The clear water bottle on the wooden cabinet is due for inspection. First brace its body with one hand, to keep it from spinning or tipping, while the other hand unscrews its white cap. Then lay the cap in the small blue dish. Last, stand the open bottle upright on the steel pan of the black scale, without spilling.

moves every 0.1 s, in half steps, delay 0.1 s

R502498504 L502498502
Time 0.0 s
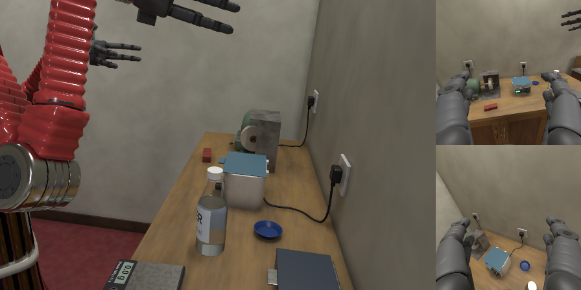C520 R497493414589519542540514409126t518426647i518574647m482574647r482426647e435556358 L426529524596508473473506404126t518574647i518426647m482426647r482574647e313582551

R504504500506500504500t500504500i500496500m500496500r500504500
R508512494514502510500t500507500i500493500m500493500r500507500
R514526482528506520500t500510500i500491500m500491500r500509500 L500500504
R518542472541508531500t500510500i500490500m500490500r500510500
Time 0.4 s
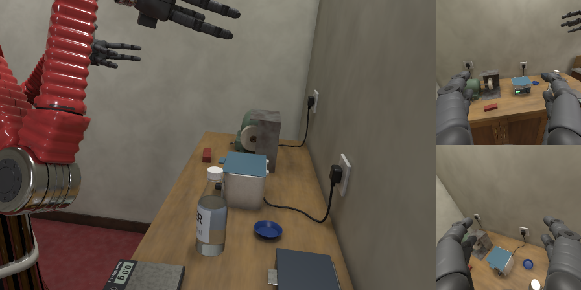C520 R498495413588521542538523410120t518432647i518568647m482568647r482432647e435558359 L426528524596508473473506404126t518574647i518426647m482426647r482574647e314582551

R521560466553512539500t500508500i500495500m500495500r500505500
R521574458561516547500t500505500i500496500m500496500r500504500
R517582454563518549500t500498500i500497500m500497500r500503500
R513586454563520551500t500499500e467554557
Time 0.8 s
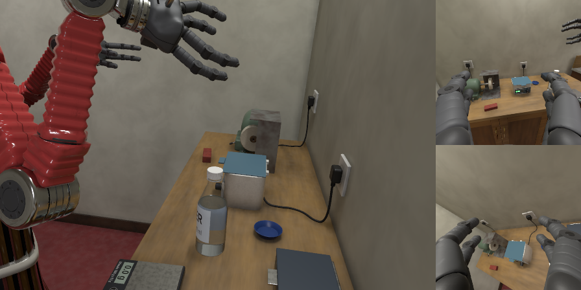C520 R501509404585529545517566426102t518442647i518560647m482560647r482440647e430569368 L426529524596508473473506404126t518574647i518426647m482426647r482574647e313582551

R507592454563522553500t500501500e467548557
R501592458559524551500t500510501i500485501m500485501r500515501e455540531
R495592460557526551500t500500499i500499500m500499500r500501500e446534513 L502500502
R489594462559528553500t500504500i500494500m500494500r500506500e440532505
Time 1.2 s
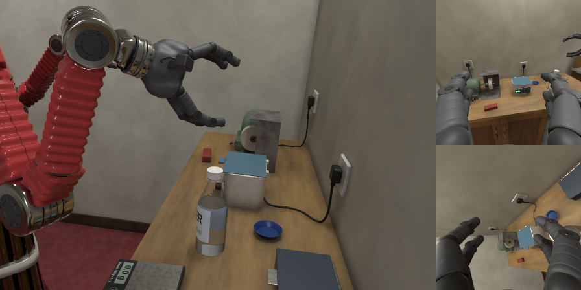C520 R502530394580538547477591465090t518446648i518552648m482552648r482448648e422579379 L426529524596508473473506404126t518574647i518426647m482426647r482574647e313582551

R483598466559532555500t500497499i500506499m500506499r500494499e438530507
R478594472555532553500i500505499m500505499r500495499e436526503
R474592476555534553500e436522505
R470592479553536555500e434520505
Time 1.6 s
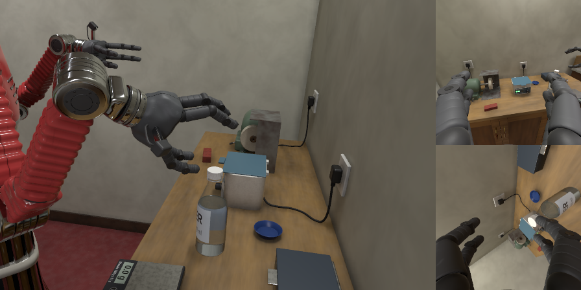C520 R497551387574547548440579515097t518443647i518556647m482556647r482444647e409586381 L426529524596508473473506404126t518574647i518426647m482426647r482574647e313582551

R468588489551536555500e438518509
R468588495553538555500e444518519
R470582503549540553500e446514515
R472580510547542555500e454514525
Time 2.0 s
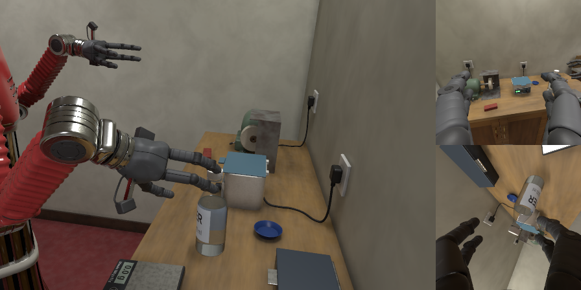C520 R490571384567555549427536558098t518443646i518557647m482557647r482443647e397590384 L426529524596508473473506404126t518574647i518426647m482426647r482574647e313582551

R478568516535534543500
R486560524524522528500
R492542526512512514500
R496528524
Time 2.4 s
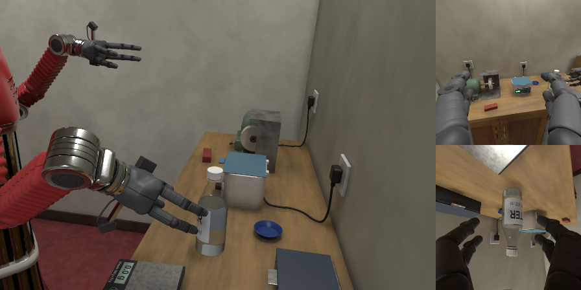C520 R485586388562561550437501577098t518443646i518557647m482557647r482443647e389593391 L426529524596508473473506404126t518574647i518426647m482426647r482574647e313582551

R500512516
hold
hold
R500498502
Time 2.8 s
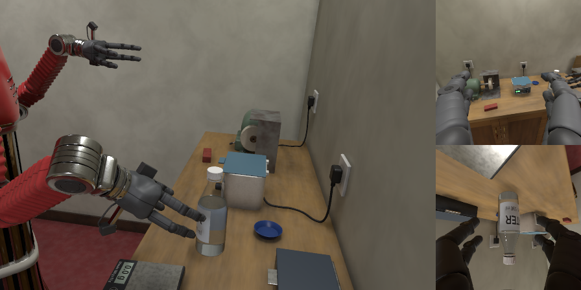C520 R485588390562561549438500578098t518443646i518557647m482557647r482443647e387593395 L426529524596508473473506404126t518574647i518426647m482426647r482574647e313582551

hold
hold
R502496504
hold
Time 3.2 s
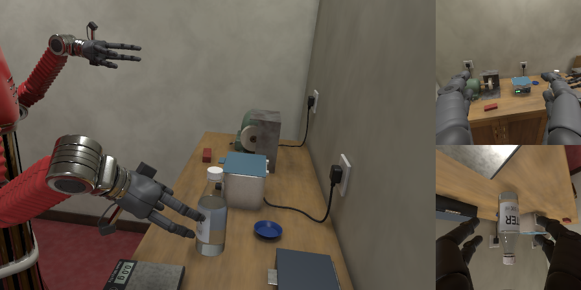C520 R485588390562561549438500578098t518443646i518557647m482557647r482443647e386593395 L426529524596508473473506404126t518574647i518426647m482426647r482574647e313582551

hold
R502500504t500502500i500499500m500499500r500501500
R508504508t500507500i500496500m500496500r500504500
R516510514t500507500i500495500m500495500r500505500
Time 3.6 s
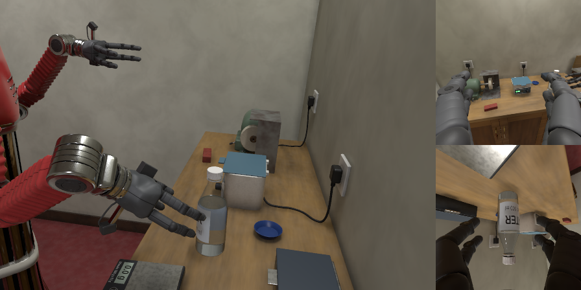C520 R485588391562561549438500578097t518444646i518557647m482557647r482443647e387593395 L426529524596508473473506404126t518574647i518426647m482426647r482574647e313582551

R528520522t500503500i500495500m500495500r500505500
R539528533500500502500i500495500m500495500r500505500
R547530539t500500501i500495500m500495500r500505500e524502524
R551528541t500502500i500495500m500495500r500505500e526500528
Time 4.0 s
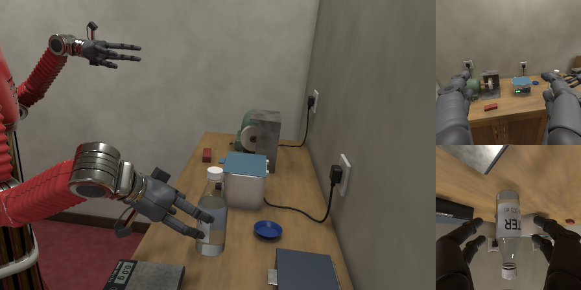C520 R492593396561562549438500578086t518449647i518551646m482551646r482449646e389594397 L426529524596508473473506404126t518574647i518426647m482426647r482574647e313582551

R541522537t500503500i500495500m500495500r500505500
R532514529t500503500i500495500m500495500r500505500
R524508520t500503500i500495500m500495500r500505500
R518506514t500503500i500495500m500495500r500505500
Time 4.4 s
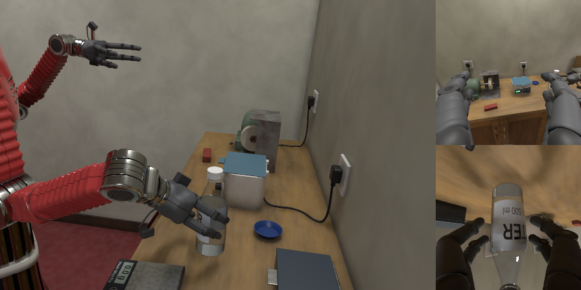C520 R500598403561562549438499578077t518452647i518545646m482545646r482455646e394593402 L426529524596508473473506404126t518574647i518426647m482426647r482574647e313582551

R514502512t500504500i500495500m500495500r500505500
R508500508i500495500m500495500r500505500
R504500504t500504500i500495500m500495500r500505500
Rt500505500i500500501m500495500r500505500
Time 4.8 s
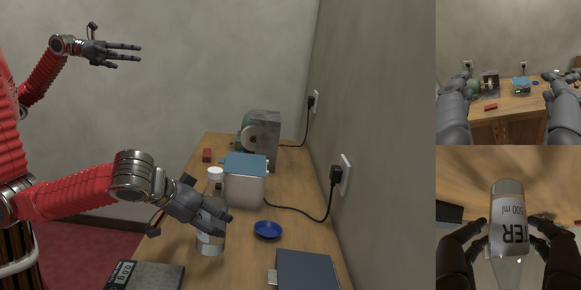C520 R502599404561562549438500578068t518456647i518540646m482539646r482461646e396593403 L426529524596508473473506404126t518574647i518426647m482426647r482574647e313582551

Rt500505500i500501500m500495500r500505500
Rt500505500m500501500r500500501
Rt500501500m500501500r500499500
Rt500514497i500478496m500477495r500522495
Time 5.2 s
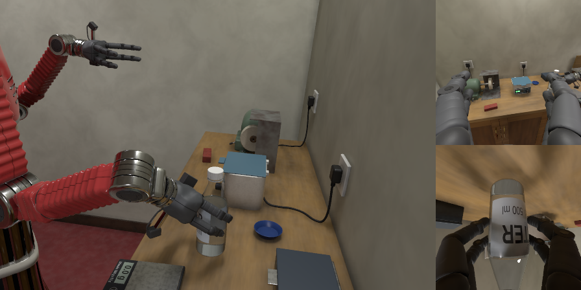C520 R503599404561562549438500578063t518461647i518540647m482538647r482462647e396593403 L426529524596508473473506404126t518574647i518426647m482426647r482574647e313582551

Rt500529492i500457486m500456484r500543484
Rt500540484i500445473m500444471r500554472
Rt500539485i500447475m500447473r500553473
Rr500551474
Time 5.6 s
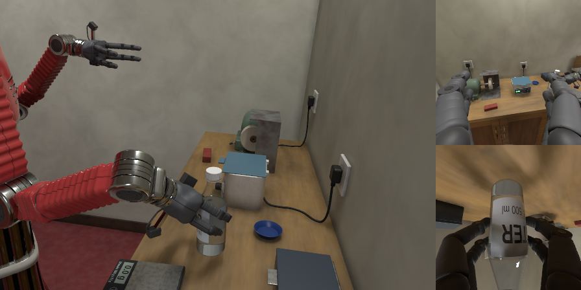C520 R503599404561562549438500578053t518465646i518534645m482531645r482468645e396593403 L426529524596508473473506404126t518574647i518426647m482426647r482574647e313582551

R500496502m500451475r500550475
R500490502
R500480504
R500462506500498500500
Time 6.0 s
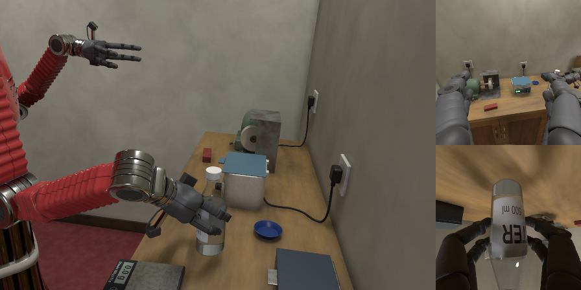C520 R502599404561562549438499578051t518466645i518533646m482531645r482469645e396593403 L426529524596508473473506404126t518574647i518426647m482426647r482574647e313582551

R498448514500496500500
R489440530498492500500e518498500
R483442548498490500500
R475456570500488500500
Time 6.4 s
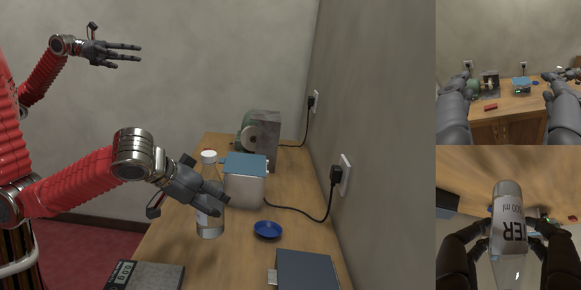C520 R501588409559562551435500576051t519466645i518533645m482529645r482470645e399593402 L426529523596508473473506404126t518574647i518426647m482426647r482574647e313582551

R469474585500488500500
R464488595500486500500e475504540
R464494595500486502500
R464498597500486502500
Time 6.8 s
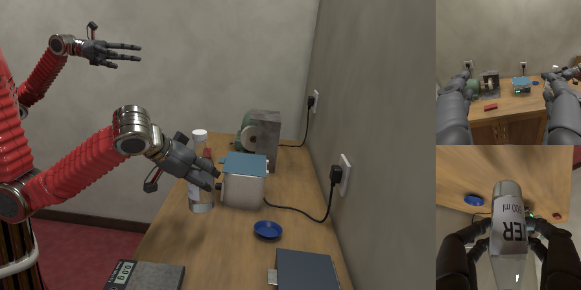C520 R494584427554563556428500569051t519466645i518533645m482529645r482470645e398593408 L426528524596508473473506404126t518574647i518426647m482426647r482574647e313582551

R466502591500488500500r500547476
R469512585500488500500
R473522574498490500500e465502531
R481530552500492500500
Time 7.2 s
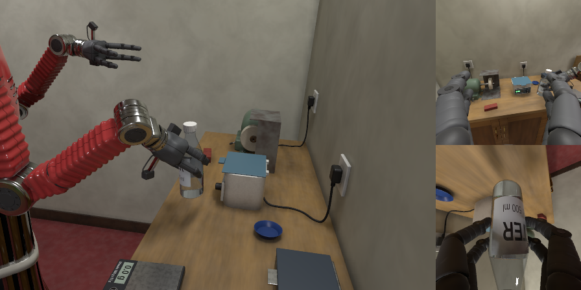C520 R487586446548563560422500563051t519466645i518533645m482529645r482470645e392594415 L426529524596508473473506404126t518574647i518426647m482426647r482574647e313582551

R489534532500494500500
R496530516
R498520506
R498510502
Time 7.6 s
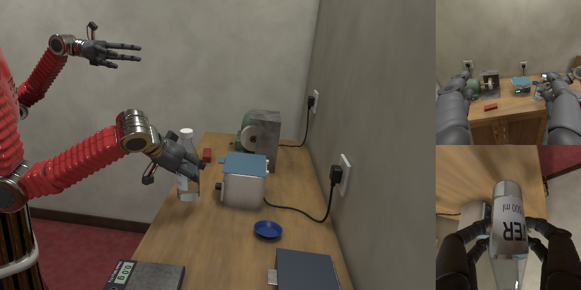C520 R485594452547563562420500560051t519466645i518533645m482529645r482470645e386594419 L426529524596508473473506404126t518574647i518426647m482426647r482574647e313582551

hold
hold
hold
R502502502496500504500
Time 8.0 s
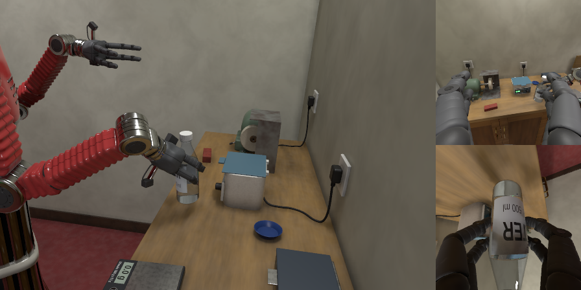C520 R485595452547563562420500560051t519466645i518533645m482529645r482470645e385594419 L426529524596508473473506404126t518574647i518426647m482426647r482574647e313582551

R502506502492500508500e510500480
R502510504490500508500e511502470
R502514502492500506500e504502474
R500510502e500502484
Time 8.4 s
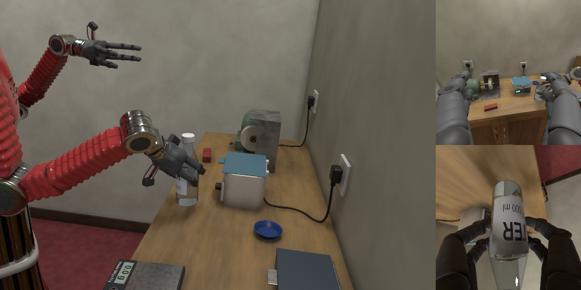C520 R485597452544569558420500560051t519466645i518533645m482529645r482470645e387594416 L426529524596508473473506404126t518574647i518426647m482426647r482574647e313582551

R500504502e496502492
hold
hold
hold
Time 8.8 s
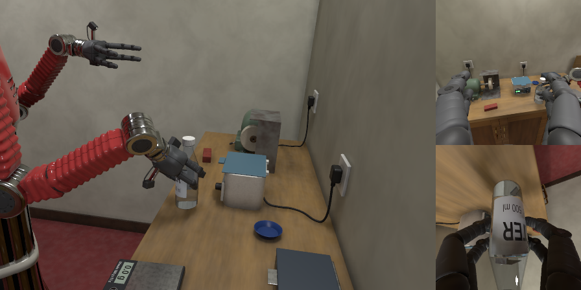C520 R485599452543569558420499560051t519466645i518533645m482529645r482470645e387594414 L426529524596508473473506404126t518574647i518426647m482426647r482574647e313582551

R500498502t500519495i500472492m500473491r500526492 L506504498500502502500t500496500i500504500m500504500r500496500
R500498500t500501500i500499500m500499500r500501500 L510512490t500493500i500507500m500507500r500493500
Rt500499500i500500501m500500501r500500501 L518524480500504504500t500491500i500509500m500509500r500491500
Ri500499500m500499500 L522532472500506504500t500490500i500510500m500510500r500490500
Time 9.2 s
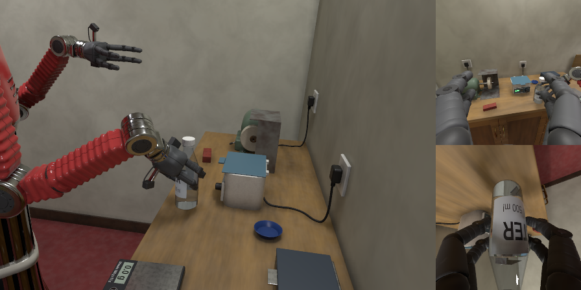C520 R485599452543569558420499560055t519465646i518536646m482532646r482468646e387594414 L428531522596509472472506404120t518568647i518432647m482432647r482568647e314582550

R498498500t500500499i500499500m500499500r500501500 L529540464502508506500t500491500i500505500m500505500r500495500
R498498498m500499499r500501499 L535550459502508508500i500504500m500504500r500496500
R496494494t500497500i500502499m500503499r500497499 L539554453502508508500t500503500i500501500m500501500r500499500
R492488490t499493501i500506500m500510499r500490500 L541556449502510508500t500495501i500518501m500518501r500482501
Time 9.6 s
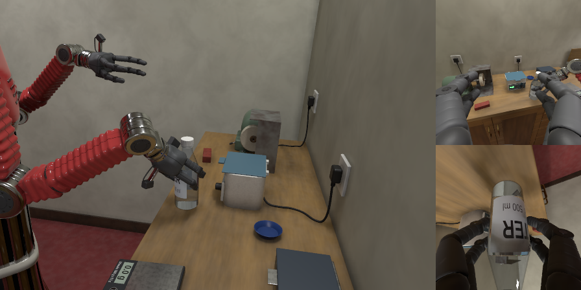C520 R485599451543569558420499560060t519462645i518538646m482534646r482466646e387594413 L434540513593514467466506406102t518558647i518439647m482439647r482560647e317584546

R486476482t499488501i500511500m500516500r500485500 L539556449502510508500t500503500i500501500m500501500r500499500
R480466476498500502500t500488500i500512500m500519499r500486500 L537556451502510508500t500499499i500499499m500499499r500501499
R478456472492500506500t500494500i500507500m500510500r500492500e517498452 L537556449502510508500t500500499
R481448470486500510500t500499500m500502500e543494423 L539556449502510508500
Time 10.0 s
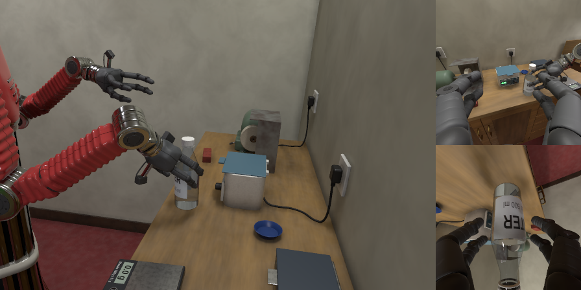C520 R481593447542570557420499560084t518449646i518549646m482551646r482451646e387595411 L442553501590520461459505409099t518559647i518444647m482444647r482556647e322586541

R482444474480498516500m500498501e575486415 L539554451502510508500
R486440482474498520500e599474424 L537552453502510508500
R492444490474500520500e605464438 L533548459500508508500
R498452498480500516500e597458444 L525538466500506506500
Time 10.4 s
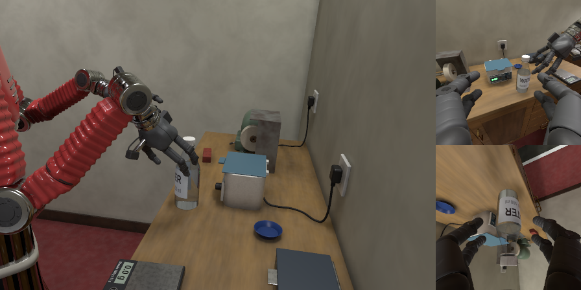C520 R477581441534583544420500560085t518449646i518550646m482551647r482449646e402591395 L449565490586525455452504412099t518558647i518443646m482443646r482557646e328587536

R502454502484500514500e599442424 L523536470502506506500
R506454508484506518500e612416410 L525536470502506506500
R510452514484512522500e617396420 L527540464500508506500
R514452518484518522500e615384444 L531544463500508506500
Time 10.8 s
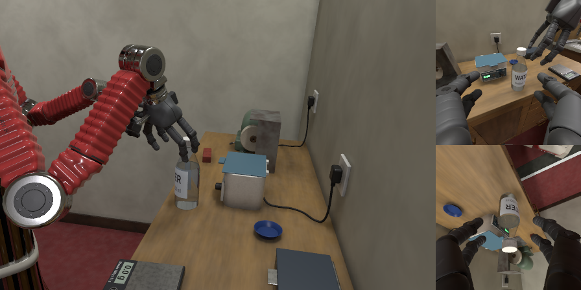C520 R477572441524592532422499563085t518449646i518550646m482551647r482449646e424579380 L454573482582529451448503414099t518558647i518443646m482443646r482557646e333587533

R518452524484524524500e609382470 L533548463502508508500
R520454528484532526500e596384492 L533550463502508508500
R523458532484536524500e582392509 L531548465502508506500
R523466534486538522500e566404521 L527544468502506504500
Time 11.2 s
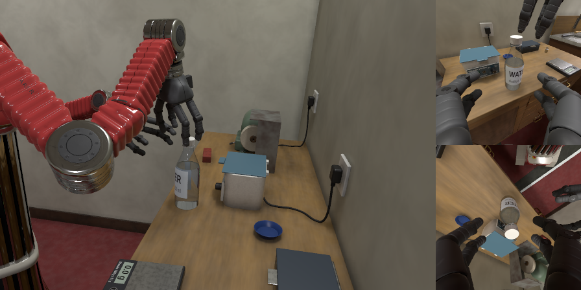C520 R480563445512598515437496578085t518449646i518550646m482551647r482449646e448554372 L461584473578534447443501418099t518557647i518443646m482443646r482557646e339586529

R523470534488538518500e554416527 L524540474500504504500
R523476530488536514500e542430527 L524536478
R518484526490528512500e530444525 L520528484500502502500
R512490518492518508500e518462514 L512520490
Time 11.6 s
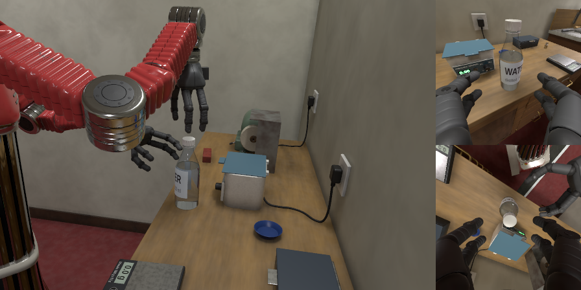C520 R485558450502600503461499592085t518449646i518550646m482551647r482449646e460536379 L466593467575535445441500419099t518558647i518443646m482443646r482557646e345585526

R508492512496512504500e508482506 L506510494
Re502494500 L504504500
hold
hold
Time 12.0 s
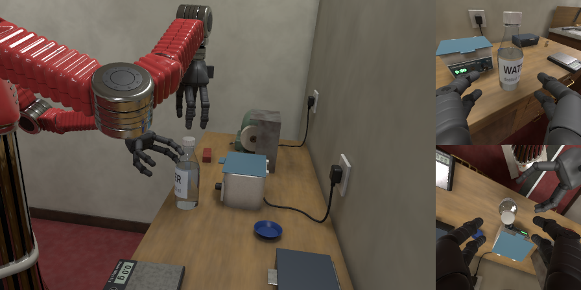C520 R486557452500600500468500595085t518449646i518550646m482551647r482449646e463531382 L467595466575536444440500420099t518558647i518443646m482443646r482557646e346584524

hold
hold
hold
L502498504
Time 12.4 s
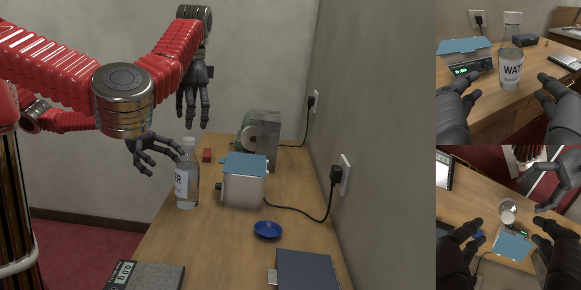C520 R486557452500600500468500595085t518449646i518550646m482551647r482449646e463531382 L467595466575536444440500420099t518558647i518443646m482443646r482557646e346584525

hold
L502498504
hold
hold
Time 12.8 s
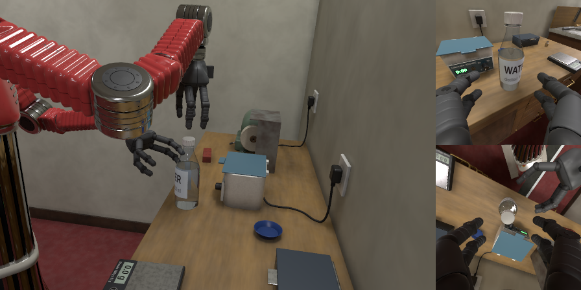C520 R486557452500600500468500595085t518449646i518550646m482551647r482449646e463531382 L467595466575536444440500420099t518558647i518443646m482443646r482557646e346584525

R502500504500502500500t500502500i500498500m500498500r500503500 L508502496t500495500i500502500m500502500r500498500
R502502504500504500500t500505500i500494500m500495500r500506500e500490490 L516506488t500492500i500506500m500506500r500494500
R500506502500506500500t500508500i500491500m500492500r500509500e500484488 L528512476
R500508502500508500500t500510500i500489500m500490500r500511500e498486484 L539518469t500498500i500506500m500506500r500494500
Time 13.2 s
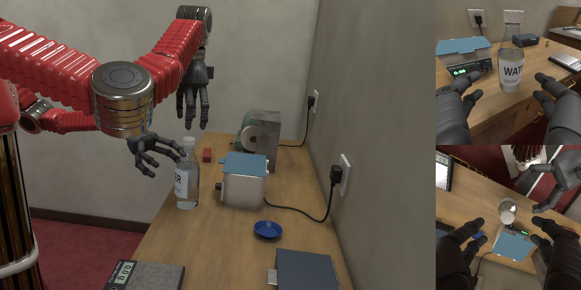C520 R486557452500600500470500595078t518453646i518547646m482548647r482453646e463530381 L470596464575536444440500420089t518551647i518446646m482446646r482554646e348584523

R500512502500512500500t500508500i500489500m500489500r500511500e498490486 L547518463i500506500m500506500r500494500
R500514502500516500500t500506500i500489500m500488500r500511500e498492486 L549518461i500506500m500506500r500494500e546478475
R500518502500520500500t500507500i500488500m500488500r500511500e496490484 L543514467t500498500i500506500m500506500r500494500e546472491
R500520502500520500500t500509500i500495500m500490500r500505500e496484482 L534510477t500496500i500506500m500506500r500495500e540470501
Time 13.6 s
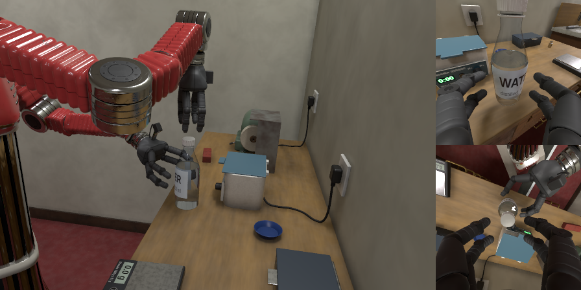C520 R485560452500600500479500598055t518463646i518534646m482534647r482466646e463528379 L479600456575536444440500420081t518551647i518453646m482453646r482547646e357580517

R500518502500520500500t500510500i500495500m500495500r500504500e496486484 L524506486t500496500i500505500m500505500r500495500e528478500
R500516502500518500500t500504500i500497500m500497500r500504500e496492486 L518504490t500496500i500505500m500505500r500495500e520484500
R500516502500516500500t500499500i500499500r500501500e496498490 L512504494t500496500i500505500m500505500r500495500e514490502
R500514502500514500500t500507499i500489498m500487497r500511498 L508500498t500496500i500505500m500505500r500495500e508492504
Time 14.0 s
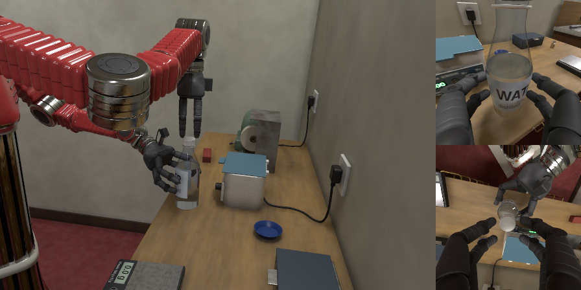C520 R485565452500600500493500600039t518472646i518527646m482527647r482472646e463526377 L484602452575536444440500420070t518546647i518459646m482459646r482541646e365574518

R500510502500512500500t500501500i500499500m500499500r500501500 L504500500t500495500i500505500m500500501r500495500
R500506502500508500500t500502500i500496500m500497500r500504500 Lt500495500i500505500r500500501
R502506502500506500500t500499501i500504501m500505501r500497501 Lt500495500i500499500
R502504502 Lt500495500
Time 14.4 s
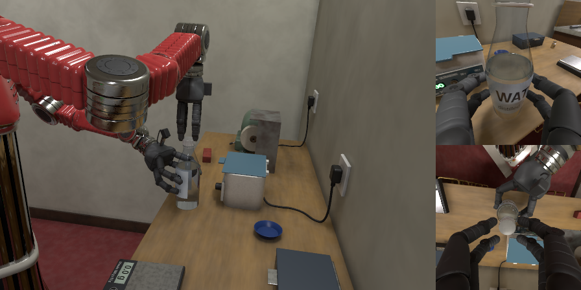C520 R485567452500600500501500600033t518474646i518523646m482522646r482477646e462526376 L484602452575536444440500420062t518540647i518462647m482459647r482540647e366573518

Lt500486498i500522496m500522496r500478496
Ri500501500 Lt500471492i500544485m500543486r500457485
Rm500501500 Lt500460485i500557472m500556473r500445473
Lt500461485m500554474
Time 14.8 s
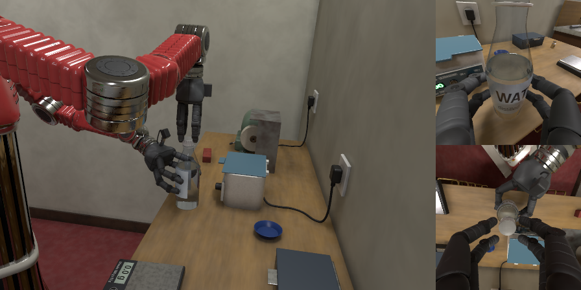C520 R485568452500600500502500600036t518474647i518526647m482525646r482475646e462527376 L484602452575536444440500420055t518536646i518465646m482463646r482536646e366573518

Li500553473m500552475
Lt500465486
R500500502 Lr500450475
R502508500
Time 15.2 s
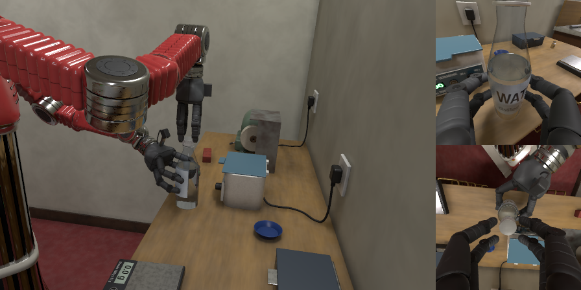C520 R485568452500600500502500600036t518474647i518526646m482526646r482475646e462527376 L484602452575536444440500420050t518533645i518467646m482465646r482533646e366573518

R502516500
R502518502
R500514502
R500508502
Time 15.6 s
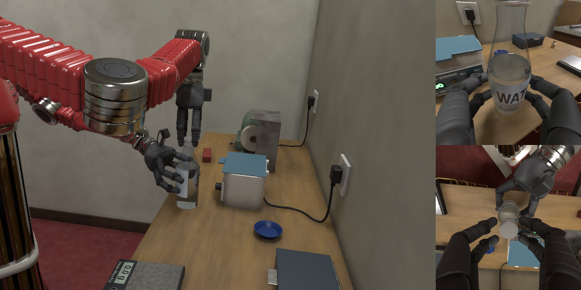C520 R485571451500600500502500600036t518474647i518526646m482526646r482475646e462528375 L484602452575536444440500420050t518533645i518467646m482465646r482533646e366573518

hold
hold
Rt500509500i500490500m500490500r500509500
Rt500516500i500487500m500487500r500511501
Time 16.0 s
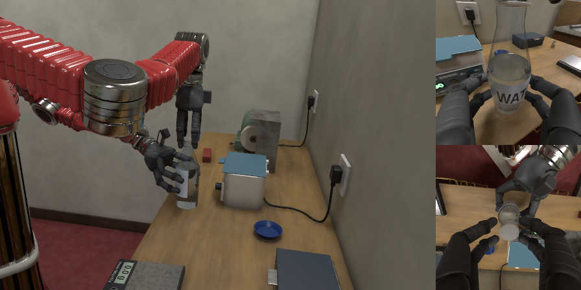C520 R485572451500600500502500600035t518475647i518526646m482525646r482475646e461528375 L484602452575536444440500420050t518533645i518467646m482465646r482533646e366573518

Ri500487499m500487499r500511501
Ri500486498m500486498r500510500
Rt500507498i500485496m500485496
Rt500511497i500486496m500486496r500506499
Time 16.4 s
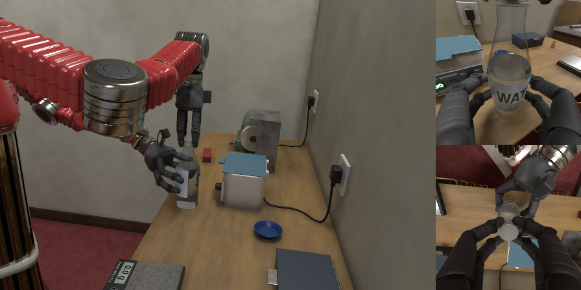C520 R485572451500600500502500600012t519486648i518514647m482513647r482486648e461528375 L484602452575536444440500420050t518533645i518467646m482465646r482533646e366573518

Rt500515496i499488497r500510497 L502498502500500500500
Rt499517494i499490497m501490497r500514495
Rt499518492m501490497r500517493
Rt498517490m501489496r500517492
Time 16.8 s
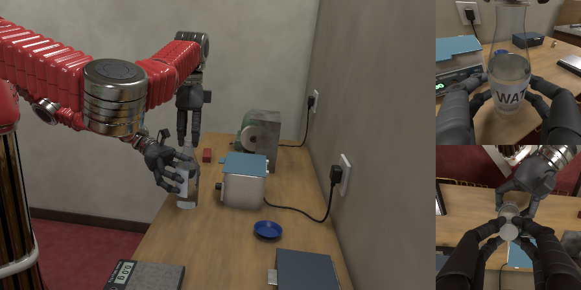C520 R485571451500600500502500600007t519490648i518514648m482512648r482488648e461528375 L484602452575536444440500420050t518533645i518467646m482465646r482533646e366573518

hold
hold
R502498504498484500500
R502498504498466500500
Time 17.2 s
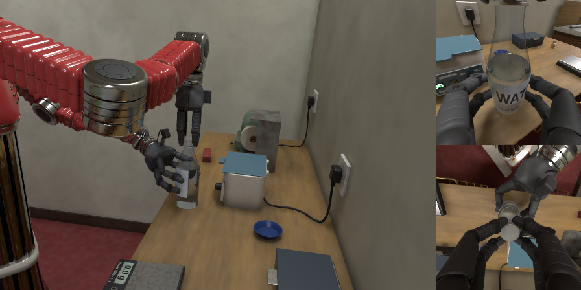C520 R485572451500600500501500600007t519492646i518515648m482514648r482491647e461528375 L484602452575536444440499420050t518533645i518467646m482465646r482533646e366572518

R502498504498450500500t499497501r500499500
R500498502500436500500t498495502
R500498502500426502500t497493502m501490497
R500498502498422502500t495496501i499490496m502497499r500506498
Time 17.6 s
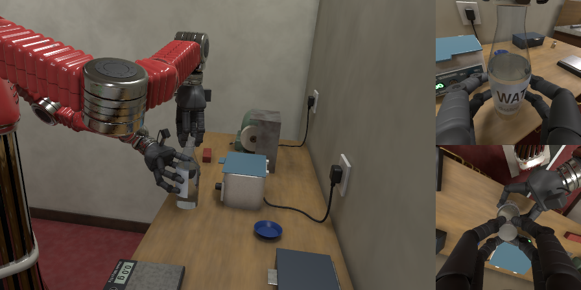C520 R485572451500600500462500593007t520489647i518512648m482507646r482485648e461527375 L484602452575536445441500419050t518533645i518467646m482465646r482533646e366573518

R500498502498416500500t493498500i499491497m502502501r500511497
R502498502500416498500t490498500i499492497m502508502r500516495
R502498502500426500500
R500498502500436500500
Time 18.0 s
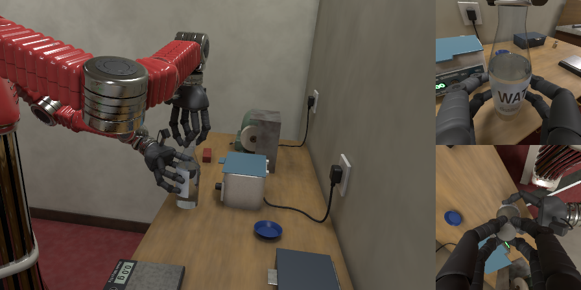C520 R485572451500600500418500557004t520491646i518511647m482504645r482488648e462527375 L485602452576536446442500419050t519533645i518468645m482466645r482533646e366573517

R500498502500460500500t498501499i500493497m499501500r500503498
R502498502t500506498m499496498r500500498
Rt501510497m498495498r500499498
Rt499512496i500493498m498496499r500500498
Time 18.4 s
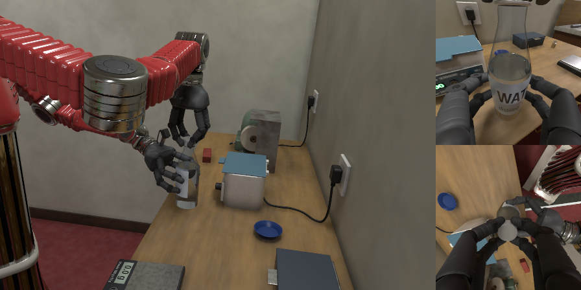C520 R485572451500600500407500537008t519488647i518512647m482508645r482490647e462526375 L484602452575536445441500420049t518533645i518468645m482466646r482533645e366573518

Rt498513495m498497499r500502498
Rt496513495m498496499
hold
hold
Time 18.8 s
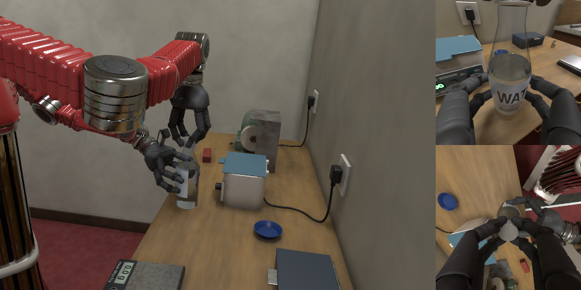C520 R485572451500600500407500537006t520491647i518513648m482508646r482489646e462526375 L484602452575536444440500420049t518533645i518468645m482466646r482533646e366573518

hold
R502498502500474500500
R502498502500446500500
R502498502500420500500
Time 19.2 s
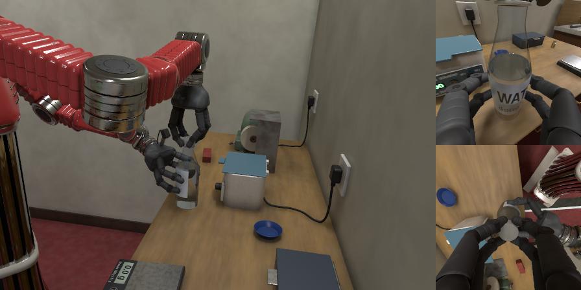C520 R485572451500600500403500525006t520492647i518513648m482509646r482489646e462526375 L484602452575536445440500420049t518533645i518468645m482466646r482533646e366573518

R502498504500404498500
R502498504500396498500
R502498502500394500500
R502498502500392500500
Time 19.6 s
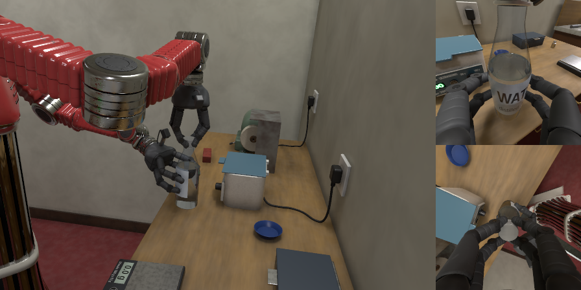C520 R485572451500600500410500456006t520492647i518513648m482509646r482489646e462525375 L484602452575536445441500420049t518533645i518468645m482466646r482533645e366573518

R502498502500392500500
R502498502500394500500
R502498502500392500500e500486492
R502498504500394500500
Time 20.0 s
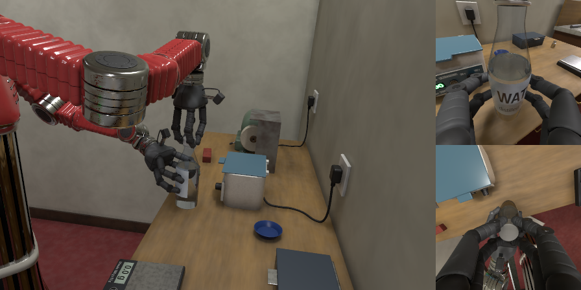C520 R485571451500600500468500405006t520492647i518513648m482509646r482490645e462524375 L484602452575536445441500420049t518533645i518468645m482466646r482533645e366573518

R502498504500392500500
R502498502500392500500
R502498502500392500500
R502498502500394500500
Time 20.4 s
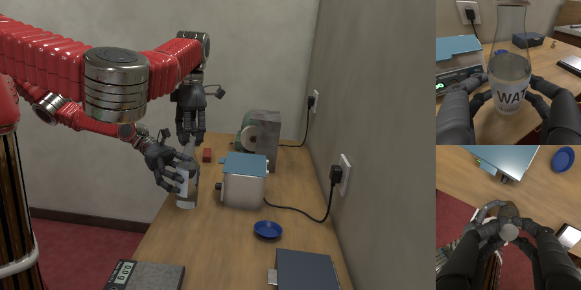C520 R485571451500600500545500411005t520492647i518513648m482509646r482490645e462523374 L484602452575537444441499420049t519533645i518468645m482466646r482533645e366573518

R502498504500394500500
R502498504500392500500
R500498502500392500500
R500498502500392502500
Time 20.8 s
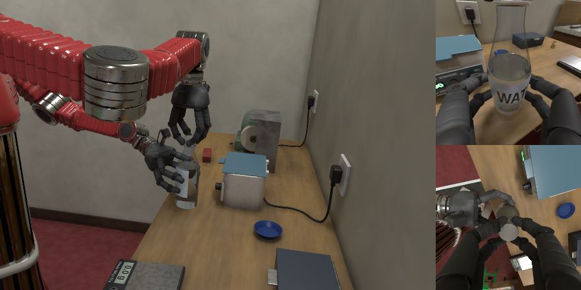C520 R485571451500600500595500468005t520492647i518513648m482509646r482489646e462522374 L484602452575536444441499420049t519533645i518468645m482466646r482533645e366573518

R502498504500392502500t497497499r500502502
R502498504500392500500t496496499r500503502
R502498504500394500500t495497498r500505501
R500498502498404500500t494502498i500494498m500497499r500507500
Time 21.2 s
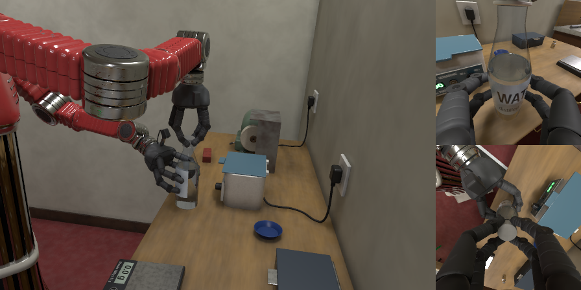C520 R485571451500600501589500545009t519486647i518511648m482507646r482488648e462522374 L484602452575536444440500420049t518533645i518468645m482466646r482533646e366573518

R500498502498416500500t495507497i499496498r500508498
R502498502500436500500t496513497i499496499m501496498r500509496
R502498502500456500500e498492492
R502494502500478500500
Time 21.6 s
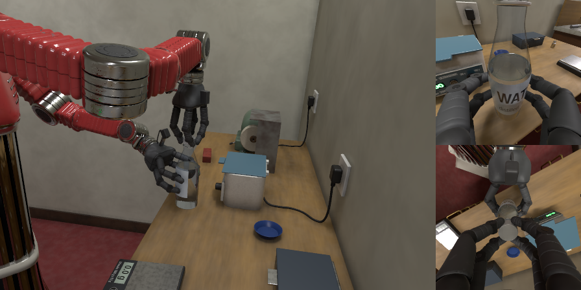C520 R485571451500600500552500586009t517487647i518513648m482510647r482491648e463521374 L484602452575536444440500420049t518533645i518468645m482466646r482533645e366573518

R500486504
R502476504
R500468504
R500464502
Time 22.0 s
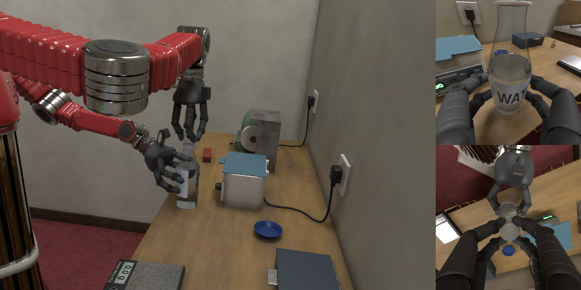C520 R485567451500600500546500589009t518489647i518514649m482511647r482492647e463520374 L484602452575536444440500420049t518533645i518468645m482466646r482533646e366573518

R500464502
R502476502 L502498504
hold
hold
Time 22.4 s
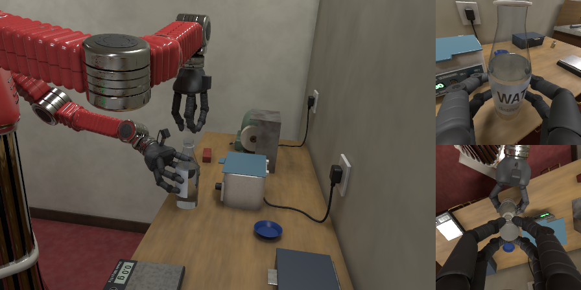C520 R485562451500600500547500589009t518489647i518514649m482512647r482492647e463518375 L484602452575536444440500420049t518533645i518468645m482466646r482533646e366573518

hold
hold
hold
R500500504
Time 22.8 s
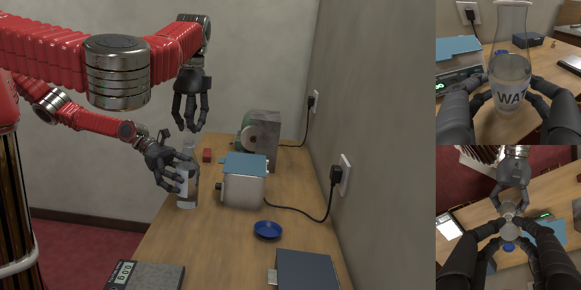C520 R485562451500600500547500588009t518489647i518514649m482512647r482493647e463518375 L484602452575536444440500420049t518533645i518468645m482466646r482533646e366573518

hold
hold
hold
R512496496500502500500 L500498502t500482495i500529490m500528492r500472492
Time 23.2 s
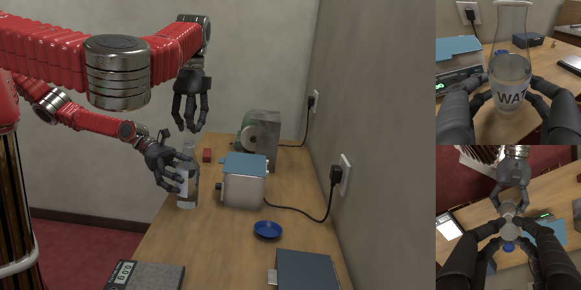C520 R485562451500600500547500588009t518489647i518514649m482512647r482492647e463518375 L484602452575536444440500420049t518533645i518468645m482466646r482533646e366573518

R526494488500508498500 Lt500501500i500501500m500501500r500499500
R542494479504530494500 L500498504i500500501m500500501r500500501
R557498471506552492500 Li500501500m500501500r500499500
R571506461508566490500 Lt500499500i500501500m500501500r500499500
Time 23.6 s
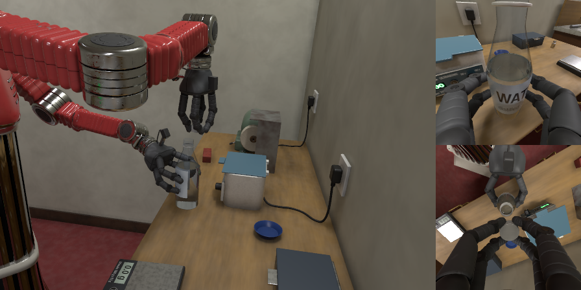C520 R492561448503600502560497580009t518489647i518514649m482512647r482493647e463517373 L484602452575536444440500420056t518536645i518464646m482463647r482537646e366573518

R577514457512576490500 L498498504m500501499r500499499
R577524453516580490500 L492498508t500503499i500498499m500498499r500503499
R573534453518580490500 L486496514t500508500i500492500m500494500r500507500
R569544453518580492500 L474494524t500512501i500488500m500489500r500512500
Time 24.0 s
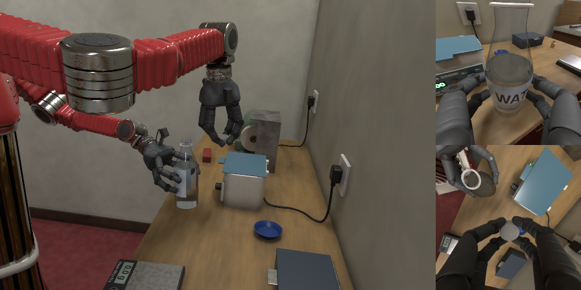C520 R508566438512599508593486535009t518489647i518514649m482512647r482493647e459517366 L483602453575536444440500420062t518539645i518462646m482460646r482539646e365573519

R565552457520578494500 L463494533t500512501i500487500m500489500r500511500
R561560459524580494500 L449490541t500506500i500493500m500493500r500507500
R557562463526578494500 L439486547t500501500
R555566467528578496500 L427478555504498504500
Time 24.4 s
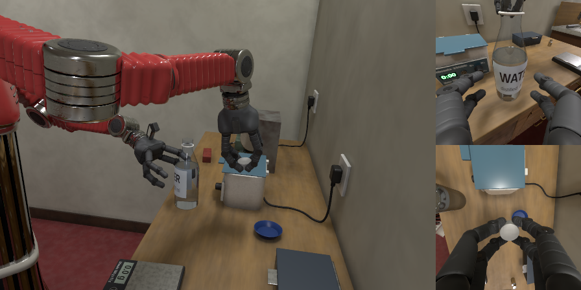C520 R521578428522597513595482476009t518489647i518514649m482512647r482493647e455519360 L474600460575536445440500420086t518551646i518449646m482450646r482550646e357578525

R552570475530576499500 L423470559506496510500e429522543
R550576483530576501500 L423460559508494514500e435514543
R546578491530570501500 L427454555508494514500e445506541
R536570501520546500500 L437454549508494514500
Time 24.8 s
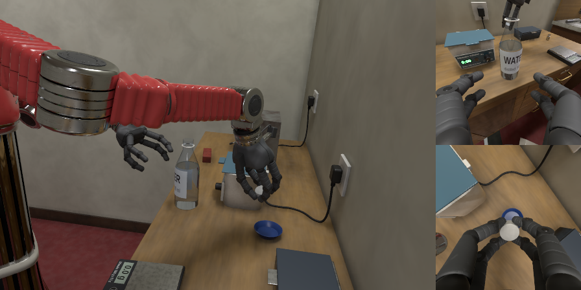C520 R533593422531593519567493426009t518489647i518514649m482512647r482493647e454523359 L457593472574544449443500418085t518551646i518449646m482449646r482551646e342583534

R528562504510524498500e508518518 L445454541508496512500
R520544508504508498500e508512516 L463466529506498508500
R512526508 L480478520502498506500
R506514504 L490486510
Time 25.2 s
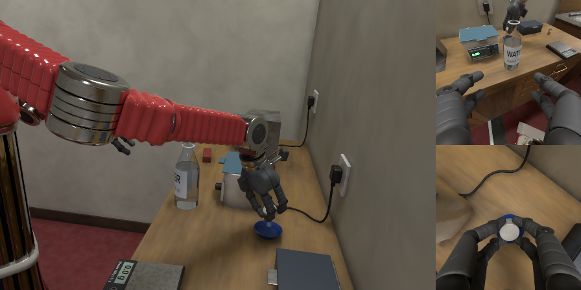C520 R538605423535591521553499415009t518489647i518514649m482512647r482493647e455528363 L447586480572552454446500416085t518551646i518449646m482449646r482551646e336582541

hold
hold
hold
hold
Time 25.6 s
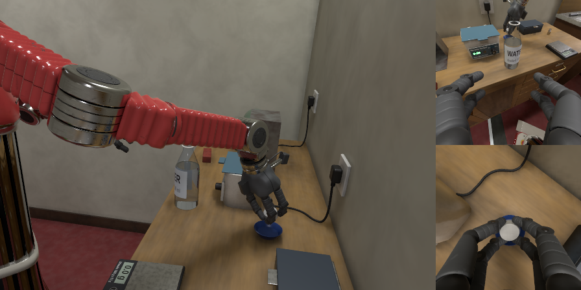C520 R538606423535591521553499415009t518489647i518514649m482512647r482493647e456529364 L446584480572553454446500416085t518551646i518449646m482449646r482551646e336582542

hold
R502498502
hold
hold
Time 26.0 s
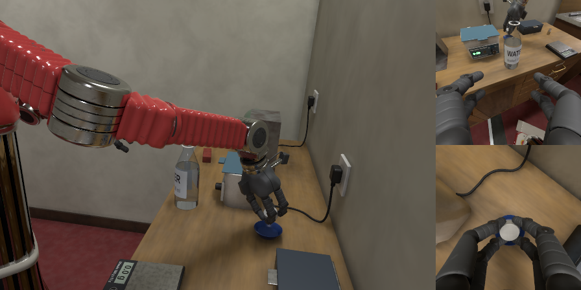C520 R539606423535591521553498415009t518489647i518514649m482512647r482493647e456529364 L446584480572553454446500416085t518551646i518449646m482449646r482551646e336582542

hold
R502508502
R502518502
R502528500
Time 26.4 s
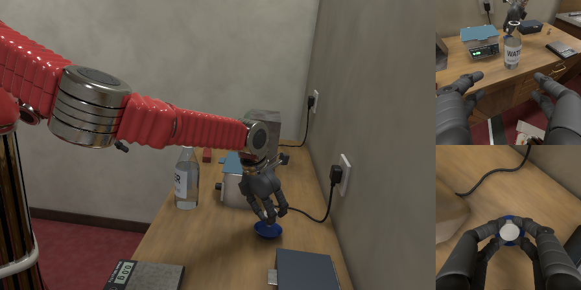C520 R539607423535591521553499416009t518489647i518514649m482512647r482493647e456529365 L446584480572553454446500416085t518551646i518449646m482449646r482551646e336582542

R504530500
R502524502
R502514502
R502506500
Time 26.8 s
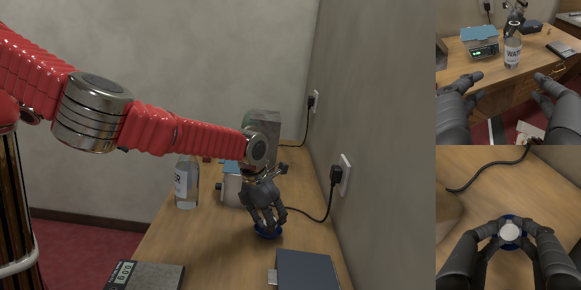C520 R539613423535591521554499416009t518489647i518514649m482512647r482493647e456532366 L446584480572553454446500416085t518551646i518449646m482449646r482551646e336582542

hold
hold
Rt500489500i500510500m500502500r500492500
Rt500479500i500514500m500504500r500490499
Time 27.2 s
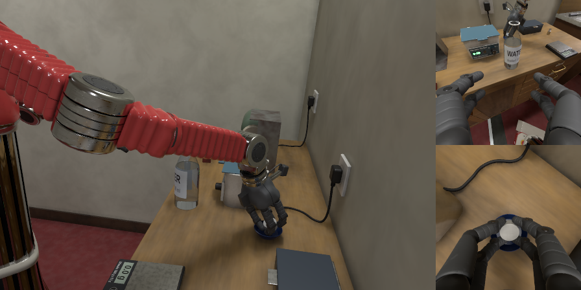C520 R539614422535591521553499416010t518489647i518515649m482512647r482492647e456532367 L446584480572553454446500416085t518551646i518449646m482449646r482551646e336582542

Rt500482498m500505500r500491498
Rt499483496i500516500m500502500r500488500
Rt499482495i500513500m500499500r500488502
Rt498478495i500508500r500491504
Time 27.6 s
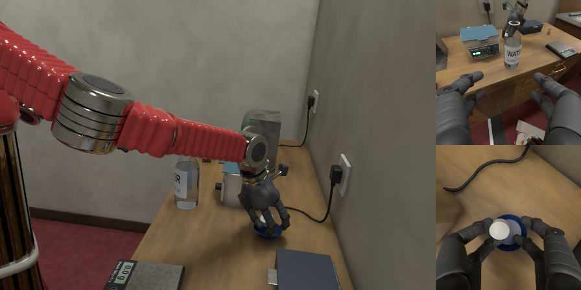C520 R539614423535591521553499416053t518463645i518532649m482515647r482482645e456532367 L446584480572553454446500416085t518551646i518449646m482449646r482551646e336582542

Rt499483498m500498500r500502503
Rt500502503m500499501r500509502
Rt501515505m500500501r500508499
Ri500499500
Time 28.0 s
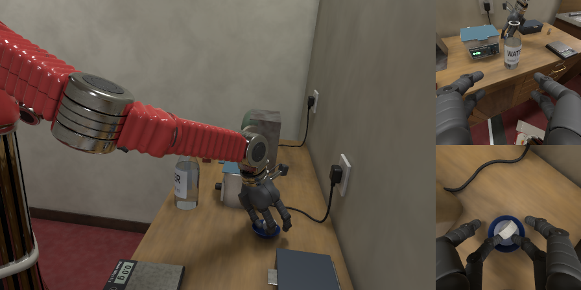C520 R539614423535591521553499416071t517450644i518537649m482512647r482483649e456532367 L446584480572553454446500416085t518551646i518449646m482449646r482551646e336582542

Rm500501500
hold
hold
hold
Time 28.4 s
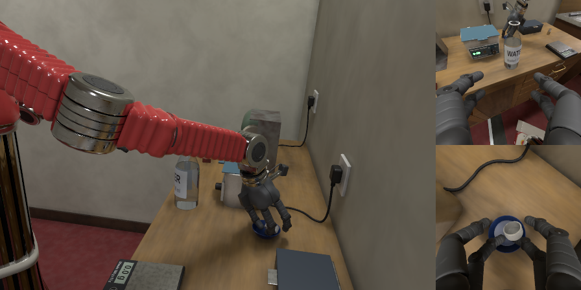C520 R539614422535591521553499416059t517461647i518536649m482513647r482486647e456532367 L446584480572553454446500416085t518551646i518449646m482449646r482551646e336582542

hold
hold
hold
R498494498
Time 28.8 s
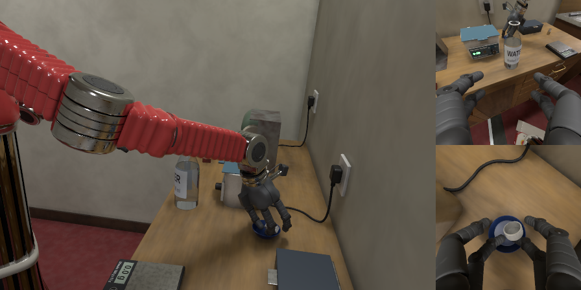C520 R539614422535591521553499416059t517461647i518536649m482513647r482486647e456532367 L446584480572553454446500416085t518551646i518449646m482449646r482551646e336582542

R496490494
R494488490i500501499
R490486490t501501500m500501499
R488482486i500501498
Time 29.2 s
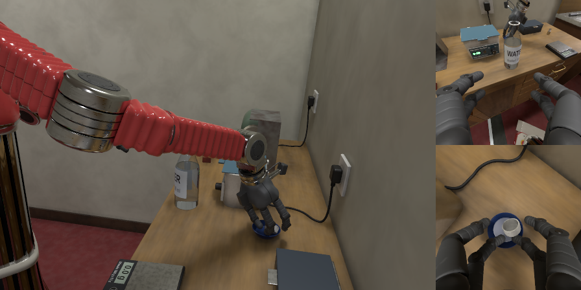C520 R538612421535591521554498416059t517461647i518536649m482513647r482486647e455531365 L446584480572553454446500416085t518551646i518449646m482449646r482551646e336582542

R488480482r500499500
R486480482i500501499m500501500
R488482486
R494488492
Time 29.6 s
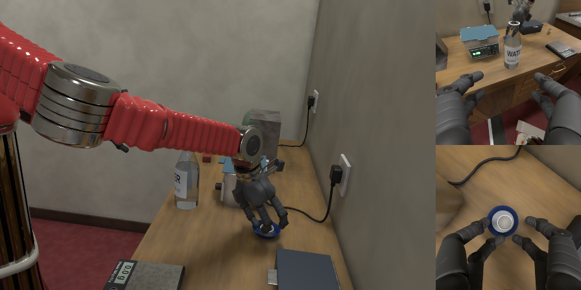C520 R535608417535591521553498416059t518462647i518537647m482514646r482486647e453527359 L446584480572553454446500416085t518551646i518449646m482449646r482551646e336582542

hold
hold
Rr500500499
Re494506494
Re490516494
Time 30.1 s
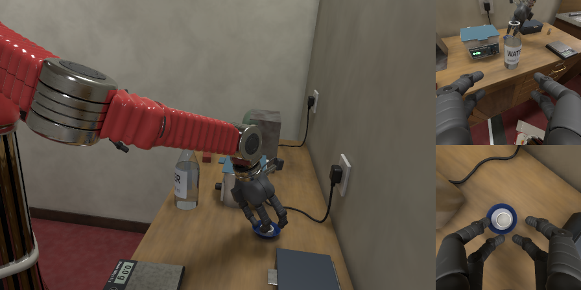C520 R534607416535591521553499415059t518462647i518538647m482514646r482486647e452526358 L446584480572553454446500416085t518551646i518449646m482449646r482551646e336582542

Re490520494
Re488522494
Re490522496
Re488522496
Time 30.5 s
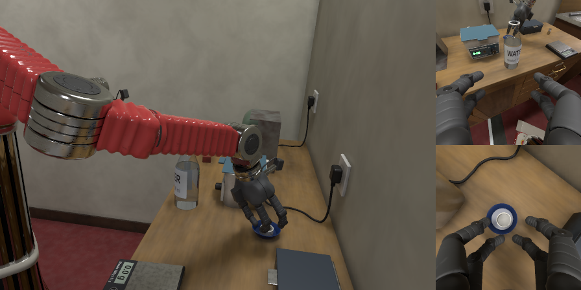C520 R534607416535591521554499416059t518462647i518538647m482514646r482486646e451531358 L446584480572553454446500416085t518551646i518449646m482449646r482551646e336582542

Re488526498
Re486528498
Re486530500
Re486532502
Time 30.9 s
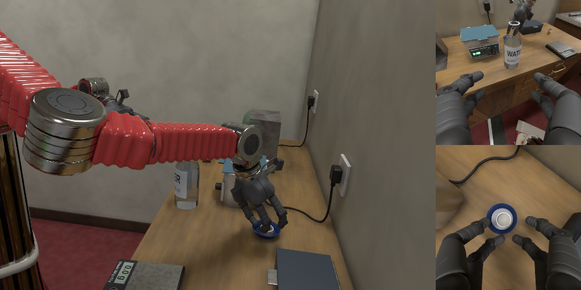C520 R534607416535591521553499416059t518462647i518538647m482514646r482486646e448537358 L446584480572553454446500416085t518551646i518449646m482449646r482551646e336582542

Re486532504
Re484536506
Re484538508
Re484540512
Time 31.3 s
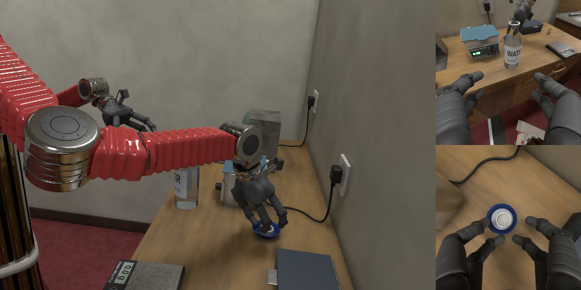C520 R534607416535591521554499416059t518462647i518538647m482514646r482486646e446545360 L446585480572553454446500416085t518551646i518449646m482449646r482551646e336582542

Re484540516
Re482542520
Re484538520
hold
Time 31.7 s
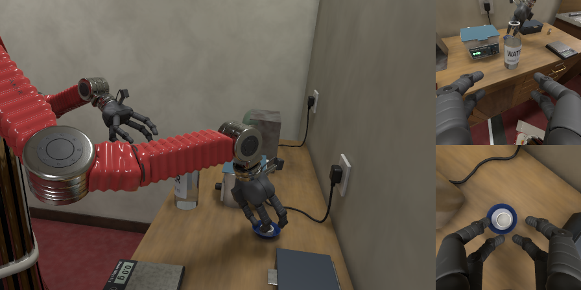C520 R534607416535591521554499416059t518462647i518538647m482514646r482486646e443554365 L446584480572553454446500416085t518551646i518449646m482449646r482551646e336582542

hold
hold
R492486504502496500500t500506500i500494499m500518500r500483500
R482474506504492498500t500503500i500498499m500521500r500479500
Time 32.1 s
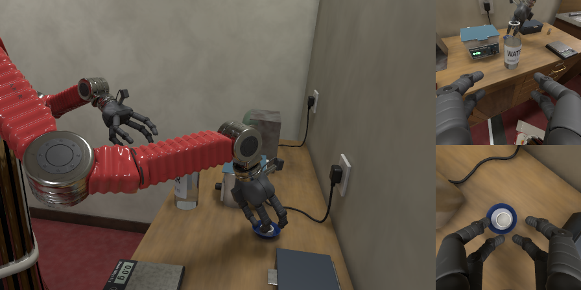C520 R534607416535591521554499416059t518462647i518537647m482515647r482485646e442556366 L446584480572553454446500416085t518551646i518449646m482449646r482551646e336582542

R466454503508488494500t500498500i500503500m500521500r500479500e473492454
R452438505512482492500t500492500i500508500m500515500r500484500e461488439
R440424505514478492500t500490500i500510500m500513500r500487500e455480431
R434418505516478490500t500489500i500511500m500512500r500488500e451480433
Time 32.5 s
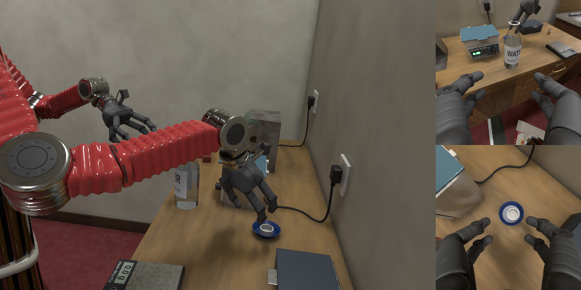C520 R525596417537588531563502422064t518460647i518540647m482539647r482461647e437555358 L446584480572553454446500416085t518551646i518449646m482449646r482551646e336582542

R428416507516478490500t500489500i500511500m500512500r500488500e443488439
R426418507514480490500t500489500i500512500m500511500r500489500e443498453
R424420507514480490500t500492500i500509500m500509500r500491500e441510465
R420424507514480490500
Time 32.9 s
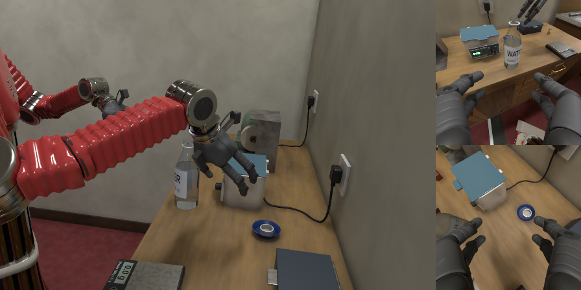C520 R510578418538580546574504433092t518446647i518554647m482554647r482446647e426552346 L446584480572553454446500416085t518551646i518449646m482449646r482551646e336582542

R414432509514482490500
R410446512512484490500
R406478522512484490500
R409516530512484490500
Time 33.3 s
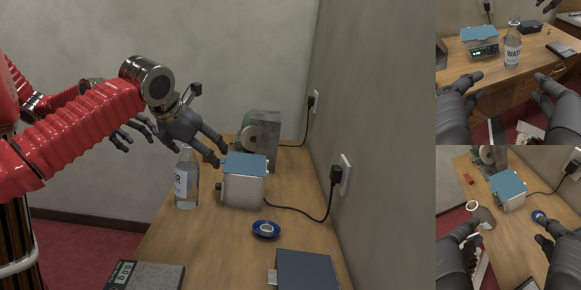C520 R491565421537572558582503443098t518443647i518557647m482557647r482443647e413557342 L446584480572553454446500416085t518551646i518449646m482449646r482551646e336582542

R427554535512484488500
R451578533512486488500
R467584529510490492500
R482568524506494496500
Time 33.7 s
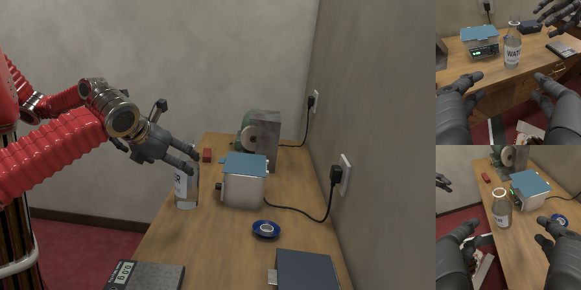C520 R476578428536564568588500453098t518443647i518557647m482557647r482443647e394567345 L446584480572553454446500416085t518551646i518449646m482449646r482551646e336582542

R490550518502496498500
R494532512e478512512
R498514508
hold
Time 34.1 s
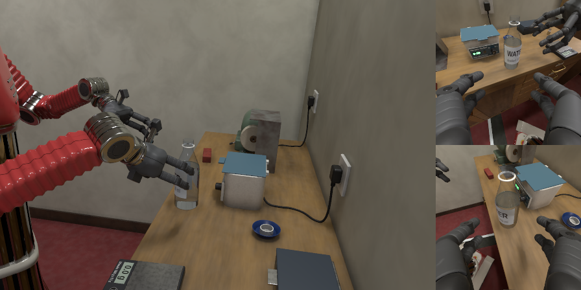C520 R474587431536562570589500455098t518443647i518557647m482557647r482443647e386572348 L446584480572553454446500416085t518551646i518449646m482449646r482551646e336582542

R502498502
hold
R502500502t500503500i500499500r500501500
R506504510t500506500i500495500m500496500r500504500
R510510520
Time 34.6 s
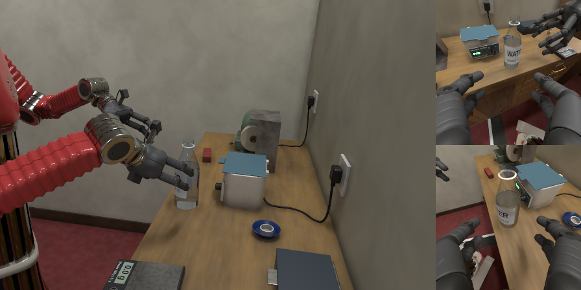C520 R474588431536562570589500454096t518445647i518557647m482557647r482443647e386572349 L446584480572553454446500416085t518551646i518449646m482449646r482551646e336582542

R517520534i500495500r500504500
R523528546i500495500m500496500r500504500
R527528554i500495500r500504500
R529528559t500501500i500495500m500496500r500505500
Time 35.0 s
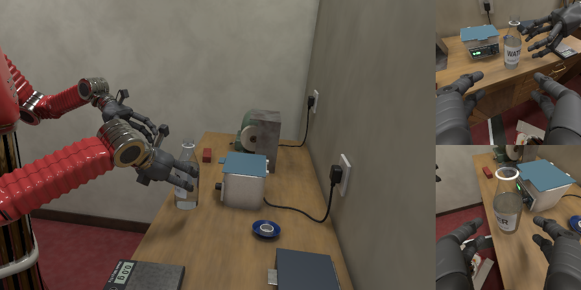C520 R478593438536562570589500455085t518449647i518550647m482552647r482448647e391575352 L446584480572553454446500416085t518551646i518449646m482449646r482551646e336582542

R525522550t500503500i500495500m500496500r500505500e523522538
R519514538t500503500i500495500m500496500r500505500
R514508528t500503500i500495500m500496500r500505500
R510506522t500503500i500495500m500496500r500505500
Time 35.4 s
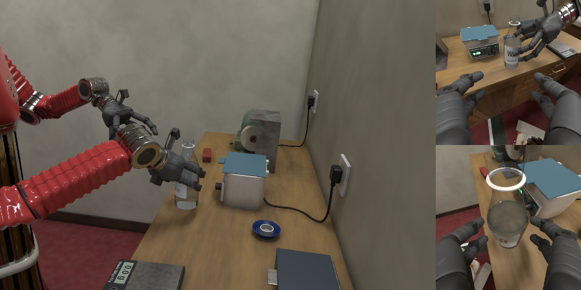C520 R483597448536562570589500455076t518452647i518544647m482548647r482454647e397579360 L446584480572553454446500416085t518551646i518449646m482449646r482551646e336582542

R508504516t500503500i500495500m500496500r500505500
R506502510t500503500i500495500m500496500r500505500
Rt500504500i500495500m500495500r500505500
Rt500504500i500495500m500495500r500505500
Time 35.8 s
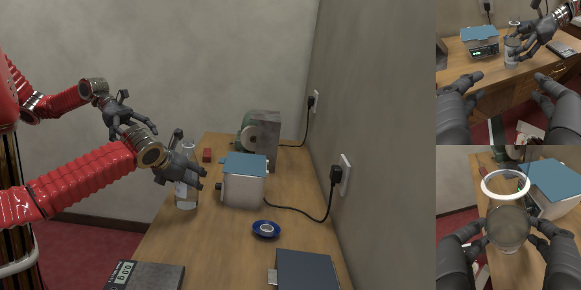C520 R484598451536562570589500454067t518455647i518538647m482543647r482460647e400580363 L446584480572553454446500416085t518551646i518449646m482449646r482551646e336582542

Rt500505500i500495500m500495500r500505500
Rt500505500i500501500m500495500r500500499
Rt500505500i500501500m500495500r500499500
Rt500505500m500495500
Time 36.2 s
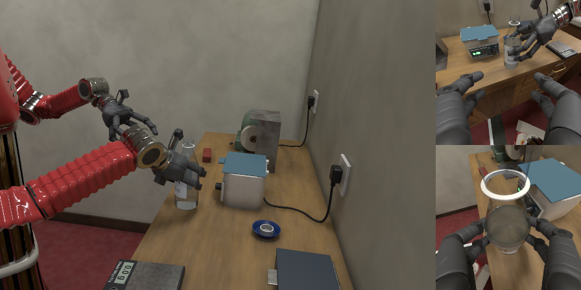C520 R484598450536562570589500454060t518461647i518538647m482538647r482461646e400580363 L446584480572553454446500416085t518551646i518449646m482449646r482551646e336582542

Rt500507499i500489498m500489498r500511499
Rt500523494i500466490m500467490r500534491
Rt500537487i500450478m500449477r500550479
Rt500539484i500446473m500446472r500554474
Ri500448474
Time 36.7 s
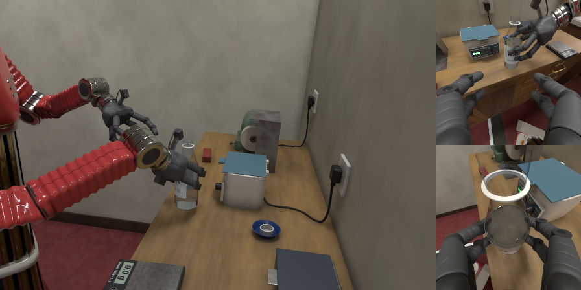C520 R484598451536562570589500454052t518466646i518534646m482534646r482465646e400580363 L446584480572553454446500416085t518551646i518449646m482449646r482551646e336582542

R502488502m500449473
R500478500t500535486
R500460496502504500500r500550475
R498446488500508500500
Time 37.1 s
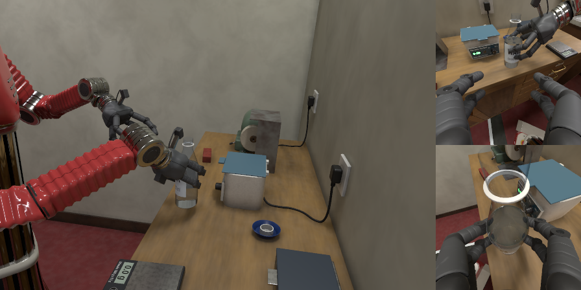C520 R484597450536562570589500454048t518468645i518532646m482532646r482467646e400580362 L446585480572553454446500416085t518551646i518449646m482449646r482551646e336582542

R497438468500514500500
R495442446500518500500e470490473
R491458422500520500500e449490467
R490478408500520502500e433486465
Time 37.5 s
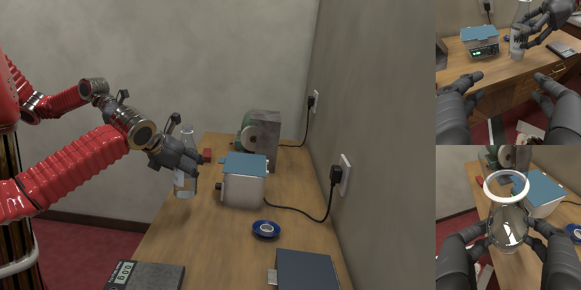C520 R484585443542562566584500446048t518468645i518532646m482532646r482467646e398578359 L446585480572553454446500416085t518551646i518449646m482449646r482551646e336582542

R490490402498520502500e425484465
R490496398498522500500
R488498400498522500500
R488496400500522500500
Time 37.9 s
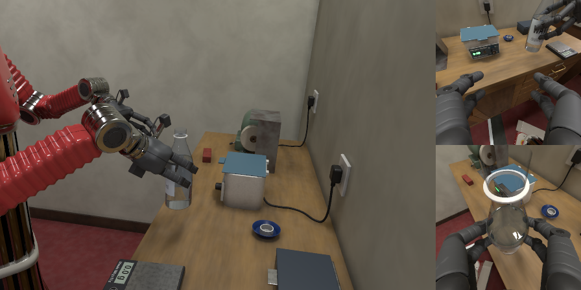C520 R481583422551562559575500434048t518468645i518532646m482532646r482467646e384575352 L446584480572553454446500416085t518551646i518449646m482449646r482551646e336582542

R490494400500522500500
R490496402498522500500
R490496402498522500500
R490496400498522500500e442486501
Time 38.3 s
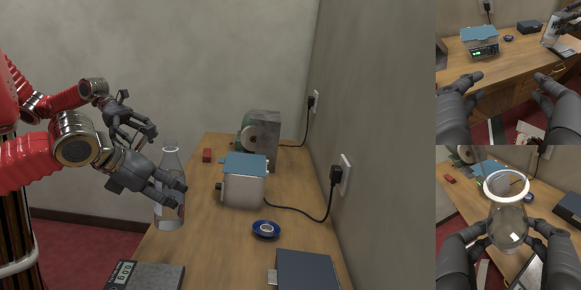C520 R478583400560563550563501423048t518468645i518532646m482532646r482467646e369571349 L446584480572553454446500416085t518551646i518449646m482449646r482551646e336582542

R490498406500520500500
R491504416500518502500
R493510430498514502500
R495516448498508500500
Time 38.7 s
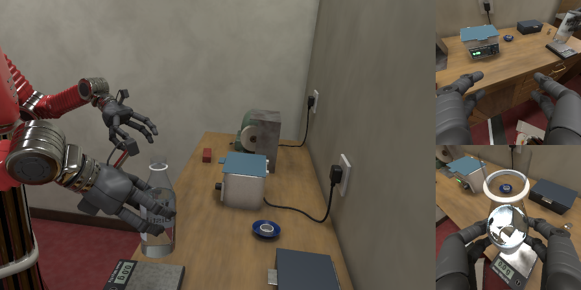C520 R476583378566563540551501414048t518468645i518532646m482532646r482467646e359568349 L446584480572553454446500416085t518551646i518449646m482449646r482551646e336582542

R498516472
R500514488
R500508498
hold
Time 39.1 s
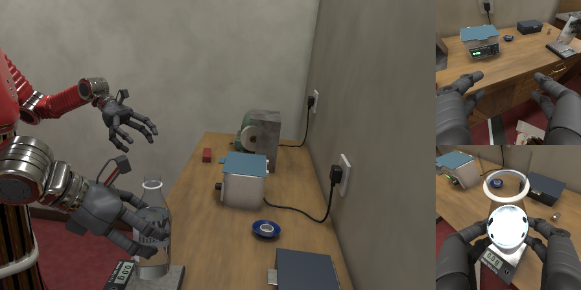C520 R475587370568563537548500412048t518468645i518532646m482532646r482467646e356568349 L446584480572553454446500416085t518551646i518449646m482449646r482551646e336582542

hold
hold
hold
R500504502
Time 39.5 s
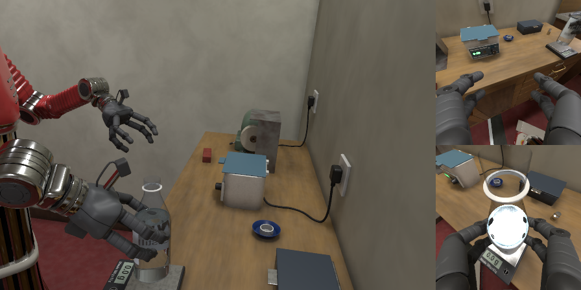C520 R475588370568563537548500412048t518468645i518532646m482532646r482467646e356568350 L446584480572553454446500416085t518551646i518449646m482449646r482551646e336582542

R500510502
R500514502
R500514502
R500510502
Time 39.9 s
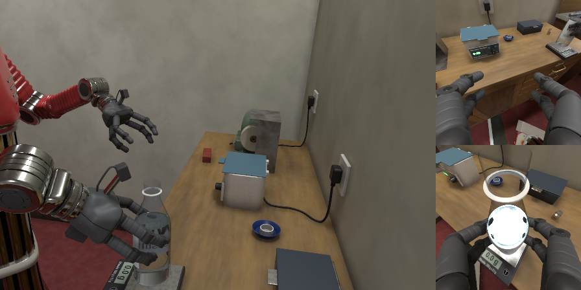C520 R475590370568563537548500412048t518468645i518532646m482532646r482467646e355568351 L446584480572553454446500416085t518551646i518449646m482449646r482551646e336582542

R500504502
hold
hold
R500498502t500526492i500460484m500459483r500540484
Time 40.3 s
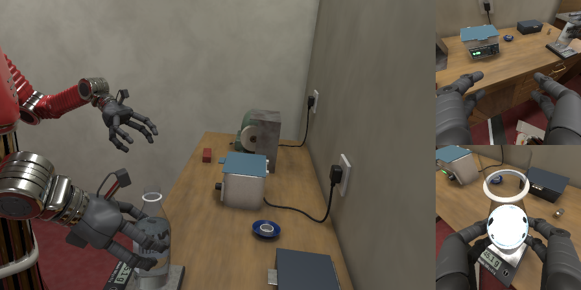C520 R475592370568563537548500412048t518468645i518532646m482532646r482467646e355569351 L446584480572553454446500416085t518551646i518449646m482449646r482551646e336582542

R498498502t500509498i500485497m500485497r500515497
Rt500499500i500500501m500500501r500500501
Rm500501500
R500498500t500501500i500500499r500501500
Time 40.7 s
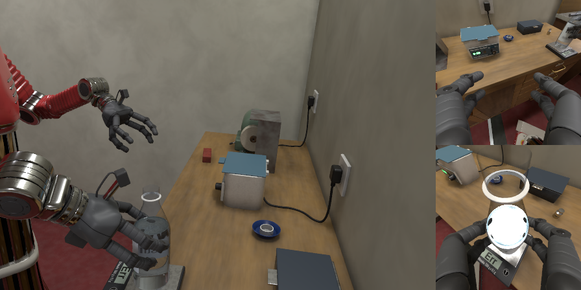C520 R475592370568563537548500412052t518466646i518534646m482534647r482465646e355569351 L446584480572553454446500416085t518551646i518449646m482449646r482551646e336582542

R498498500t500501499i500499499m500499499r500501499
R492496498t500499499i500501499m500501499r500499499
R486494494t500495500i500505500m500505500r500496500
R472488486t500490501i500510500m500510500r500491500
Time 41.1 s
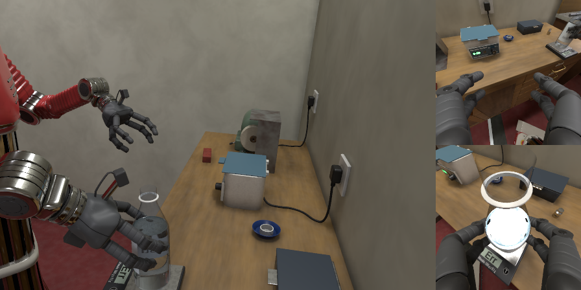C520 R474592370568563537548500412057t518463645i518537646m482537646r482462646e354568351 L446584480572553454446500416085t518551646i518449646m482449646r482551646e336582542

R460482479t500487501i500513500m500512500r500488500
R446476471t500487500i500512500m500511500r500489500
R437470465t500493500m500508500r500492500e436476517
R431466463r500496500e441494537
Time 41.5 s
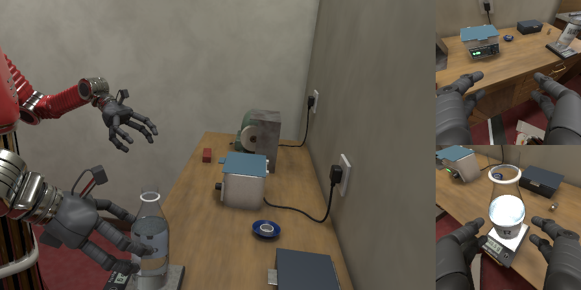C520 R466589365568563537548500412084t518449646i518549646m482548647r482451646e346564351 L446584480572553454446500416085t518551646i518449646m482449646r482551646e336582542

R435466465e445494535
R450472475e458488521
R470482483e478498518
R486490492e490506514
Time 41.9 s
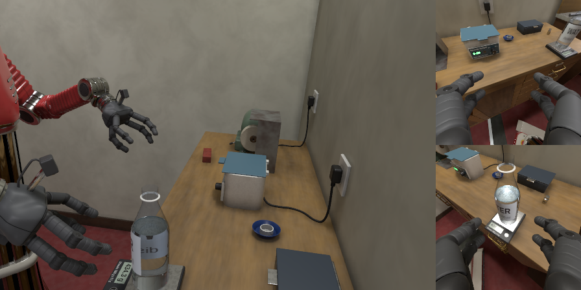C520 R452582358568563537548500412090t518447646i518553646m482553647r482447646e335562357 L446585480572553454446500416085t518551646i518449646m482449646r482551646e336582542

hold
hold
hold
hold
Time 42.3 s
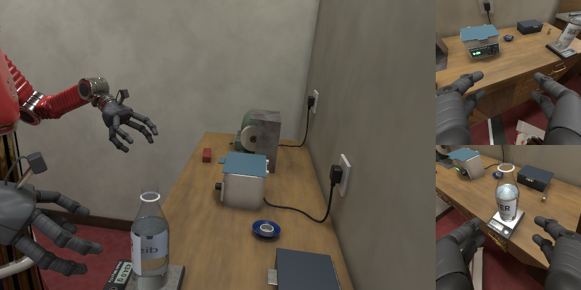C520 R450581356568563537548500412090t518447646i518553646m482553647r482447646e334563359 L446584480572553454446500416085t518551646i518449646m482449646r482551646e336582542

hold
hold
hold
hold
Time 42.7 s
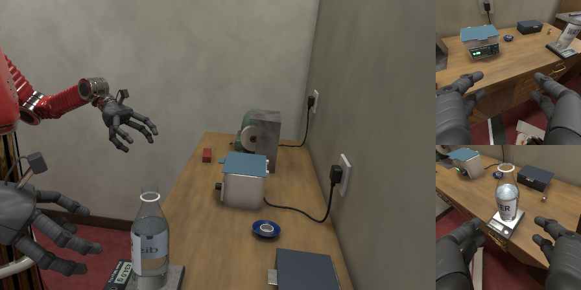C520 R450581356568563537548500412090t518447646i518553646m482553647r482447646e335563359 L446584480572553454446500416085t518551646i518449646m482449646r482551646e336582542

hold
hold
hold
hold
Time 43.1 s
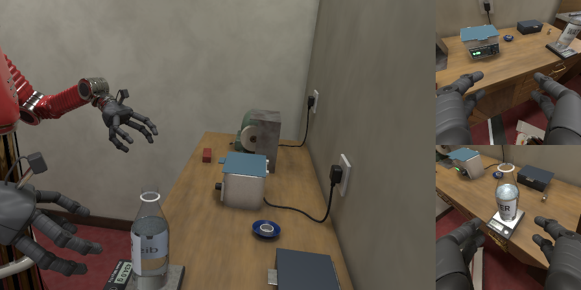C520 R450581356568563537548500412090t518447646i518553646m482553647r482447646e335563359 L446584480572553454446500416085t518551646i518449646m482449646r482551646e336582542

hold
hold
hold
hold
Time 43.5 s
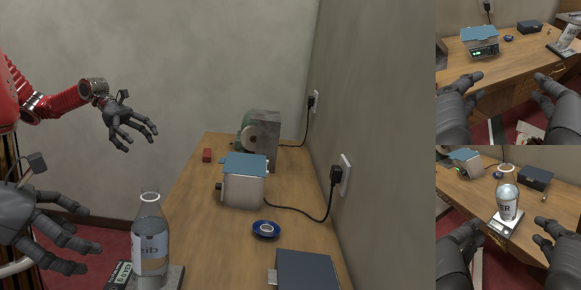C520 R450581356568563537548500412090t518447646i518553646m482553647r482447646e335563359 L446584480572553454446500416085t518551646i518449646m482449646r482551646e336582542

done
